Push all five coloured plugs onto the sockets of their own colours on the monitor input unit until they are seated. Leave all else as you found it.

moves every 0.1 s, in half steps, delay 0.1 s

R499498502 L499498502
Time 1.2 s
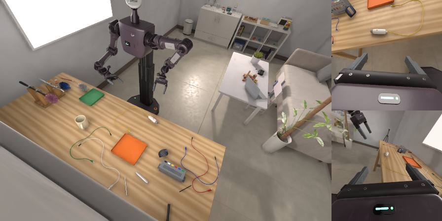C550 R410745534579514440450459424110e375724646 L508747514480573435421527555110e551635528

R499498502487498511500 L487498496502500501500
R499500504466494525500 L467498486504502501500
R499500504444490542500 L446498476505502504500
R498498501426488554500 L432498468509504505500
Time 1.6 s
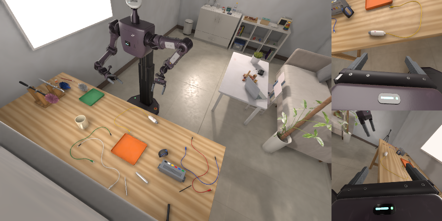C550 R410746534579514440459440432110e374724646 L503747511479574437421525556110e551634528

R499498502418486560500 L425496466509504505500e487474494
R499500502417484564500 L425496466509504505500
R499500504417486564500 L426498466511504505500
R499498504415486563500 L427498464511504505500
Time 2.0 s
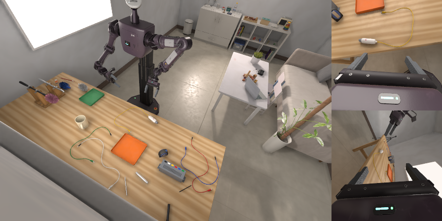C550 R410745534579514440503402481110e368721648 L486747503474578442421518559110e549631528

R501498504415484563500 L426498466512506503500
R501498502417484564500 L426498466510506503500
R499500502417486564500 L429496465510504503500
R499498502416486561500 L429496463512504503500
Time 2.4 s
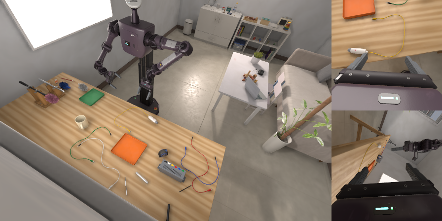C550 R410745534579514441547423543110e361718649 L470746494470581449423511563110e554640529

R499498502416486561500 L431492464510504503500
R499500502417486564500 L431484464507506504500e476654505
R499500504417486564500 L433470464505508506500e457614490
R499498504415486563500 L442456464502510507500
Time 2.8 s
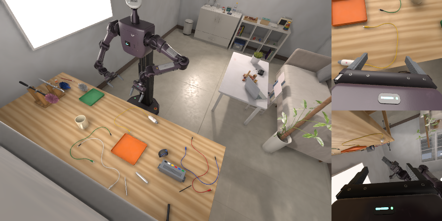C550 R410745534579514440561492579110e355714649 L454743485465582455425504566110e554673532

R499498504415486563500 L456444466500510508500
R501500504417484564500 L467432470495510509500
R501498502417484564500 L479422473493512509500
R501498502418486562500 L488418476491512510500
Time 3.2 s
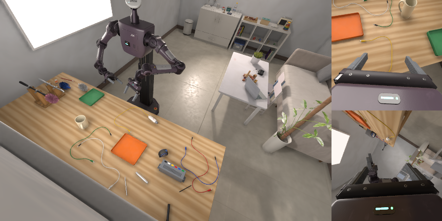C550 R410745534579514441537566565110e349709648 L444730477456579457431500572110e547683528

R501498502416486561500 L495416476491510510500
R499498502415486563500 L496416478491510510500
R499500502417486564500 L494416477490510512500
R499500502418486562500 L494416477490510512500
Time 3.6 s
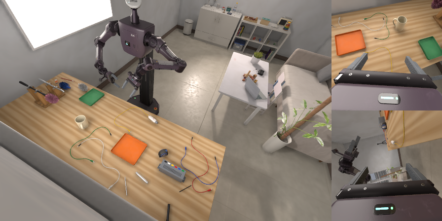C550 R410745534579514440490599511110e344705647 L443712471447573456437500577110e548677526

R499498502416484561500 L494416477492510512500
R499498502415486563500 L493416479492510512500
R499498502417486564500 L495420480490510512500e490500491
R501500504417486564460 L497426482493510510500e489502488
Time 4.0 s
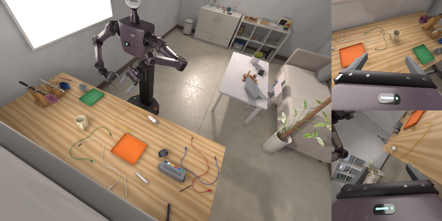C550 R410745534579514440450570450110e340702645 L441693466437564456443500582110e549672525

R485494508440490549460 L496440486495508509500
R461484514478500527460 L496456491496506507500
R436472521502506515500 L499474498
R416466530509510513460 L499488502
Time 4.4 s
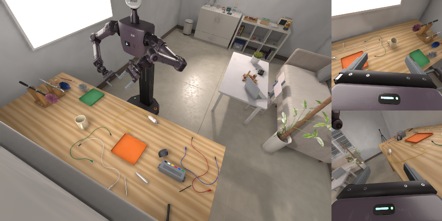C550 R402742536576520438435532431083e335693648 L441682462431559458448500585110e548672523

R407462534508512515460
R405462533510512515461
R406462531510512515500
R406462531510512515500
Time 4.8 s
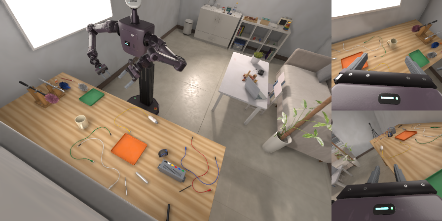C550 R383735543568532434426529439033e331678656 L440681463431559458448500585110e547672523

R406460531510512515500
R406460531510512515500
R406462531508512515500
R406460531508512515500
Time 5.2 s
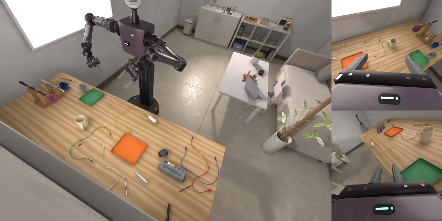C550 R362727549557545431418524448030e330657664 L440681462431559458448500585110e547672523

R403460533510512517500
R405460533510512517500
R405462533510512515500
R405460533510512515500
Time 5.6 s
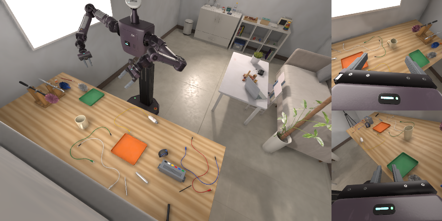C550 R341718556544556430411516458030e334639668 L440681463431559458448500585110e547672523

R405460533510512517500
R405460533510512517500
R405460533510512515500
R405462533510512515500
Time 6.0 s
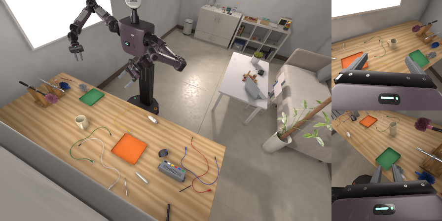C550 R319709563530566431406508467030e339629671 L440681463431559458448500585110e547672523

R418466531508510515500
R437472524507508512500
R463482514504506507500
hold
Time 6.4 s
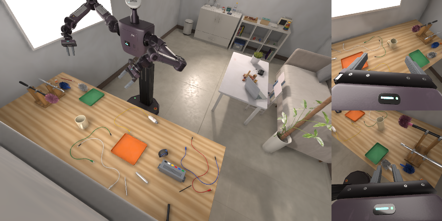C550 R302702569518573434403500474030e341624670 L440681463431559458448500585110e547672523

hold
hold
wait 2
R503498503 L505498504
hold
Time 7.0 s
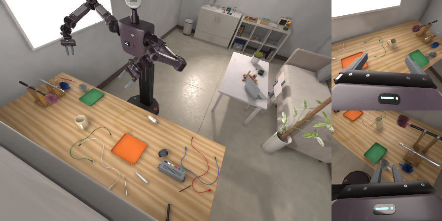C550 R302702569517573434403500475030e341623670 L440681463431559458448500585110e547672523

R503498503
hold
hold
hold
B501504502
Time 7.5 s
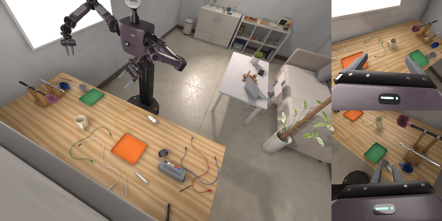C550 R302702569517573434403500475030e342623670 L441681463431559458448500585110e548672523

B503510504
B505517507
B507524510
B509531513
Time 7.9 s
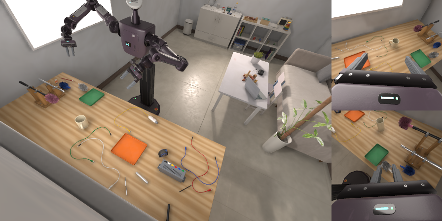C550 R306702563519573434404500473030e344623666 L446681459432559457446500584110e552672521

B510537515
B511542518
L505498504 B513547520
B514551522
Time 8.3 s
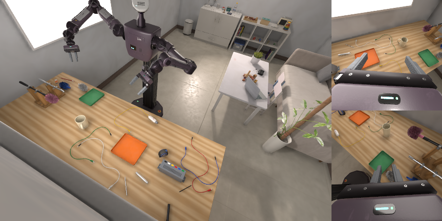C550 R322702543522573435405500468030e353623649 L467681446434559453442500581110e568672515

R504498501 B515555523
B516559525
B517563526
B517565527
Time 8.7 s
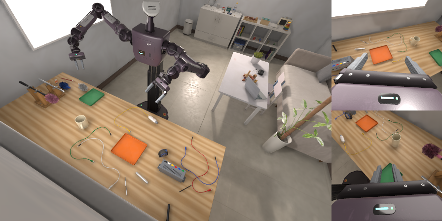C550 R346702515527573437408500462030e369623624 L498681429438559449436500577110e592671505

B518566528
L503500505498500499500 B518567529
B518568528
L503498503 B518567528
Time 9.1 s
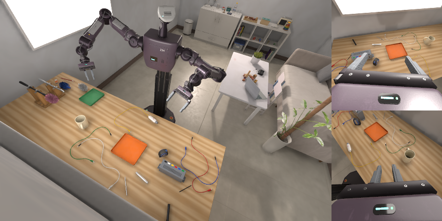C550 R377702484532573439411500454030e390623595 L536681412443559443430500571110e623671496

B518566528
B517564527
B517562526
B516559525
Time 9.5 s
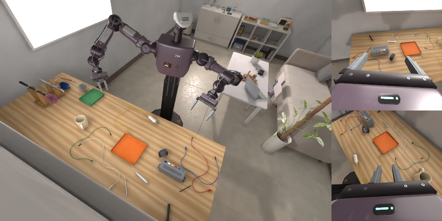C550 R411702457537573442416500446030e414623569 L575681399448559438424500565110e655671490

B515555523
B514550521
R496500505500500500500 B512545519
R496500505 B511540517
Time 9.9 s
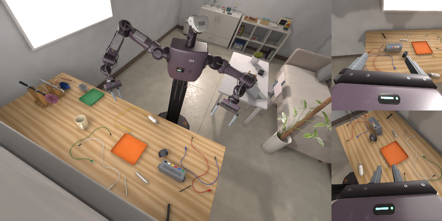C550 R440702437541573445420500441030e436623548 L608681390452559435420500560110e682671487

B510534514
B508528512
B506522510
B504516507
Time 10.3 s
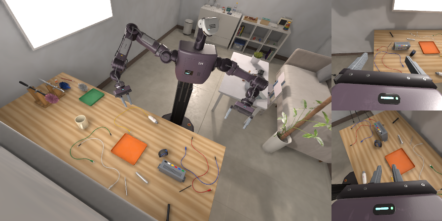C550 R458702426543573447422500437030e451623536 L628681386455559433417500556110e699671486

B503509503
hold
R495500503
hold
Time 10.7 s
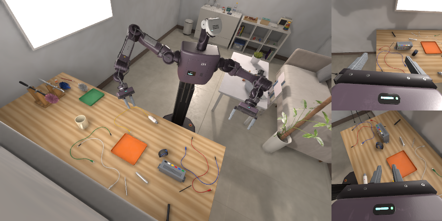C550 R462702424543573447423500437030e455623532 L632681386455559432417500555110e704671486

hold
hold
hold
hold
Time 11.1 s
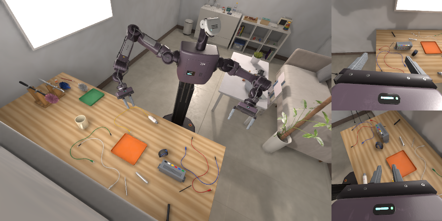C550 R461702424543573447423500437030e455623532 L631681386456559432417500555110e703671486

L501500502
hold
hold
R501500502
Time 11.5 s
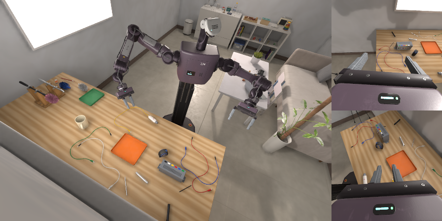C550 R461702424543573447423500437030e455623532 L632681385455559432417500555110e703671486

R501506502e499510498 L503508503e499512498
R501518502e499522498 L501520502e499524498
R501530502e499534498 L501530502e499534496
R501540502e499542496 L501538502e499542498
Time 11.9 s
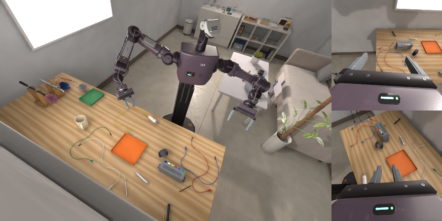C550 R461705424543573447423500437030e455625532 L632684385455559432417500555110e703674486

R501548502e497548495 L501550502e499546502
R501550502e495548494 L501552502e499544504
R501540502e497542495 L503540505e500540500
R501536502e499540498 L503536505e499540498
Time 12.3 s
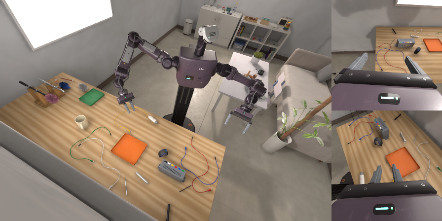C550 R461716424543573447423500437030e454635532 L632695385455559433417500555110e704683486

R501536502e499542498 L501538502e499542498
R501538502e499542498 L501540502e499542498
R501536502e499542498 L501536502e499542496
R501538502e499542498 L501536502e499544496
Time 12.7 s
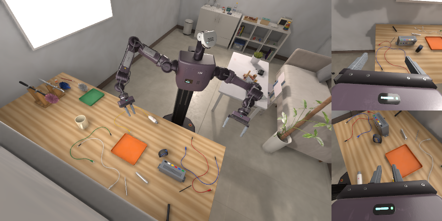C550 R461726424543573447423500437030e454646532 L632705385456559432417500555110e704694486

R501538502e499542498 L501538502e499544498
R501538502e499542498 L501540504e499542498
R501540502e499542496 L501542504e499544498
R501540502e499544496 L503542503e499544498
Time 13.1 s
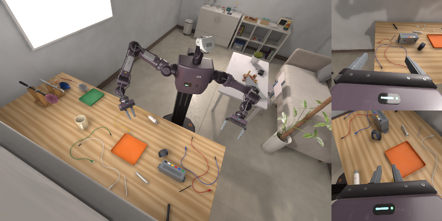C550 R461734424543573447423500437030e454652532 L632713386455559432417500555110e704700486

R501540502e499544498 L501540502e499544498
R501536502e499542498 L501538502e499544496
R501536502e499542498 L501536502e497544495
R501530502e501538498 L501530502e498542493
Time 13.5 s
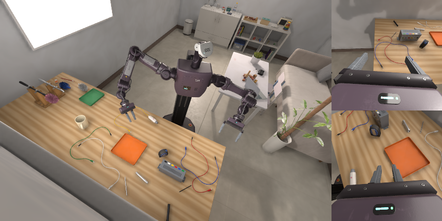C550 R461743424543573447423500437030e454662532 L632722386455559432417500555110e704710486

R501520502e500530500 L501522502e498534493
R501508502e501516498 Le497518495
hold
hold
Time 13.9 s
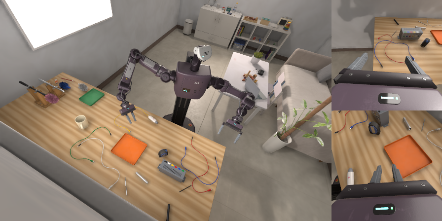C550 R461747424543573447423500437030e455668532 L632726385455559432417500555110e703716485

hold
hold
R483502510500496500500
R465504521500492500500
R445506532500488500500 L501500502
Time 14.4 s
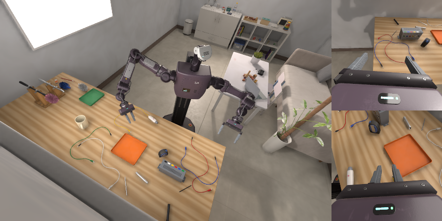C550 R459747425545573448424500435030e455667532 L632726385455559432417500555110e703716485

R431508538501486502500
R423510542501484502500
R424516541500482500500
R439540530500484500500
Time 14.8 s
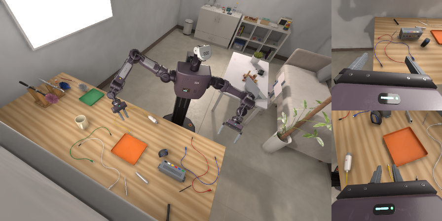C550 R443749434549574454432500427030e455666529 L632726386455559432417500555110e703716486

R461560520501488502500
R488562505
R508554494500498500500
R512540493
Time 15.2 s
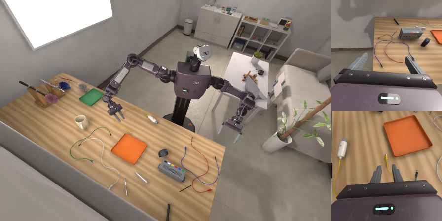C550 R436762436552574458438500422030e452672522 L631726385456559432417500555110e703716486

R509526496
R506510500
hold
R501498502
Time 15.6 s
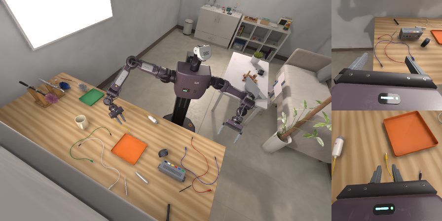C550 R437767435553574458438500422030e450675520 L631726385455559432417500555110e703716486

hold
R504500501499500502496
R517510490
R533524480500498500500
R549540468
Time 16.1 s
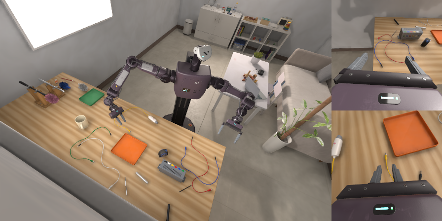C550 R439768434552574458438499422030e450676520 L632726386456559432417501555110e703716486

R557548460500498500500
R547548468
R531542480
R517532490
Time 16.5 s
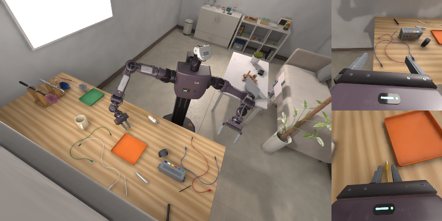C550 R449778426553574460439501421026e449682514 L632726385456559432417500555110e703716486

R509522498
R506514502499500502500
hold
hold
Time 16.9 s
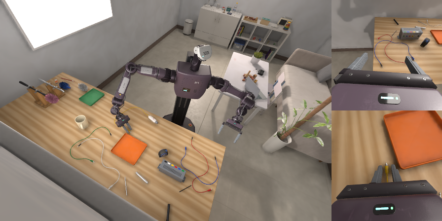C550 R451782425553574459439499421026e448685512 L632726386455559432417501555110e703716486

hold
R505508504500500500500
R503502503500500500474
hold
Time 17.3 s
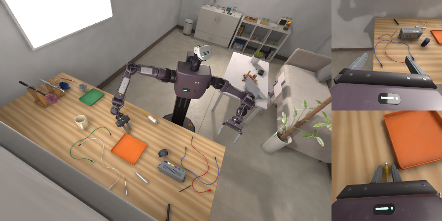C550 R451782425553574459439500420026e448685512 L632726386455559432417500555110e703716485

hold
hold
hold
hold
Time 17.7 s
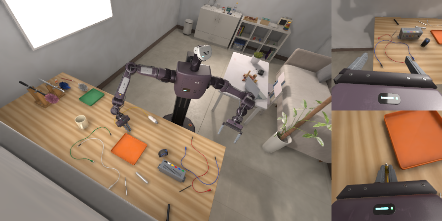C550 R451782425553574459439500420010e448684512 L632726386455559432417500555110e703716485

hold
hold
R501478502
R504452501
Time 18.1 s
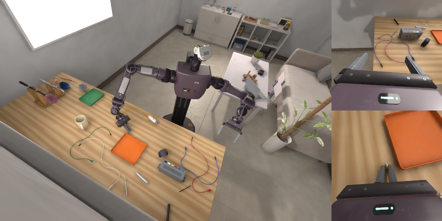C550 R451782425553574460439500420010e448684512 L632726386456559432417500555110e703716486

R517424499498504499500
R534416499498510499500
R562432493499522498500
R587460488497530495500
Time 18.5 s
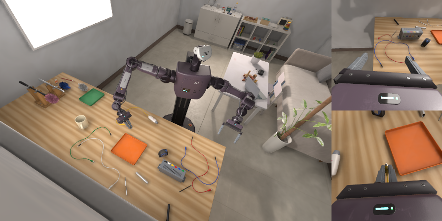C550 R456766423550574455435499424009e450677519 L632726386455559432417500555110e703716486

R598480485495534496500
R601486483495536496500
R603486482495534496500
R601488481495532496500
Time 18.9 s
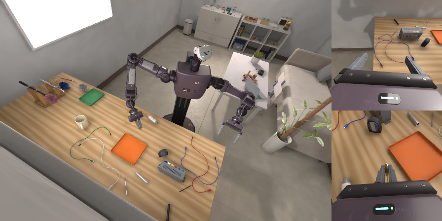C550 R478762420539571441417500444009e451674527 L632726385455559432417500555110e703716486

R600490477495530496500
R599490474494526498500
R588492475496520499500
R578494477496516499500
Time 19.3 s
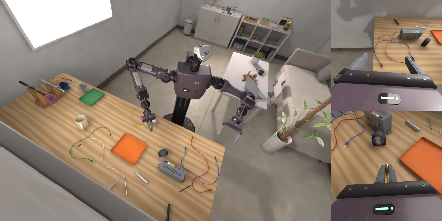C550 R500760414527568432407500463009e448683525 L632726385455559432417500555110e703716486

R572494475496514499500e504672451
R579494471498510499500e525672426
R588494463498506499500
R594496454498502499500
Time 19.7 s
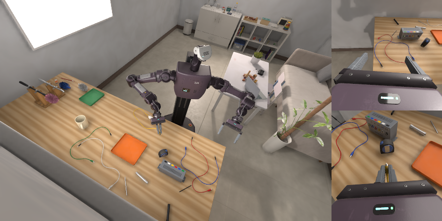C550 R517759407521566428404500472009e449717514 L632726386455559432417500555110e703716485

R595498450498500499500
R594498448498498499500
R587498442500502500500
R578500437502512501500
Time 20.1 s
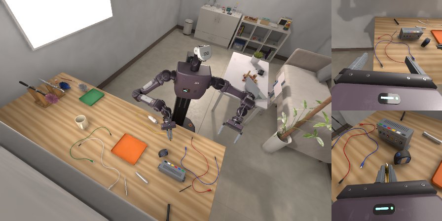C550 R538759395521565427404500472009e463737491 L632726385456559432417500555110e703716486

R566502436504522501500
R545504444504530501500
R523504455504534501500
R508504465506536500500e580514454
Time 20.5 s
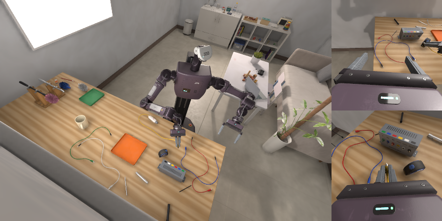C550 R551760381507568427401499489009e483742471 L632726385455559432417500555110e704716486

R498504470506538500500e590526470
R493504473504538499500e589532486
R493506475504536499500e574524494
R492508477507538498500e558508487
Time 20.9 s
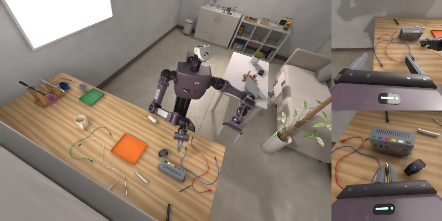C550 R551761373485571432402499520009e506749464 L632726385455559432417500555110e703716486

R489512474507536498500
R481524463505532497500
R477534456502526499500
R476538460501514498500
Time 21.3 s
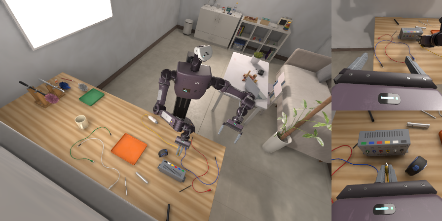C550 R549765366472574440409499541009e511745460 L632726385455559432417500555110e704716486

R478534469
R485522481
R491512489
R495506496
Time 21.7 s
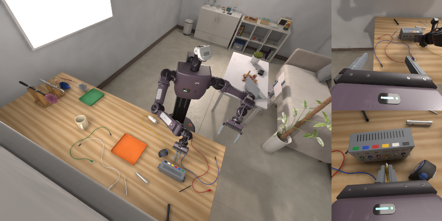C550 R545772360470575441411499545009e507739456 L632726385455559432417500555110e704716486

hold
hold
hold
R499498502
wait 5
R495498503
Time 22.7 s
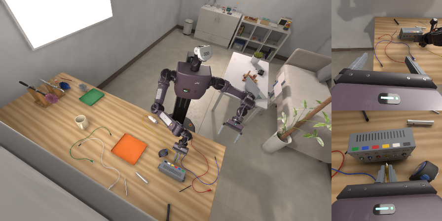C550 R545772359470575441411500545009e507738456 L632726385455559432417500555110e704716486

hold
hold
R491498493
R485498485498500499500
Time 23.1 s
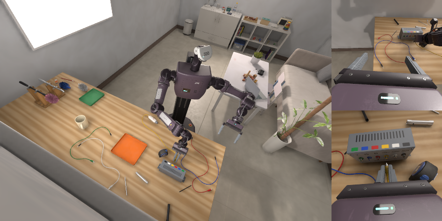C550 R545772359470575441410500545009e507738456 L632726385455559432417500555110e704716486

R485496485
R491496489
R494498492
R491498493
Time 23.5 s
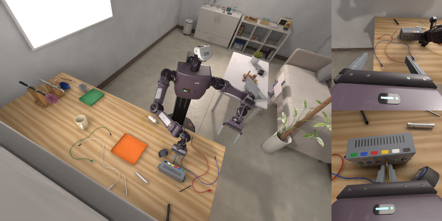C550 R543772355470574440410500544009e506736455 L632726385455559432417500555110e704716486

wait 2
R496498501
hold
R494498498
R493498496
R491498493
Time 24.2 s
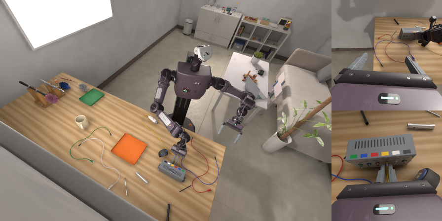C550 R542772355471574440410500544009e505735454 L632726386455559432417500555110e704716486

R491498489
R489498487
R488498484
R487498482
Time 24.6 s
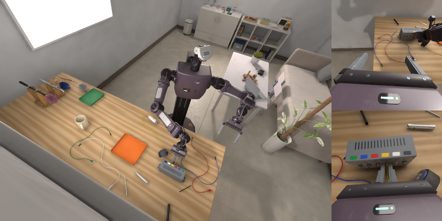C550 R542772354471575441410500544009e506734454 L632726386455559432417500555110e703716486

hold
hold
hold
R492498491
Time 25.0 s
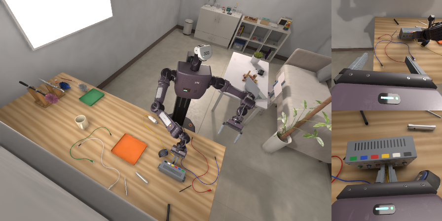C550 R542772353471575441410499544010e507733453 L632726386455559432417500555110e703716485

R495498496
R499498504
R500498506
R500498506
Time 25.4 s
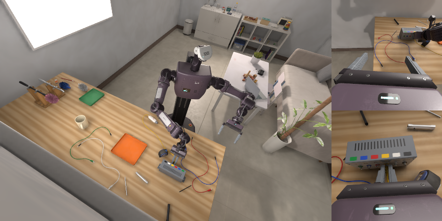C550 R542772353470575440411500545009e506734454 L632726385455559433417500555110e703716485

hold
R500496506
hold
R500496506500500500510 L500498506500502500460
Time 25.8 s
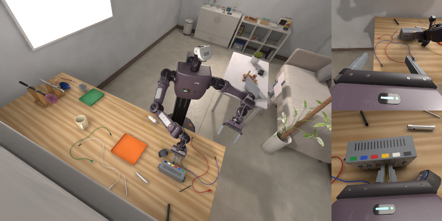C550 R542772353470574440411500545009e505734454 L632726385455559432417500555110e704716486

R499498504 L507500510500508500460
R499498502 L516504515498516501460
L525508522498524501500
L532510526498532501460
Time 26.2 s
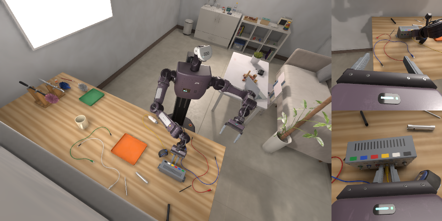C550 R542772353470574440411500545020e506734454 L635727387449558436422500562092e705714490

L535510529497536503460
R499496502 L535510529497536503464
R502476509 L535510529497536503500
R499456518500498500500 L535510531499538502500
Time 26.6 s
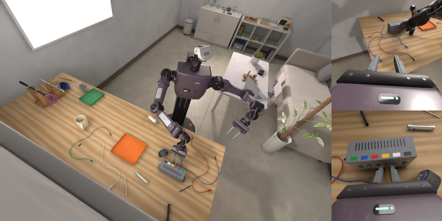C550 R542772354470574440411500545019e506734454 L643729393433555451441500581035e706717495

R480448532498490499500 L534512533499538502500
R454448543498484501500 L534510533499536502500
R431454551495478503500 L536510533499536504500
R419460556495472503500e437536553 L540508534497536503500
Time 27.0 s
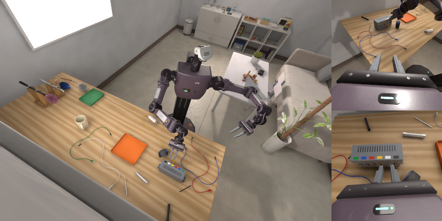C550 R536760361475573436407500536019e502738457 L651732398420553472466500594034e707707495

R413462558495470503500e433532558 L541510537499536502500
R415462557496470501500 L538510536501538502500
R416464555496470501500e410492559 L538510534501538504500
R415464557496470501500e387466574 L539510532499536504500
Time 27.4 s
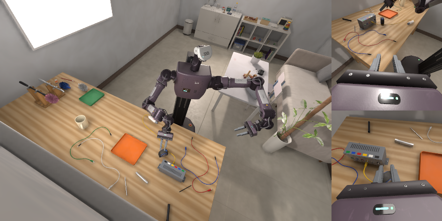C550 R518752373490570429401500514019e487745470 L661735405414552495494500600034e705680492

R414464559496470501500e376442589 L538510534499536504500
R416462559494470498500e385428602 L537508531501534504500
R416464559494470498500e408436609 L530508525501528502500
R423464557494470498500 L522506519501520502500
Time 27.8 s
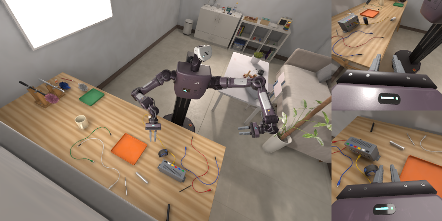C550 R499744385506566425400500492019e462734490 L669737411415549518520500598034e697670480

R439470547496476499500 L511502512
R455476533496482499500 L503498505500502500500
R476488518498490499500
hold
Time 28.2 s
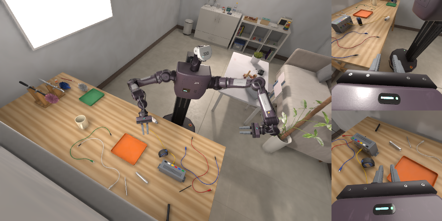C550 R487739394518564425403500476019e451723509 L672738413416548523527500596034e694669475

L499500502
hold
R499498504
hold
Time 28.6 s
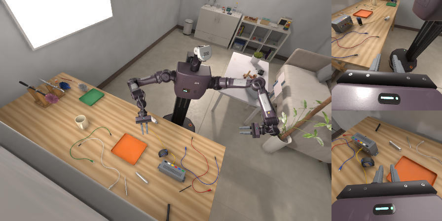C550 R487739394519564426403500476019e451723510 L672738413416548523527500596034e694669475

L497498503
R499500504
L497496503
R499498504
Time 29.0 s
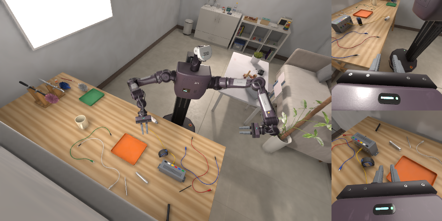C550 R487739394519564426403500476019e451722510 L671738413415548523527500596034e694668475

L499498502
hold
B500500498
B500501490
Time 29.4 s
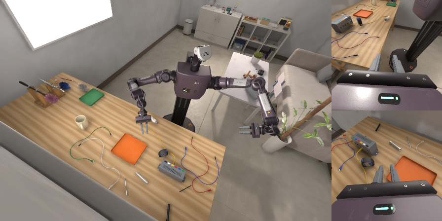C550 R487739394519564426403500476019e451722510 L671738413416548523527500596034e694668475

B500503479
B500504468
B501505458
B501507449
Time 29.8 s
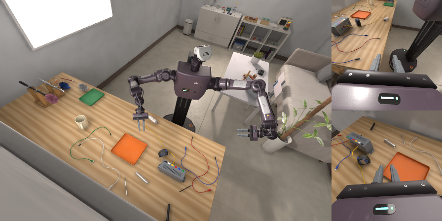C550 R479739401513564425401500483019e451722518 L663738406417548530534500594034e692669469

B501508441
B501508434
B501508429
B501509425
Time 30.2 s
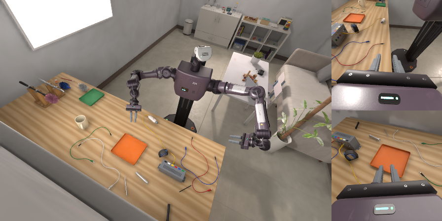C550 R459739422498564423400500502019e454722540 L642738391424548545551500586034e682669449

B502510423
B502510423
B501509424
B501509426
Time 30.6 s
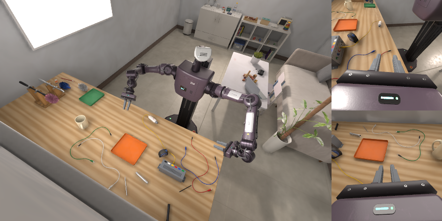C550 R441739452481564426403500525019e463722568 L611738379437548561570500572034e664668426

B501509430
B501508437
B501507444
B501506452
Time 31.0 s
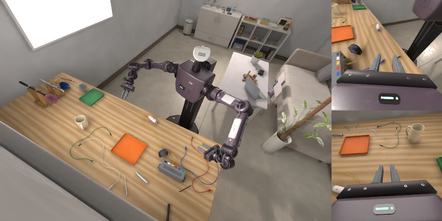C550 R431739484464564432412500547019e481722595 L580737375453548574584500554034e639668406

B501505461
B500503471
B500502482
hold
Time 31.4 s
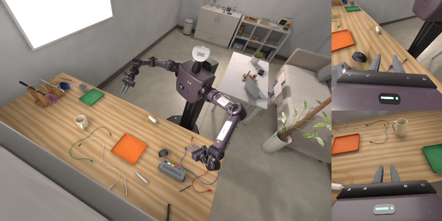C550 R429739497458564436416500554019e488722602 L568738375460548578589500546034e630668401

hold
hold
hold
hold
L509522505496502499500
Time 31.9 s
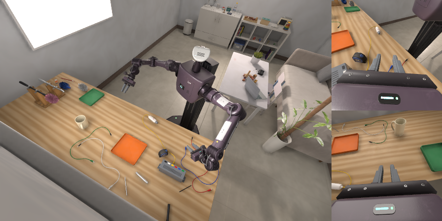C550 R429739498458564436416500555019e489722603 L567738375460548578589500546034e629668401

L517550505491504495500
L525576507488506492500
L529592506483508493500
L529592506483508493500
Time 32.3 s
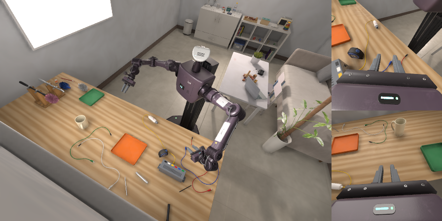C550 R429739498458564436416500555019e489722603 L570748376464554576590500543034e627669400

L527580506485506494500
L521558506489504495500
L513536506492502498500
L505516504
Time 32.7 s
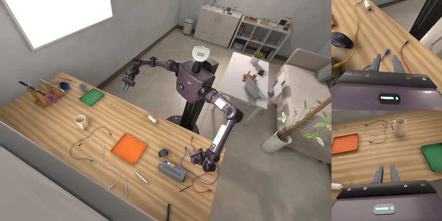C550 R429739498458564436416500555019e489722603 L576766377470563572592500539034e624672398

L504504501498500499500
hold
hold
hold
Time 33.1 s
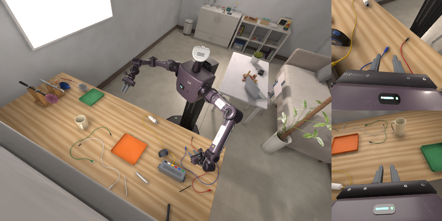C550 R429739498458564436416500555019e489722603 L577768377471564571592500538034e624672398

hold
L499498502
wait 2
L495508517
L486522535
L479532552e498502499
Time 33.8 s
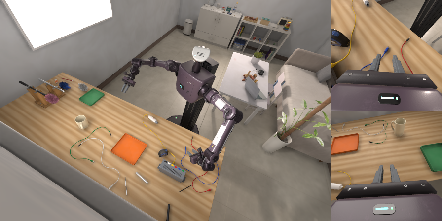C550 R429739498458564436416500555019e489722603 L575770379471564571592500538034e624673398

L477538560
L481538553
L488534536
L494528521
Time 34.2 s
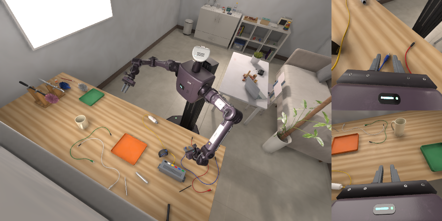C550 R429739498458564436416500555019e489723603 L571778390471564571592500538034e624673398

L497520512
L498510506
hold
L501500502500500500466
hold
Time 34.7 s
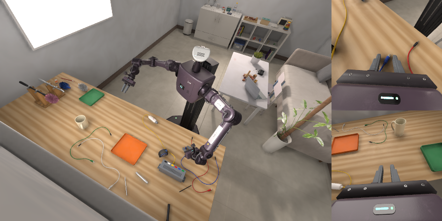C550 R429739498458564436416500555019e489722603 L570782392471564571592500538034e623676397

hold
hold
hold
hold
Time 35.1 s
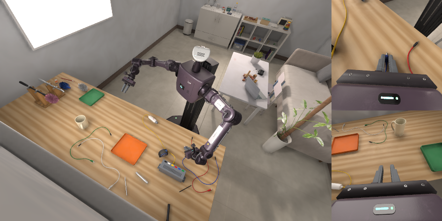C550 R429739498458564436416500555019e489723603 L570782392471564571592500538010e623676397

hold
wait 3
L499478502
L499450502
L504420499498498499500
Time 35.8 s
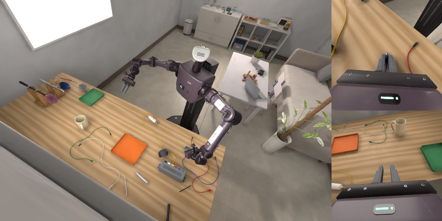C550 R429739498458564436416500555019e489723603 L570780392471564571592500538010e623675397

L513404498500492500500
L523400492502482501500
L529408485502474501500
L521434483502468501500
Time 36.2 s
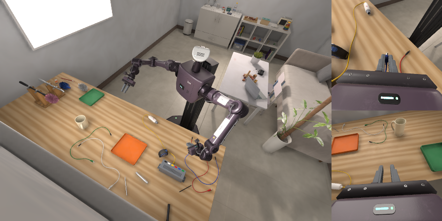C550 R429739498458564436416500555019e489722603 L572761391465565568589500545010e633663405

L511462484500464500500e570510531
L500482485501464498500
L496490486500462500500
L493496488500462500500
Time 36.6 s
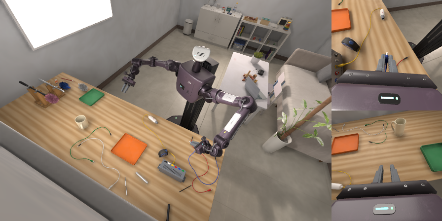C550 R429739498458564436416500555019e489722603 L575751387449565556574500567010e649663413

L491500489500464500500
L489504488500464500500
L487506486500462500500
L489506487500462500500
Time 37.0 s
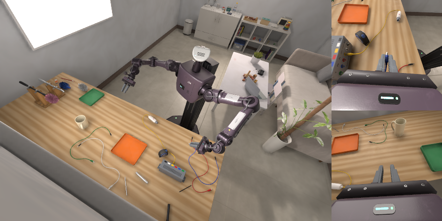C550 R429739498458564436416500555019e489722603 L572751384435564540552500585010e659668419

L489506487500462500500
L489506488499462502500
L491506487498462501500
L491506487498462499500
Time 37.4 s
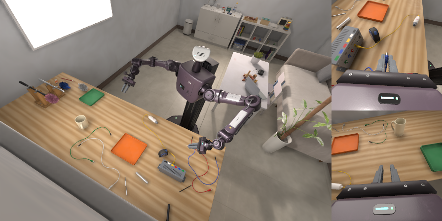C550 R429739498458564436416500555019e489722603 L570753381426564520525500597010e665670424

L491508487500464500500
L491508487500464500500
L492506485500462500500
L492506485500462500500
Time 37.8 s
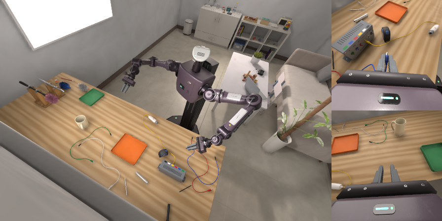C550 R429739498458564436416500555019e489723603 L567755377423564498497500600010e668670427

L493506488500464500500
L493508488498462499500
L496508486498462499500
L496508486500464500500
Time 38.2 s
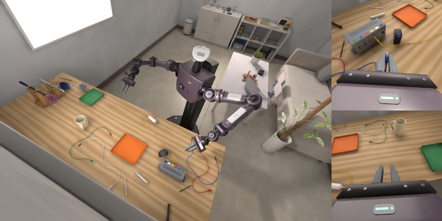C550 R429739498458564436416500555019e489723603 L565757374427564476468500595010e669671428

L495506488500464500500
L495506488500462500500
L498508487500462500500
L497508489500462500500
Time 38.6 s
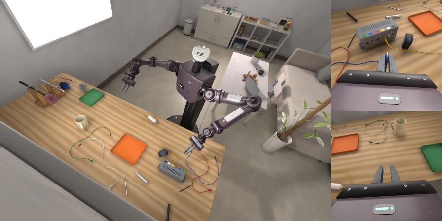C550 R429739498458564436416500555019e489723603 L564759371437564456443500582010e668673425

L497508489498462499500
L497508489498462499500
L496510486500464500500
L491522474500466500500
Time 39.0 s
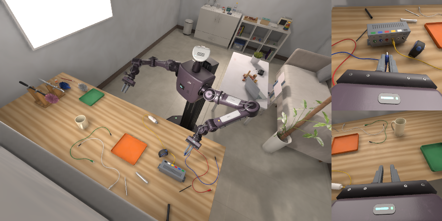C550 R429739498458564436416500555019e489722603 L563761368452564440422500562010e665680418

L486534463500470500500
L484540462500482500500
L487536467
L492526479500498500500
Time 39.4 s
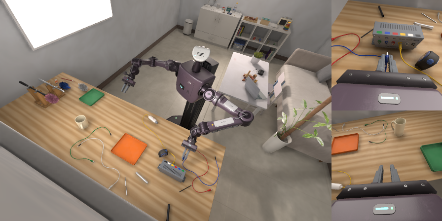C550 R428739498458564436416500555019e489722603 L560768361466564432410500544010e657694408

L496516486
L498506493
hold
hold
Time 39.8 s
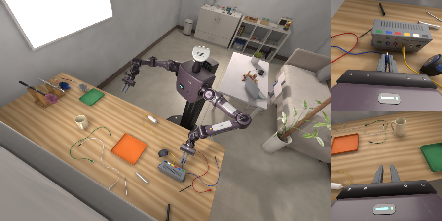C550 R429739498458564436416500555019e489722603 L558772357467564431410500544010e655697406

hold
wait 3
L496500491
L493500479
L492498477
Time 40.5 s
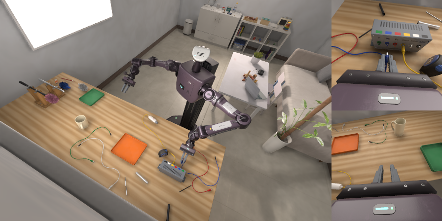C550 R429739498458564436416500555019e489722603 L558772356466564431410500544010e655698406

L492498479500502500500
L494498484
L495498488
L496498491
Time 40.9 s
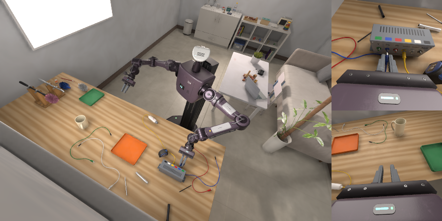C550 R429739498458564436416500555019e489722603 L556772351466564432410500544010e654700405

L496498493
L499498496
hold
hold
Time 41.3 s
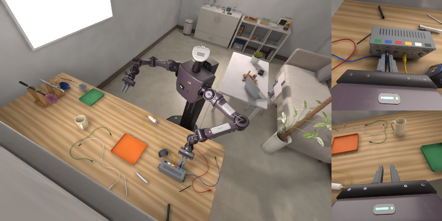C550 R429739498458564436416500555019e489722603 L555772349466565432410500544010e653701404

L499498496
L496498491
L495498488
L494498484
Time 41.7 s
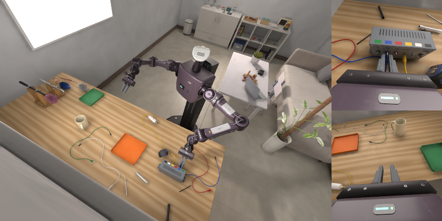C550 R429739498458564436416500555019e489722603 L555772349466565432410500545010e652702404

L491498481
L492498479
hold
L494498484
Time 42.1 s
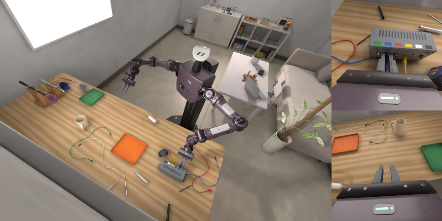C550 R429739498458564436416500555019e489723603 L554772348467566432410500544010e651703404

hold
hold
L496498491
L499498496
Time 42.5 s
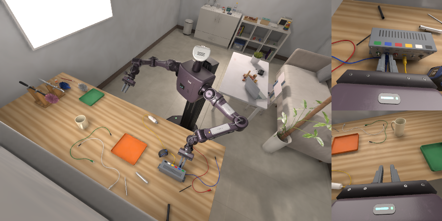C550 R429739498458564436416500555019e489723603 L554772348467566432410500544010e651703404

L501498502
L503498505498500501500
L502498507
hold
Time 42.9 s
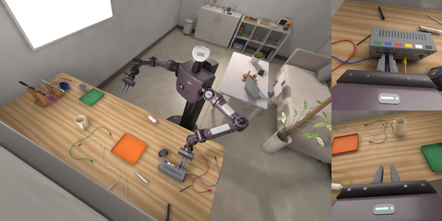C550 R428739498458564436416500555019e489722603 L554772348467564431410500544010e652702404

hold
R504500495500492500515 L501498504500500500510
R504502487500484500500 L499498502
R502508478500478500500
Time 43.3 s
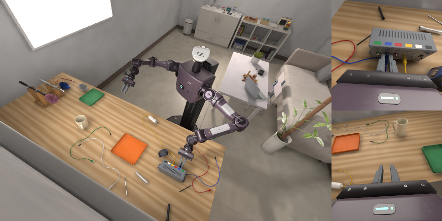C550 R429739496461564434414500551019e489723603 L554772348467564431410500544010e652702404

R503508470500472500500
R504510464500468500500 L502500501
R504510464500466500500 L502496501
R506510464498466499500 L504480507
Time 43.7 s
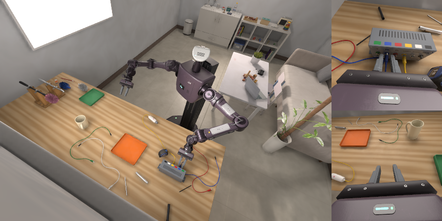C550 R429741489476565428405500531034e485725596 L554772348467564431410500544020e652702404

R508508465498466499500e475498457 L504460516500502500511
R507508467500466500500e473486457 L484450527500508500500
R505508468499468502500e472482454 L456452537502516499500
R503510468500468500500e472478452 L429464544505524497500
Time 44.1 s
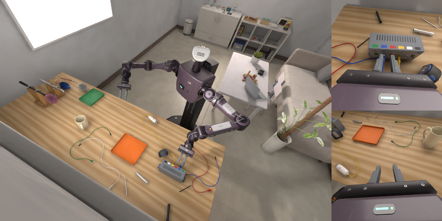C550 R430743481496564423400500505034e480725587 L552764352464565433412500548020e653700405

R505510468500470500500e474476453 L411472547505528497500
R505506476500476500500e479478458 L405476548506528495500
R504504485500482500500e484482468 L406476550506530495500e428542475
L408474553505530497500e426532477
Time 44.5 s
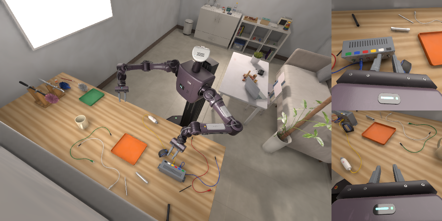C550 R431746475512564424401500485034e474720578 L532758362453569445424500565031e643709400

L410474551503530497500
L410476551504530495500
L408476551504530495500
L408476551504530495500
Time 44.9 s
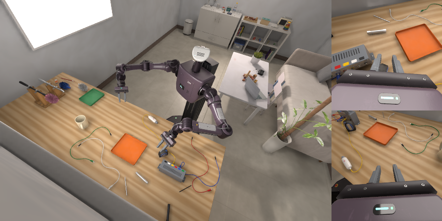C550 R431746474513564425402500482034e473719576 L511753373444572459441500581031e626715395

L408476551504528495500
L413474550504528495500
L418476547504528495500
L435480538501522496500
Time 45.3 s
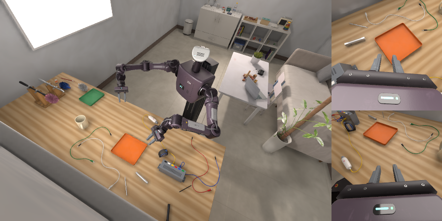C550 R431746474513564425402500483034e474719576 L491748384440576474461500592031e606717394

L454486528501516498500
L479492515
hold
hold
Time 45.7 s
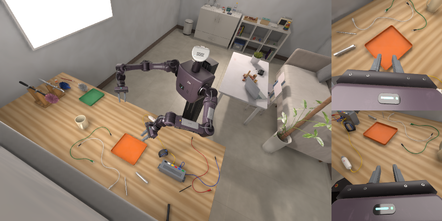C550 R431746474513564424402500483034e474719577 L482746389439577481470500595031e594716396

hold
L502498501
R502500499
R503500497 L502500499
hold
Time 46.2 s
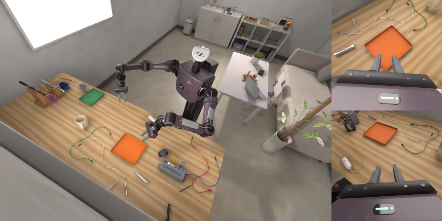C550 R431746474514564425402500483034e474719576 L482746389439577481470500595031e595716396

hold
hold
B501499501
B506495505
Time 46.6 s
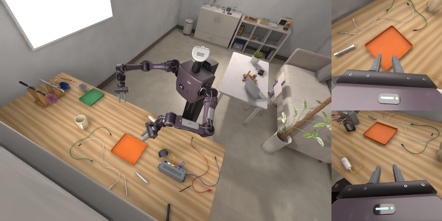C550 R431746474513564425402500483034e473719576 L482746389439577481470500595031e595716396

B512489511
B519484517
B525479522
B531475526
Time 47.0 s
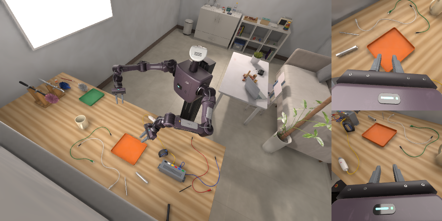C550 R425746468516564425402500479034e465719573 L480746385439576478466500594031e592716396

B536471531
B540467535
B543464538
B546463540
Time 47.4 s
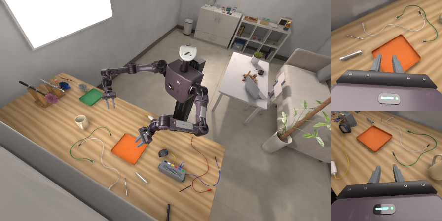C550 R410746452524564427405500469034e441719561 L472746375442577472457500590031e584716397

B549461542
B550460543
B550460544
B550461543
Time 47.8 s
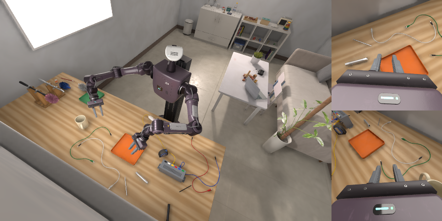C550 R392746429533564431410500457034e410719542 L464746361446577465445500584031e573716398

B549461542
L504498501 B546463540
B542465537
B538468534
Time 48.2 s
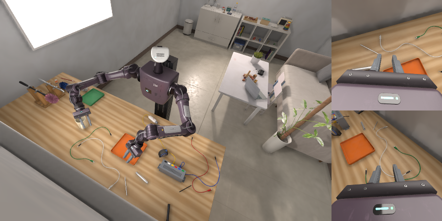C550 R379746404542564436416500446034e382719518 L459746346451577458435500576031e562716396

B534472530
B529476526
B524481521
B517486515
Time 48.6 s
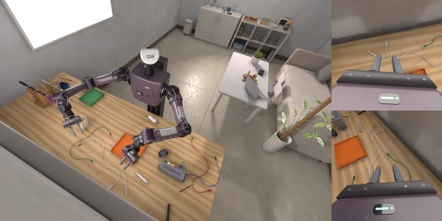C550 R372746387547564440421500438034e363719499 L457746335455577454429500570031e554716394

B511491509
hold
hold
hold
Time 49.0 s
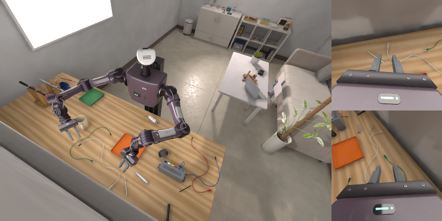C550 R370746382549564441423500437034e357719492 L456746332456577453427500568031e551716393

hold
hold
R512518489e503502488 L491516493
R527536479e504504487 L485534487500502500500
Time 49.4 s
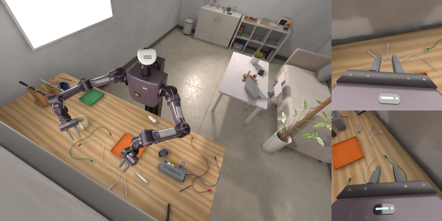C550 R370746381549564441422500437034e357719492 L456746332456576453427500569031e551716394

R540554468 L476554481500504500500
R549566460 L470564475500504500500
R549568460 L470560475
R541558466 L476550481499502502500
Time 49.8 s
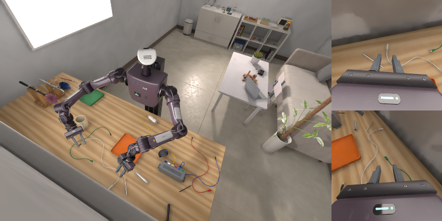C550 R379760373549564441423501437034e359722488 L450759327455577455429500570031e547720393

R531542478 L485534487499502502500
R521524485 L491522493
R510512495 L496508499498502499500
L499502502
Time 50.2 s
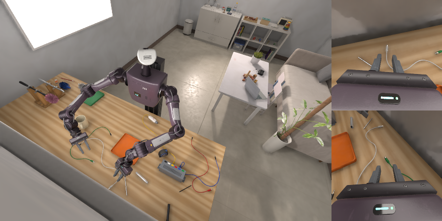C550 R385768368549564441423500437034e363727484 L447766324454577455430500571031e543722393

hold
hold
hold
R513508489 L490512491500498500497
R524520474 L479528479500496500500
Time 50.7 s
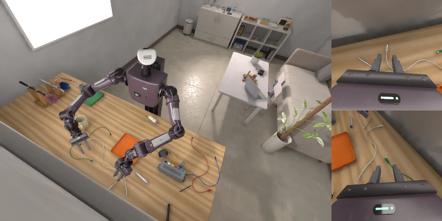C550 R386769367549564441422500437034e363727482 L446767323455577455430500571031e541723393

R534532460500498500500 L467542470499494502500
R539538453 L462548464499494502500
R534536462499498502500 L471546471500496500500
R524532476 L480538482
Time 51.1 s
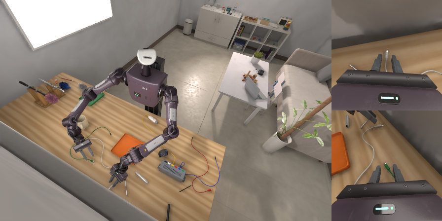C550 R393777358549564442424500435034e369729473 L438778316456577454427500569028e530724393

R513524489 L490526491499498502500
R509518496 L495518496
R504510499 L498508499
hold
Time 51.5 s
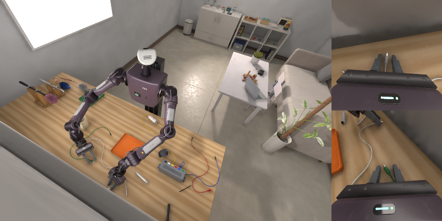C550 R395782356549564441424500435035e371730471 L436782314456577453427499568028e527725393

hold
R501500502500500500466 L502500501500500500473
hold
hold
L501500502
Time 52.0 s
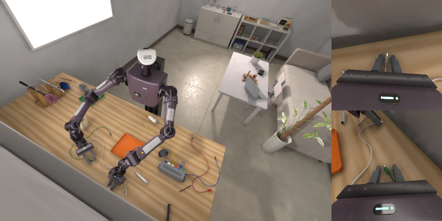C550 R395782356549564441424500435028e371730471 L436782314456577453427499568016e527725393

hold
R502500501
hold
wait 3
R502476501 L502478507
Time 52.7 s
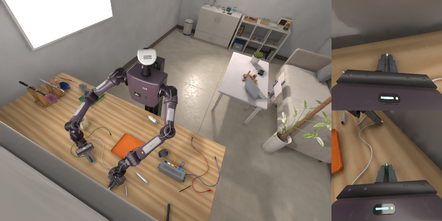C550 R395782356549564441424500435010e371730471 L436782314456577453427499568010e527725393

R502448501 L504452509
R498418506500502500500 L505420512
R494400515500504500500 L502402521498500501500
R485394525498508499500 L496396528
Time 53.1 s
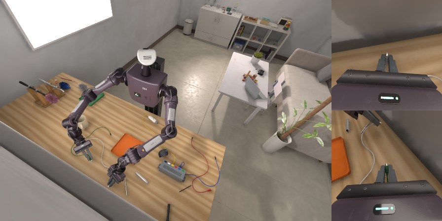C550 R394769356549564441423500437010e369727472 L437770316456576453427499568010e529722392

R474396532497510497500 L490398535497502503500
R468400539497512497500 L485400537494502505500
R468402541497514497500e480484532 L484402541494502505500
R468402541497514497500e482478528 L482400543496502505500
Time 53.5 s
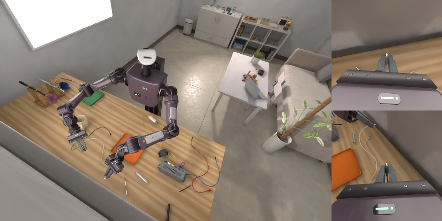C550 R388746363544562435417499444010e362722479 L434748323453573451427500569010e532716391

R468404541497514497500e482474528 L484400541496502505500
R468402541496514499500e482468526 L484400541494502505500
R469400541496516499500e481458530 L484400541494502505500
R472398538497516497500e482446528 L486400540494502507500
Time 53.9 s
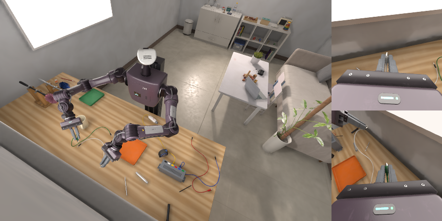C550 R380722373536559428411500455010e357714489 L429723333449569449429500570010e529707389

R475398536497514497500e484444527 L487398538494502507500e495434496
R480396534494516498500e488444526 L490398535494502507500e504414501
R480394532494516498500e491444523 L493396533494502507500e505410506
R485394531494516498500e496442520 L494398534494502507500e505410512
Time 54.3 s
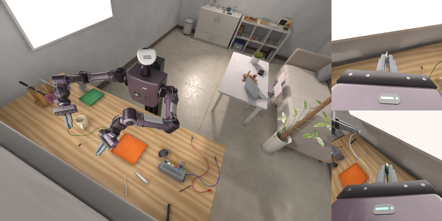C550 R375702380529556423406500465010e354704495 L427704340445564446430499571010e529695389

R485394529492516498500e499444516 L495396532494502507500e507410519
R488392528492516498500e503444511 L497396530494502507500e507414525
R491390524492518498500e506438508 L498394529491502508500e508416529
R493390523492518500500e510436507 L500394527491502508500e504428530
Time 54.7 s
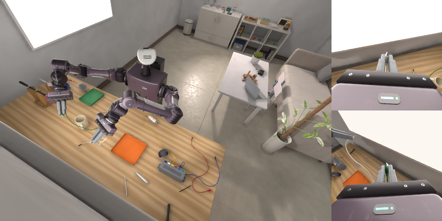C550 R371679386520552417403500477010e354691500 L425681347442559444430500572010e531675393

R498390522492518500500e513434506 L503394526493502509500e496444528
R500390523492518500500e517432507 L505394526493502509500e491454524
R502388523492518500500e523428509 L505394524491502510500e495448532
R505388524492518500500e526428510 L509394527491500510500e498450535
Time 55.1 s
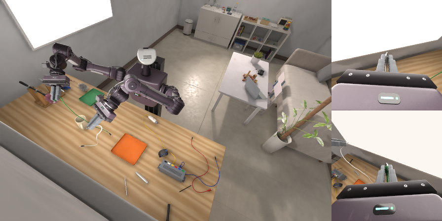C550 R369655391509546412400500490010e356677502 L425657352437551442432499573010e531661399

R511388528489518501500e532428511 L514394531491500510500e493456531
R515390529489518501500e537426515 L520396533491500508500e500456535
R521392529491518502500e544426515 L524400534491500508500e506452543
R530396532491518502500e546434507 L530404540491500508500e517450551
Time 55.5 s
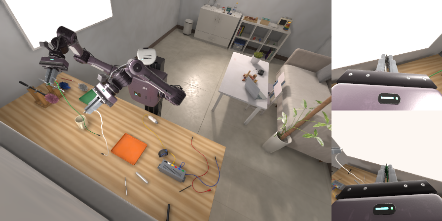C550 R371631396497540408400500504010e363661506 L428634359434543439432500573010e532650408

R538400534491516502500e547442503 L539408545493500509500e526452555
R542406535491514502500e552442509 L551414548493498509500e529462550
R543416533491514502500e552448509 L556422550494498507500e534468547
R534436526493512502500 L558432550494498505500e532474542
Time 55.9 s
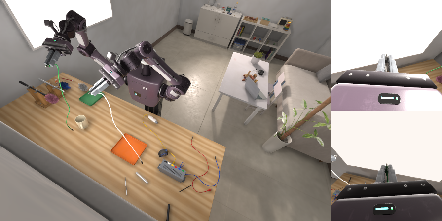C550 R379610404485534407401500516010e374647508 L436615369432536436431500573010e537639419

R524456517496508501500 L555438547494498505500e524482534
R512478508 L540454534497498503500
L527470522497498503500
R498500499 L511486513
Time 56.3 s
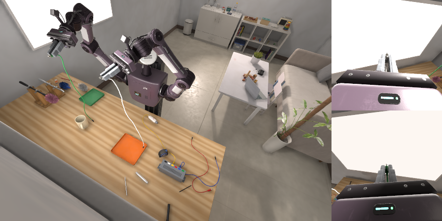C550 R383602407481531407402500521010e381640509 L447603378432531434430500572010e543635427

L505494506
L503498503
hold
hold
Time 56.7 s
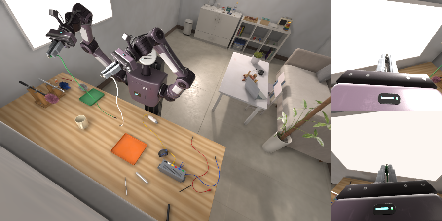C550 R382602407481531407402500520010e381640509 L447602378432531434430500572010e544634428

hold
R503498503
L503500503
hold
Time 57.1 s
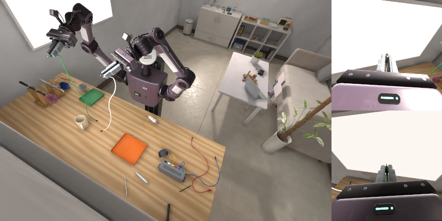C550 R383602407481531407402500520010e381640509 L448602379432531434430500571010e544634428

hold
hold
R504498501
hold
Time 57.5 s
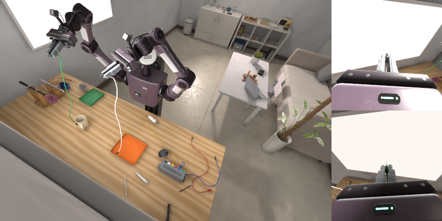C550 R383602407481531407402500520010e381640509 L448602379432531434430500571010e544635428

L504498501
hold
hold
hold
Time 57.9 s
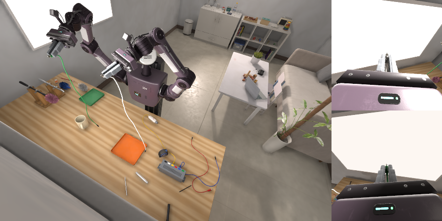C550 R383602407481531407402500520010e381640509 L448602379432531434430500572010e544635428

hold
hold
hold
hold
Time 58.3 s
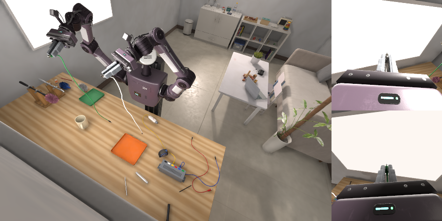C550 R383602407481531407402500520010e381640509 L448602379432531434430500571010e544635428

hold
hold
hold
hold
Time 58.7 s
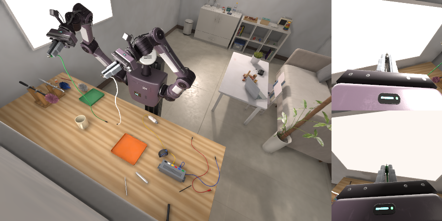C550 R383602407481531407402500520010e381640509 L448602379432531434430500571010e544635428

hold
hold
hold
hold
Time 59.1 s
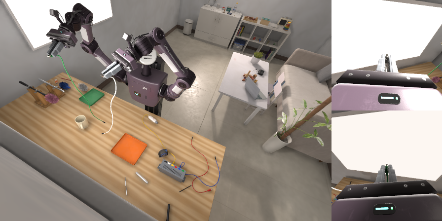C550 R383602407481531407402500520010e381640509 L448602379432531434430500571010e544635428

hold
hold
hold
hold
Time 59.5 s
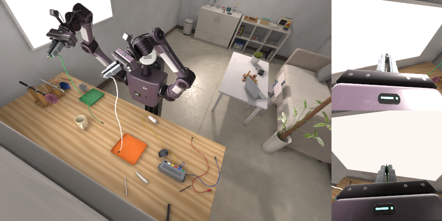C550 R383602407481531407402500520010e381640509 L448602379432531434430500571010e544635428

hold
hold
hold
hold
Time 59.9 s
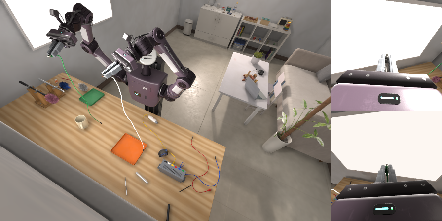C550 R383602407481531407402500520010e381640509 L448602379432531434430500571010e544635428

hold
hold
hold
hold
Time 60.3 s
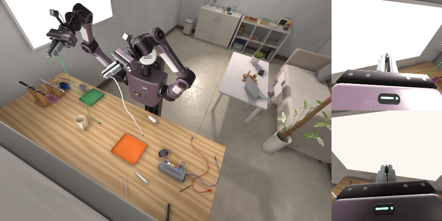C550 R383602407481531407402500520010e381640509 L448602379432531434430500571010e544635428

hold
hold
hold
hold
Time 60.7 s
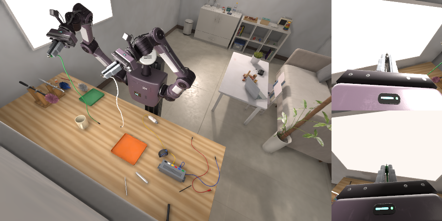C550 R383602407481531407402500520010e381640509 L448602379432531434430500571010e544635428

hold
hold
hold
hold
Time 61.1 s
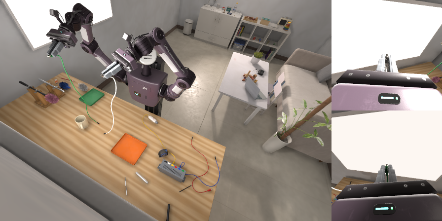C550 R383602407481531407402500520010e381640509 L448602379432531434430500571010e544635428

hold
hold
hold
hold
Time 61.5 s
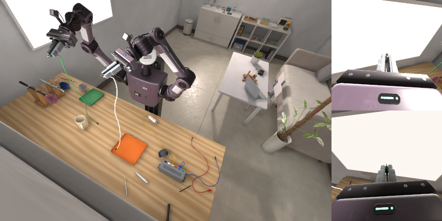C550 R383602407481531407402500520010e381640509 L448602379432531434430500571010e544635428

hold
hold
hold
hold
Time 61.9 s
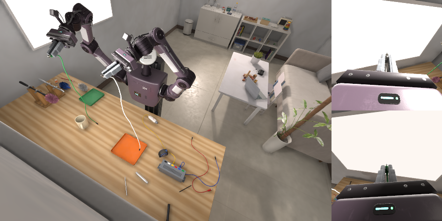C550 R383602407481531407402500520010e381640509 L448602379432531434430500571010e544635428

hold
hold
hold
hold
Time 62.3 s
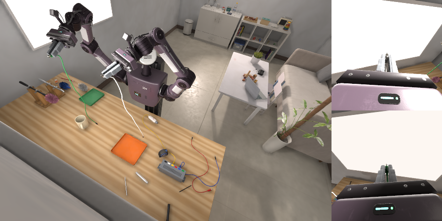C550 R383602407481531407402500520010e381640509 L448602379432531434430500571010e544635428

hold
hold
hold
hold
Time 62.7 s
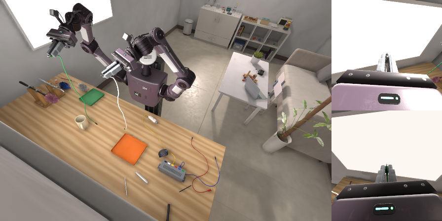C550 R383602407481531407402500520010e381640509 L448602379432531434430500571010e544635428

hold
hold
hold
hold
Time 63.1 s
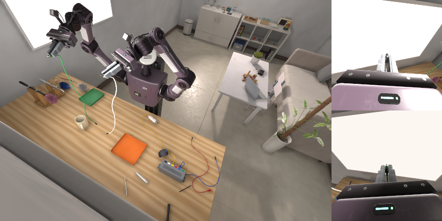C550 R383602407481531407402500520010e381640509 L448602379432531434430500571010e544635428

hold
hold
hold
B499502500
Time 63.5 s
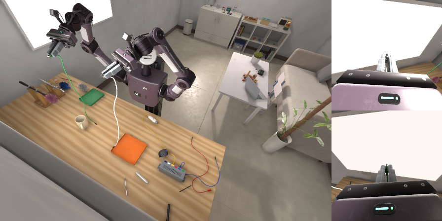C550 R383602407481531407402500520010e381640509 L448602379432531434430500571010e544635428

B497507500
B495514499
B493522498
B490529498
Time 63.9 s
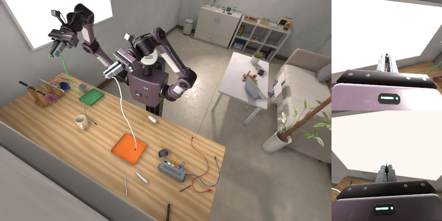C550 R386602407481531407402501520010e385640509 L451602379432531434430500572010e548635428

B487535498
B485541497
B483547496
B482552496
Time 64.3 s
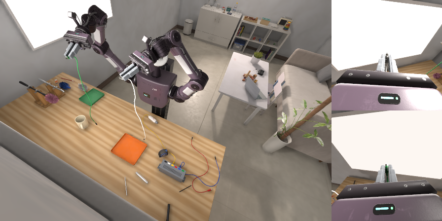C550 R404602406480531407402500521010e401640508 L469602378431531434431500572010e563635426

B481556496
B479560496
B478563496
B477565495
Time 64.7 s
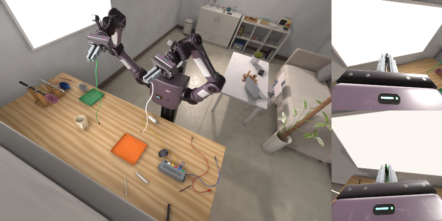C550 R433602405479531407403500523010e434640507 L497602375430531435432500573010e595635422

B477565495
B477565495
B477565496
B478564496
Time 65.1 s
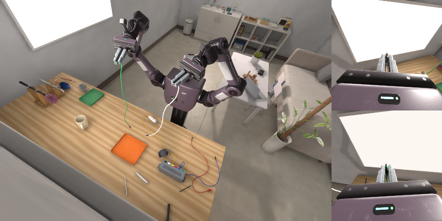C550 R459602404477531408403500524010e457640506 L523602373429531436433500574010e617635420

B479561496
B479558496
B480555496
B483550496
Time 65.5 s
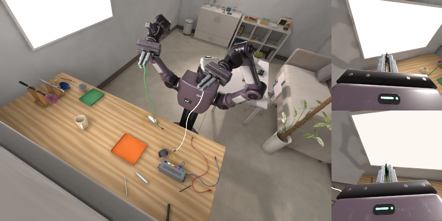C550 R486602401476531408403500525010e486640504 L550602370429531437434499575010e645635416

B485544496
B486538497
B488532498
B491526498
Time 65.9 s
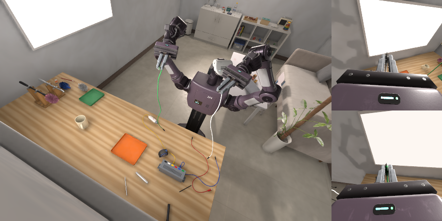C550 R506602400475531408404500526010e508640502 L569602368428531438435499576010e665635412

B494518499
B496511499
hold
hold
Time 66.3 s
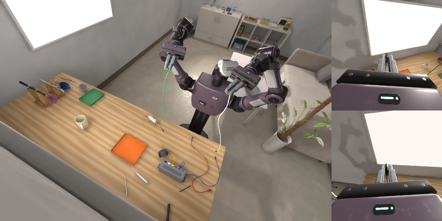C550 R513601399475531408404500527010e517640502 L576602367428530438435499576010e674635411

hold
hold
hold
hold
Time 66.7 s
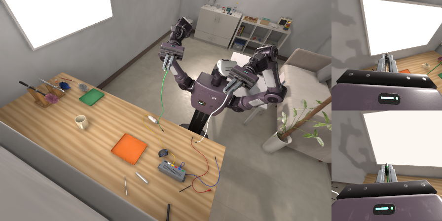C550 R511602400475531408404500527010e517640502 L575602368428531438435500576010e674635411

hold
hold
hold
hold
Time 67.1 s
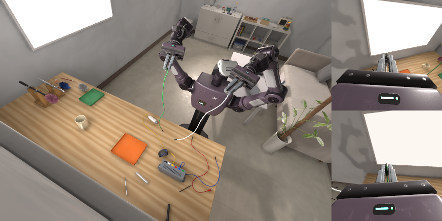C550 R512602400475531408404500527010e517640502 L575602368428531438435500576010e674635411

hold
hold
hold
L503498503
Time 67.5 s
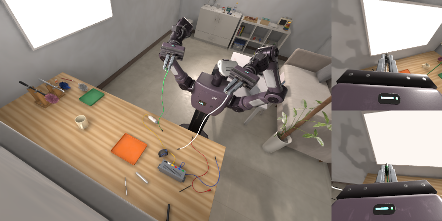C550 R512602400475531408404500527010e517640502 L575602368428531438435500576010e674635411

hold
hold
hold
hold
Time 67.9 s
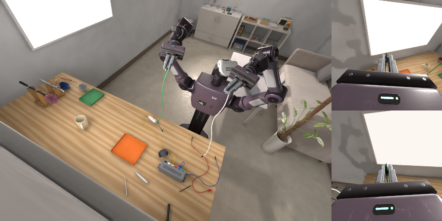C550 R512602400475531408404500527010e517640502 L575602368428531438435500576010e674635411

hold
hold
hold
hold
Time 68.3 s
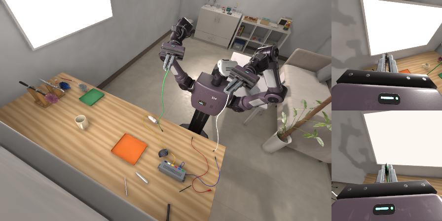C550 R512602400475531408404500527010e517640502 L575602368428531438435500576010e674635411

hold
hold
hold
hold
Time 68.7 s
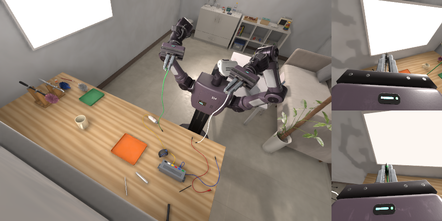C550 R512602400475531408404500527010e517640502 L575602368428531438435500576010e674635411

hold
hold
hold
hold
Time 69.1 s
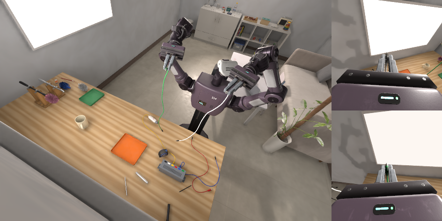C550 R512602400475531408404500527010e517640502 L575602368428531438435500576010e674635411

hold
L508522502501500498500
L514548502504500495500e530516484
L518574501506502493500e543522481
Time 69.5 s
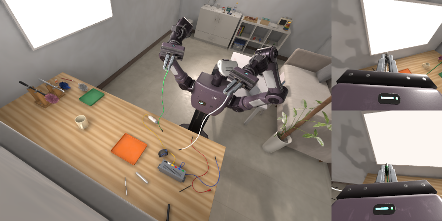C550 R512602400475531408404500527010e517640502 L576605368428532438435500576010e675635410

L520594502509502490500e545530473
L520606504509502490500e539536467
L515608504510502488500e534536468
L509608507510502488500e528532475
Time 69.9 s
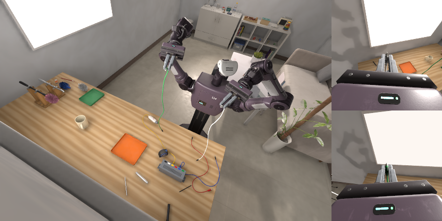C550 R512602400475531408404500527010e517640502 L579627368430540441436500577010e685642405

L504608509510500488500e527522487
L499608512509500490500e520520489
L494606513509498490500e507520483
L490608514509498490500e493516479
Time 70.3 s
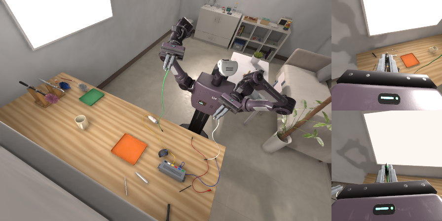C550 R512602400475531408404500527010e517640502 L579651370433549444436500577010e691647401

L483606516509498490500e485512479
L478602519509496490500e474506480
L472600519507496490500e464502481
L467598522507496491500e454500480
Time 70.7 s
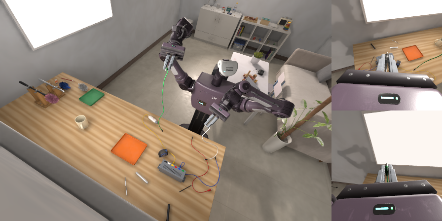C550 R512602400475531408404500527010e517640502 L575674373439558446434500575010e688650397

L464598523507496491500e445498480
L462596522509494492500e437498482
L463598521509492492500e428502483
L464598517506492493500e423506484
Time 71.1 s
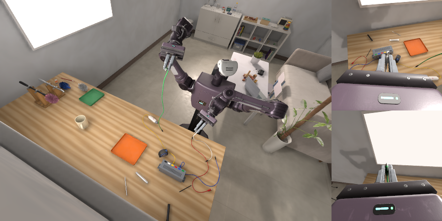C550 R512602400475531408404500527010e517640502 L566697377445565447431500572010e676649393

L463598514506492493500e421510486
L466598511508490494500e418516487
L467598507506488495500e416522488
L468598503506488495500e415528490
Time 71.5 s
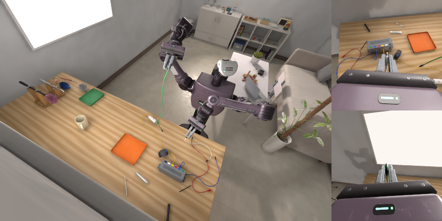C550 R512602400475531408404500527010e517640502 L557722380454571447424500566010e654652390

L469598499506486495500e417536493
L471598494505484497500e420544496
L472600488505482497500e421550498
L473598484505480497500e425554501
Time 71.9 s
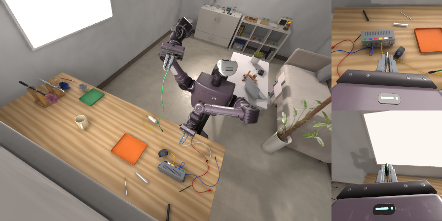C550 R512602400475531408404500527010e517640502 L550742379462574445418500557010e640659389

L474596480504482499500e430558503
L473592471502486499500e444564500
L475584466502490499500e458572494
L481562465502494501500
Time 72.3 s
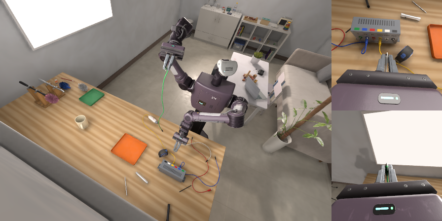C550 R512602400475531408404500527010e517640502 L543763373470576443411500546010e625671389

L487540467
L490524476
L496514486
L500506494
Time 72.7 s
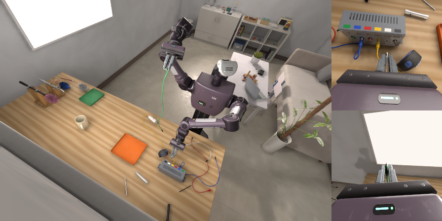C550 R512602400475531408404500527010e517640502 L540772367471577443411500545010e622680388

hold
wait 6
L502498501
hold
L502498501
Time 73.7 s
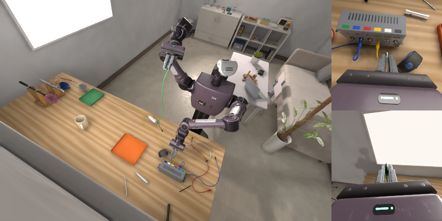C550 R512602400475531408404500527010e517640502 L540772366471577443411500545010e621681388

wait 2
L497498489
L492498477500498500500
L493498473
L493498475
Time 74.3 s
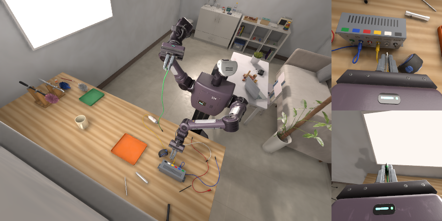C550 R512602400475531408404500527010e517640502 L539772363472577443410500544010e621682388

L493498479
L496498486
L496498491
L496498491
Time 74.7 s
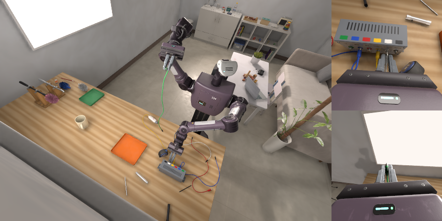C550 R512602400475531408404500527010e517640502 L537772358472577442410500544010e621683388

hold
hold
hold
L498498493
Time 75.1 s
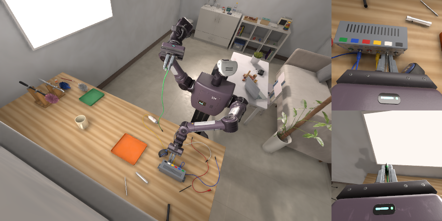C550 R512602400475531408404500527010e517640502 L536772357472577443410500544010e621683388

L496498491
L495498488
L492498483
L491498481
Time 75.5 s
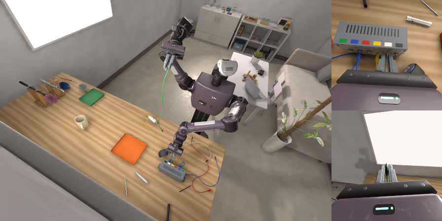C550 R512601400475531408404500527010e517640502 L536772357472578443410500544010e620683388

L492498479
hold
L492498483
hold
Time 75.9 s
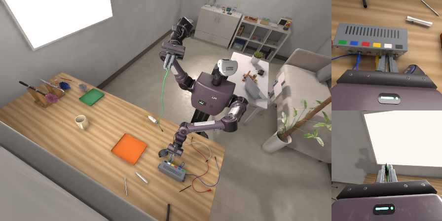C550 R512601401475531408404500527010e517640502 L536772356473578444410501544010e620684388

hold
L497498489
L499498496
L502498501
L503498505
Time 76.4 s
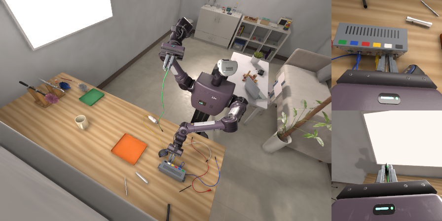C550 R511602400475531408404500527010e517640502 L536772356472577443410500544010e620684388

L504498507
hold
L503498505500500500500
hold
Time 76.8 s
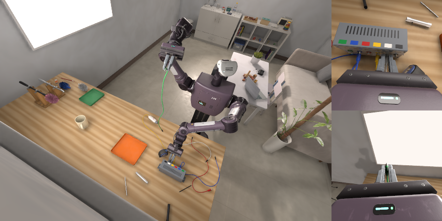C550 R511602400475531408404500527010e517640502 L536772356472577442410500544010e621683388

hold
R503522503502500501500 L503498503500500500510
R501550504504500499500 L501498502
R498576506509500498500
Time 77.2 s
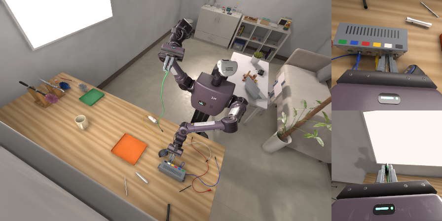C550 R512605400475532409404500527010e516641502 L536772356472577442410500544010e620683388

R501594504511498497500
R506604500512498495500 L502498501
R512606495514500496500e466540511 L504494499
R519606491513498498500e473534509 L507476506
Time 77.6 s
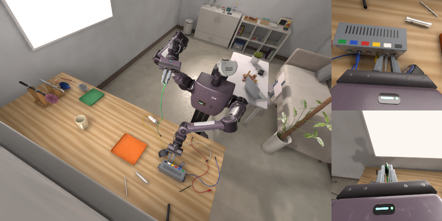C550 R511627400476540411404501526010e507650506 L535772356472577442410500544020e620683388

R529604487511498497500e476534504 L514456510
R534602485511498497500e480530496 L539448501e534462491
R537598479511498499500e484522489 L565448485498500501500e558456479
R545594473509498498500e488514482 L585456470495500503500e579460473
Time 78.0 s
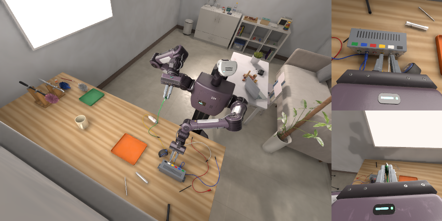C550 R517650397478548415403500525010e502657507 L541763357472576442410500544020e625678387

R552592471509498498500 L597464461e591466472
R555588468509498498500 L600466458498500501500
R557584467509498498500e506486471 L599466460495500503500
R560582465507496498500e514480467 L599468460495500503500
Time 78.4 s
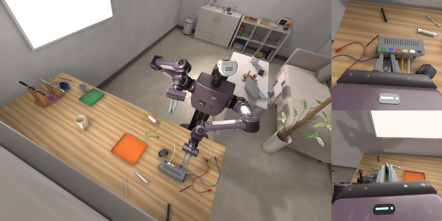C550 R528671390479554418403500524010e500659502 L562755348470574440410500544020e645669381

R560578465507496498500e511484453 L599466460496500501500
R558582465507498498500e513488439 L599466460496500501500
R558584465507498498500e517490434 L599466460496500501500
R558584465507498498500 L599466460495500503500e623528513
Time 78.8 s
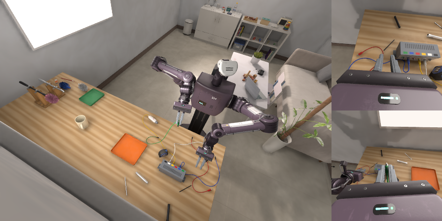C550 R540689382482558421403500523010e503655492 L583748339469571437410500544020e669666380

R554584465506500500500 L599466460
R551586467504502499500 L599468460498500501500e617548527
R548588470504504499500 L597466459495502503500e608556535
R543590473504504499500 L599466460495500503500e599552545
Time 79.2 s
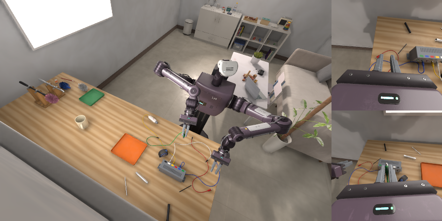C550 R552708373482562424403500523010e508654476 L605741330467569435411500545020e697673385

R541592472502506499500 L597464459495500503500e585546552
R534594475502508499500 L595466461496500501500
R529596477502510499500 L592468464496500501500
R525596478501512498500 L575472470496500501500
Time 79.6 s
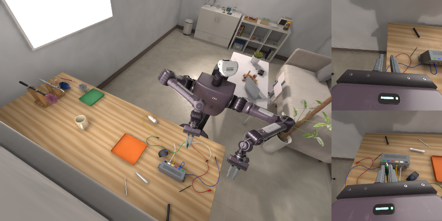C550 R561730367478564427404500528010e517657458 L627734320466566433411500545020e717685397

R521598479500514500500e555542424 L556478479496500501500
R518600480500516500500e560546428 L537484488
R517598478498514499500e552562434 L523488492
R508594471498512499500e536574446 L509492496
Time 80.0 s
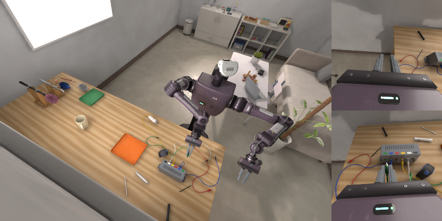C550 R566752361470565430408500539010e529666441 L638730316465564432411500546020e724692404

R498586464500508500500 L502496501
R489564466500504500500
R485540471
R487522480
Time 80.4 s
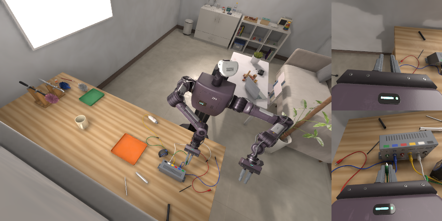C550 R565769353466565432410500544010e535680432 L639729315465565432411500546020e725693404

R491514489
R495506494
hold
hold
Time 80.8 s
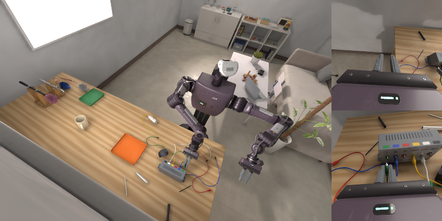C550 R564772350466564431410500544010e535683431 L639729315465564432411500546020e725693404

R499498504
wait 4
L499498504
R495498503 L496496505
hold
hold
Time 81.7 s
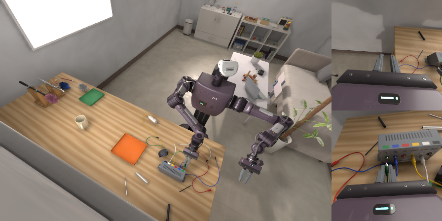C550 R563772350466564431410500544010e535683432 L639729315465564432411500546020e725693404

hold
hold
R495498496
R491498489
R491500489
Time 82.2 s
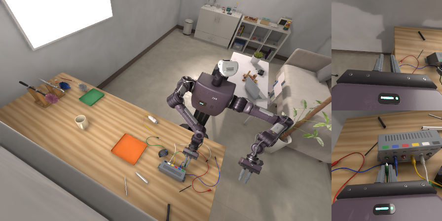C550 R563772350466564431410500544010e535683432 L639729315465564432411500546020e724693404

R494500492498500499500
R494498492
R493498494 L499498504
hold
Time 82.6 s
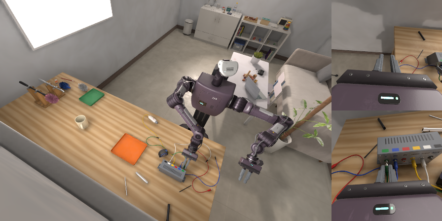C550 R561772347466564431410500544010e535683432 L639729315465564432411500546020e724693404

hold
R499498502
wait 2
R497498497
R494498492
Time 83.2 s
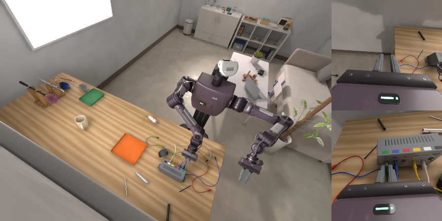C550 R561772346466564431410500544010e535683432 L639729315465564432411500546020e724693404

R493498490
R491498487
R488498482
R489498480
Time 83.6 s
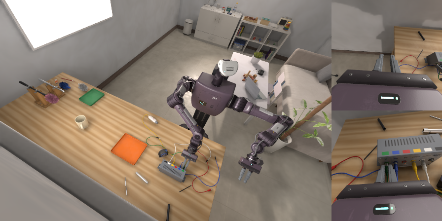C550 R560772345467565432410500544010e535684432 L639729316465564432411500546020e724692404

R488498482
hold
hold
R494498492
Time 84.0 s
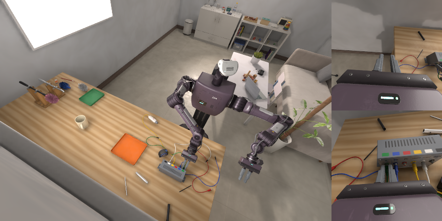C550 R560772345467565432410500544010e535684431 L639729316465564432411500546020e724692404

R497498497
R499498504
R502498507
R502498507
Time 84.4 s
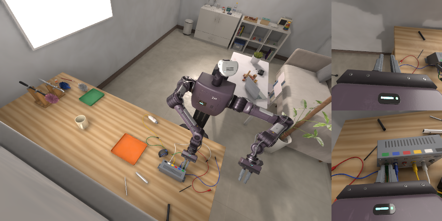C550 R560772345466564431410500544010e535684431 L639730315465565432411500546020e724692404

R502498507
hold
hold
R501498504500500500510
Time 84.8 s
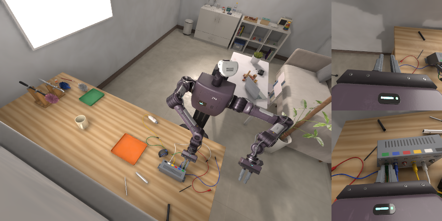C550 R560772345466564431410500544010e534684431 L639729315465564432411500546020e724693404

R499498502
hold
hold
hold
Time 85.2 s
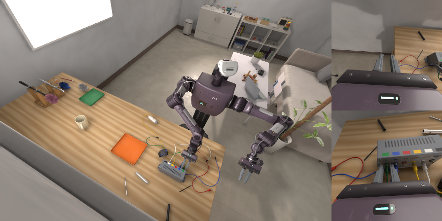C550 R560772345466564431410500544020e535684432 L639729315465564432411500546020e725693404

R499496504
R502478509
R504458514500498500511e498472508
R499452516500490500500
R492454514500480500500
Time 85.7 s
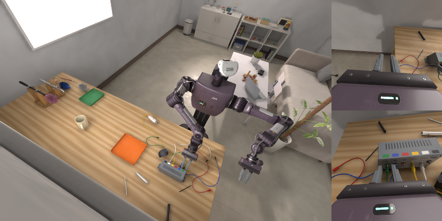C550 R561768346467564431410500543031e534680433 L639729315465564432411500546020e724692404

R482464512500470500500
R479474508500466500500
R479478507501464498500
R481478507502462499500e441492554
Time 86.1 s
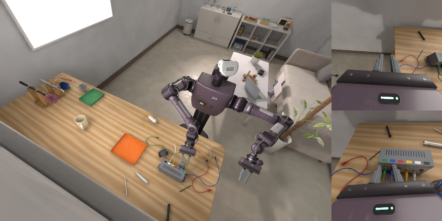C550 R558760348481564426403500524031e523672442 L639729315465564432411500546020e724692404

R481476507502462501500e439508553
R479476508500464500500e441518552
R479478508501464498500e446522551
R481478509500464500500e458518544
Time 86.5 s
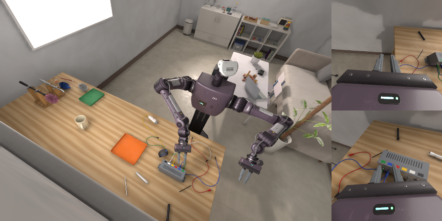C550 R553755349502565424400500497031e510672454 L639729315465564432411500546020e725693404

R479478508500464500500e466516540
R478478510500464500500e471518537
R480478511500464500500
R480478511500466500500
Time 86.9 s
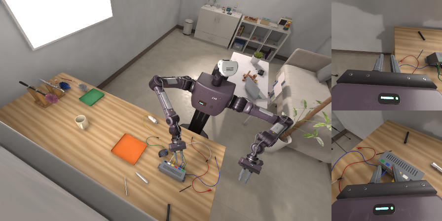C550 R549751351523566428405500469031e501676464 L639729315465564432411500546020e725693404

R483482510500472500500
R488488507501480498500
R494494505
R499498504500498500500
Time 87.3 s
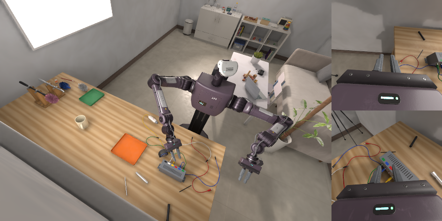C550 R546747352538565435414500450031e499676468 L639729315465564432411500546020e725693404

hold
hold
B500500504
B502499516
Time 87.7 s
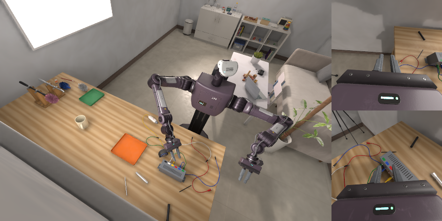C550 R546747352539566435414500449031e499676468 L639729315465564432411500545020e725693404

B504498532
B505498548
B506498559
B507498565
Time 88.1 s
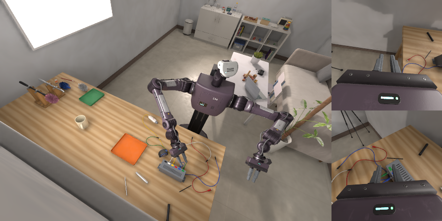C550 R560747343546565440420500440031e501676456 L657729317473565428406500535020e731693413

B507498566
B506497563
B505497555
B504498543
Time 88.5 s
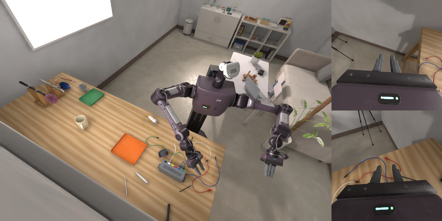C550 R591747331558566451435500424031e509676426 L691729326489564424401500514020e743693439

B503499528
hold
hold
hold
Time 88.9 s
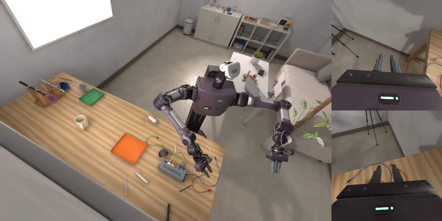C550 R598747329560566454439500421031e512676419 L698729330493564424400500509020e745693444

hold
hold
hold
R487510494500496500500
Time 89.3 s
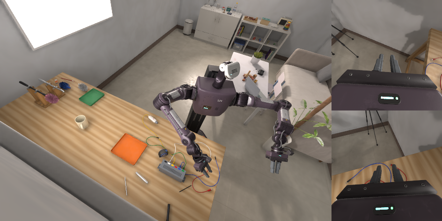C550 R597747329560566454439500421031e512676420 L698729330493564424400500509020e745693444

R475524486500490500500
R462538479500484500500e500538485
R454548472499480502500e503544482
R449554469499478502500
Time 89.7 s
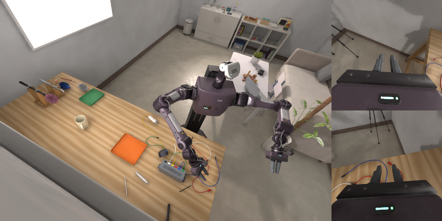C550 R592753325564566460446500416031e512680418 L698729330493564424400500509020e745693444

R451552469500478500500
R455544475500482500500
R466534482499486502500
R474524488499490502500
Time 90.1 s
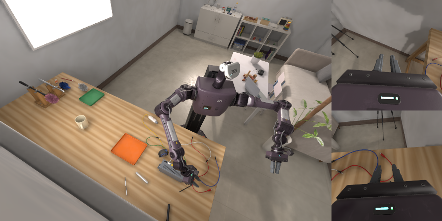C550 R581764319568567470460500408031e515688413 L698729329493565424400500509020e745693444

R483516493500494500500
R490508497
hold
hold
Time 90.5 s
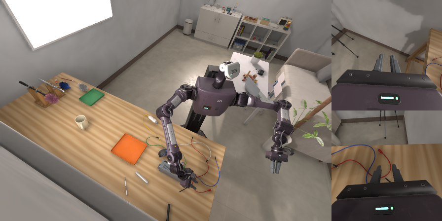C550 R579768317569567473464500407031e518691411 L698729330493564424400500509020e745693444

R499496502500500500500
hold
R501500502500500500496
R516506501500498500500
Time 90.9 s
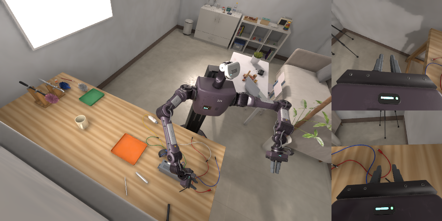C550 R579767317569567473464500407031e518691411 L698729330493564424400500509020e745693444

R540514497500496500500
R564520495500494500500
R579526494500492500500
R587528494498490499500
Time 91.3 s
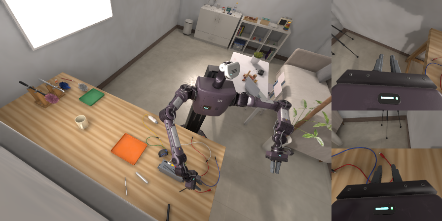C550 R589771316570567476467500405027e523693407 L698729330493564424400500509020e745693444

R585530495498490499500
R566530496
R542530498500498500500
R521524500
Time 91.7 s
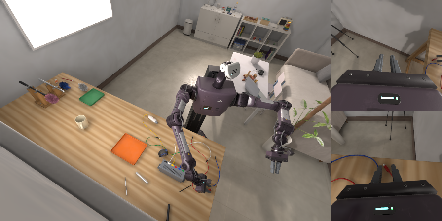C550 R606778314572567480473500404027e536700401 L698729330493565424400500509020e745693444

R508518500
R502510501
R499502502
R499502502500500500474
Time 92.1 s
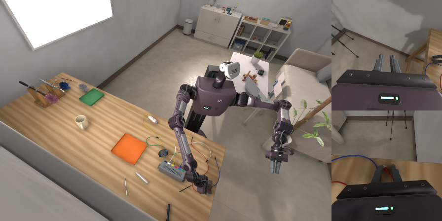C550 R608782313572567480473500404026e540704400 L698729330493564424400500509020e745693444

hold
hold
hold
hold
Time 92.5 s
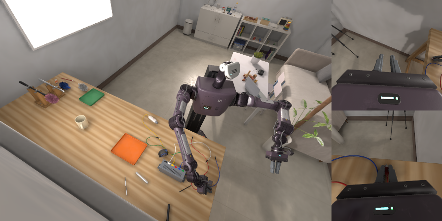C550 R608782313572567480473500404010e540704400 L698729330493564424400500509020e745693444

hold
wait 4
R498478506
R498450508
R492420512498504499500
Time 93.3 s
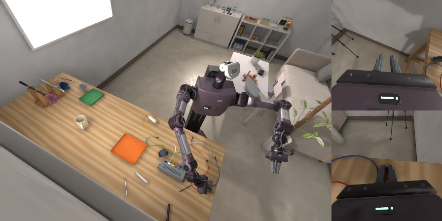C550 R608781314572567481473500404010e539703400 L698729329493564424400500509020e745693444

R487412530500510500500
R476426554500522500500e420448539
R468448574501530498500e403466555
R462464583501534498500
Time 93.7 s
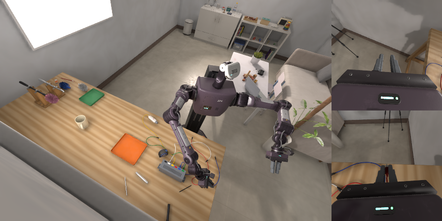C550 R606764320569567473464500407010e526690406 L698729330493564424400500509020e745693444

R462472581501534498500
R464480575500536500500
R464484567500536500500
R463488558500536500500
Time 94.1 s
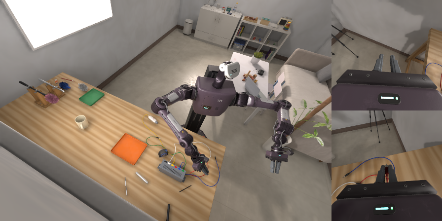C550 R597758337560566455440500420010e507686421 L698729330493564424400500509020e745693444

R460492551500538500500
R460496545500538500500
R461498541500536500500
R461500535500536500500
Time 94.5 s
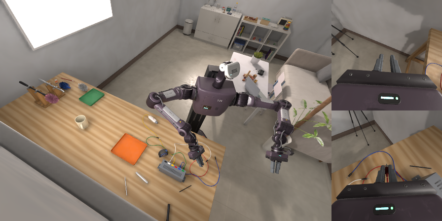C550 R589756348545566440420500440010e498686431 L698729330493564424400500509020e745693444

R461504528500538500500e495494509
R460506524500538500500e502492501
R460508522502538501500
R460508522502538501500
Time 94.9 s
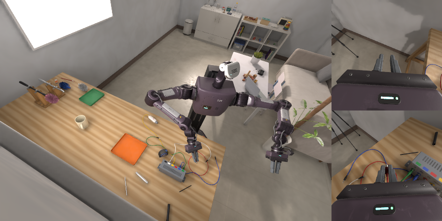C550 R580756354526566429406500465010e496685435 L698729330493564424400500509020e745693444

R460508522502538501500
R460510524502538501500
R460510524499538502500
R458510523499538502500
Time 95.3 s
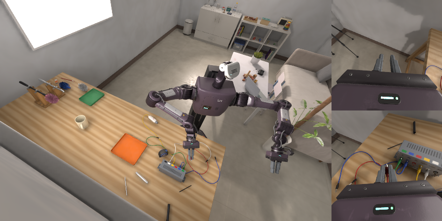C550 R571758359505567426400501493010e499684431 L698729330493564424400500509020e745693444

R460510524502538501500e547476451
R460510524502538501500e559464448
R458510521502538501500e566460450
R455522510502538501500e565464456
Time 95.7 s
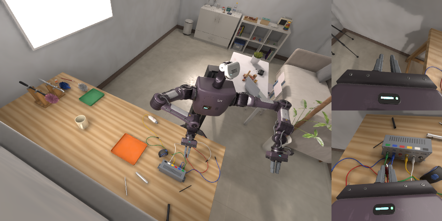C550 R563760364484566427402501521010e508680422 L698729330493564424400500509020e745693444

R451534496501534502500e552484465
R461540483502520501500e524508480
R474538474500508500500
R483530479
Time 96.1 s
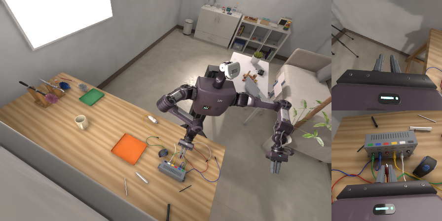C550 R553768362467567433410500544010e517677415 L698729329493564424400500509020e745693444

R489520487
hold
R498500499
hold
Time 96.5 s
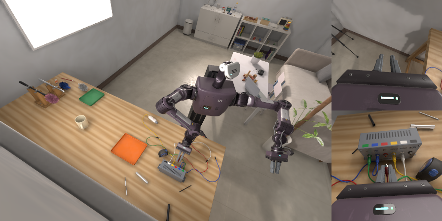C550 R552772359467567433410500544010e517679415 L698729330493564424400500509020e745693444

hold
hold
hold
hold
R496500493
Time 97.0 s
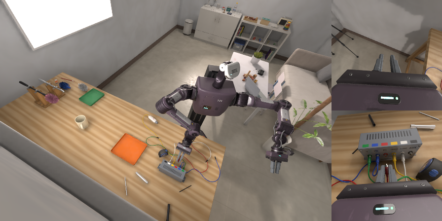C550 R551772359467567433410500544010e516679415 L698729330493564424400500509020e745693444

R491500481
R488500478
R487500480e480514511
R490498485e481520509
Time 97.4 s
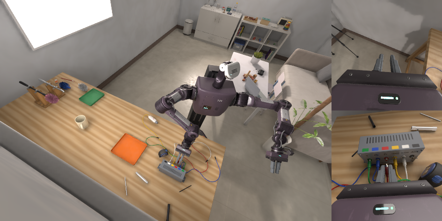C550 R550772354467567433410500544010e515679415 L698729330493564424400500509020e745693444

R493498490e486516506
R494500492
R494500492
hold
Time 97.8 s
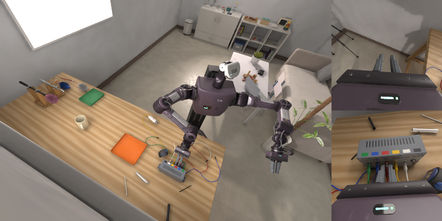C550 R548772352467567433410500544010e512682417 L698729330493564424400500509020e745693444

R498498499
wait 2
R497498497
R494498492
R493498490
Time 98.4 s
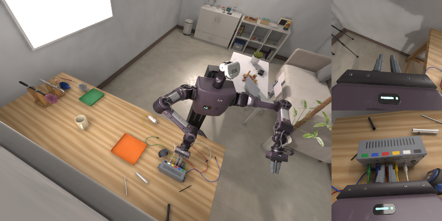C550 R548772351467567433410500544010e512682417 L698729330493564424400500509020e745693444

R492498485498500499500e490512505
R488498482e488516507
R488498482e490514505
R490498483e493512504
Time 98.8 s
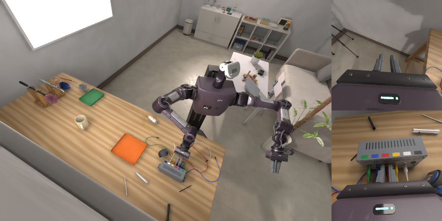C550 R548772350468568434410500543010e510684418 L698729330493564424400500509020e745693444

Re498508499
hold
hold
R494498492
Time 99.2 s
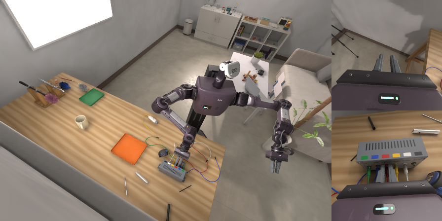C550 R547772350468568434410500543010e509685419 L698729330493564424400500509020e744692444

R497498497
R499498502
R502498507
hold
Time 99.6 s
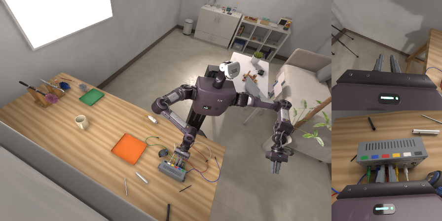C550 R547772350468567434410500544010e509686418 L698729329493565424400500509020e744692444

hold
R501498504500500500510
R499498502
hold
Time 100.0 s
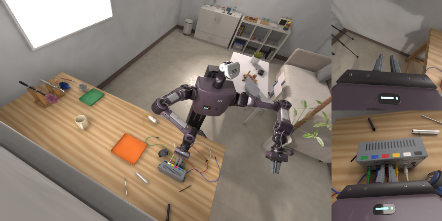C550 R547772350467567434410500544010e510686418 L698729329493564424400500509020e745693444

hold
R499498502
R499496502
R502478509
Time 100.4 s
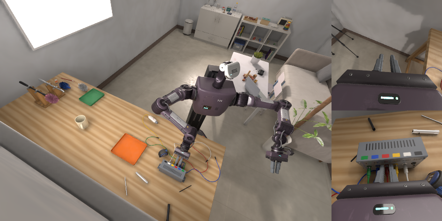C550 R547772350467567433410500544019e510686418 L698729330493564424400500509020e745693444

R506458516
R513440529e504464507
R519430541500500500540e517436507
R528432560500500500540e538412505
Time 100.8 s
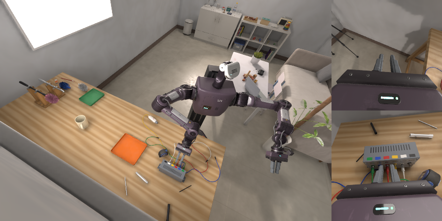C550 R550762354468567433410500543026e510681420 L698729330493565424400500509020e745693444

R535440575500500500540e557402504
R533452574500502500540e565408506
R527464564500502500540e564420510
R519476549502502501533e554438514
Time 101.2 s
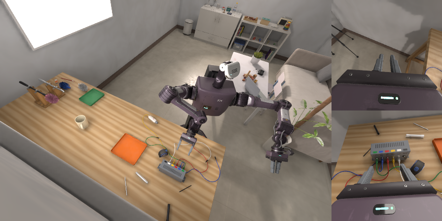C550 R557750369468567433410501543084e520661421 L698729330493564424400500509020e745693444

R511486534e542456512
R503494518500500500500e523478507
hold
hold
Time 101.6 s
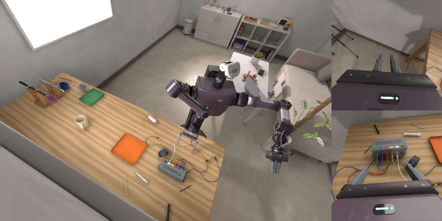C550 R560747375468567433410500544110e529651424 L698729330493564424400500509020e745693444

hold
R499498502
hold
hold
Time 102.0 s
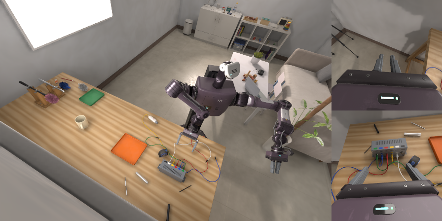C550 R560747374468567433410500544110e529651424 L698729330493564424400500509020e745693444

hold
hold
hold
hold
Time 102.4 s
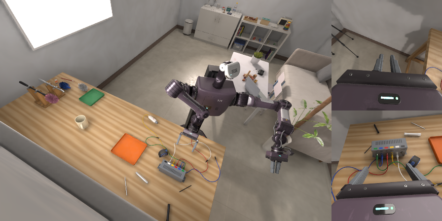C550 R560747374468567433410500544110e529651424 L698729330493564424400500509020e745693444

done
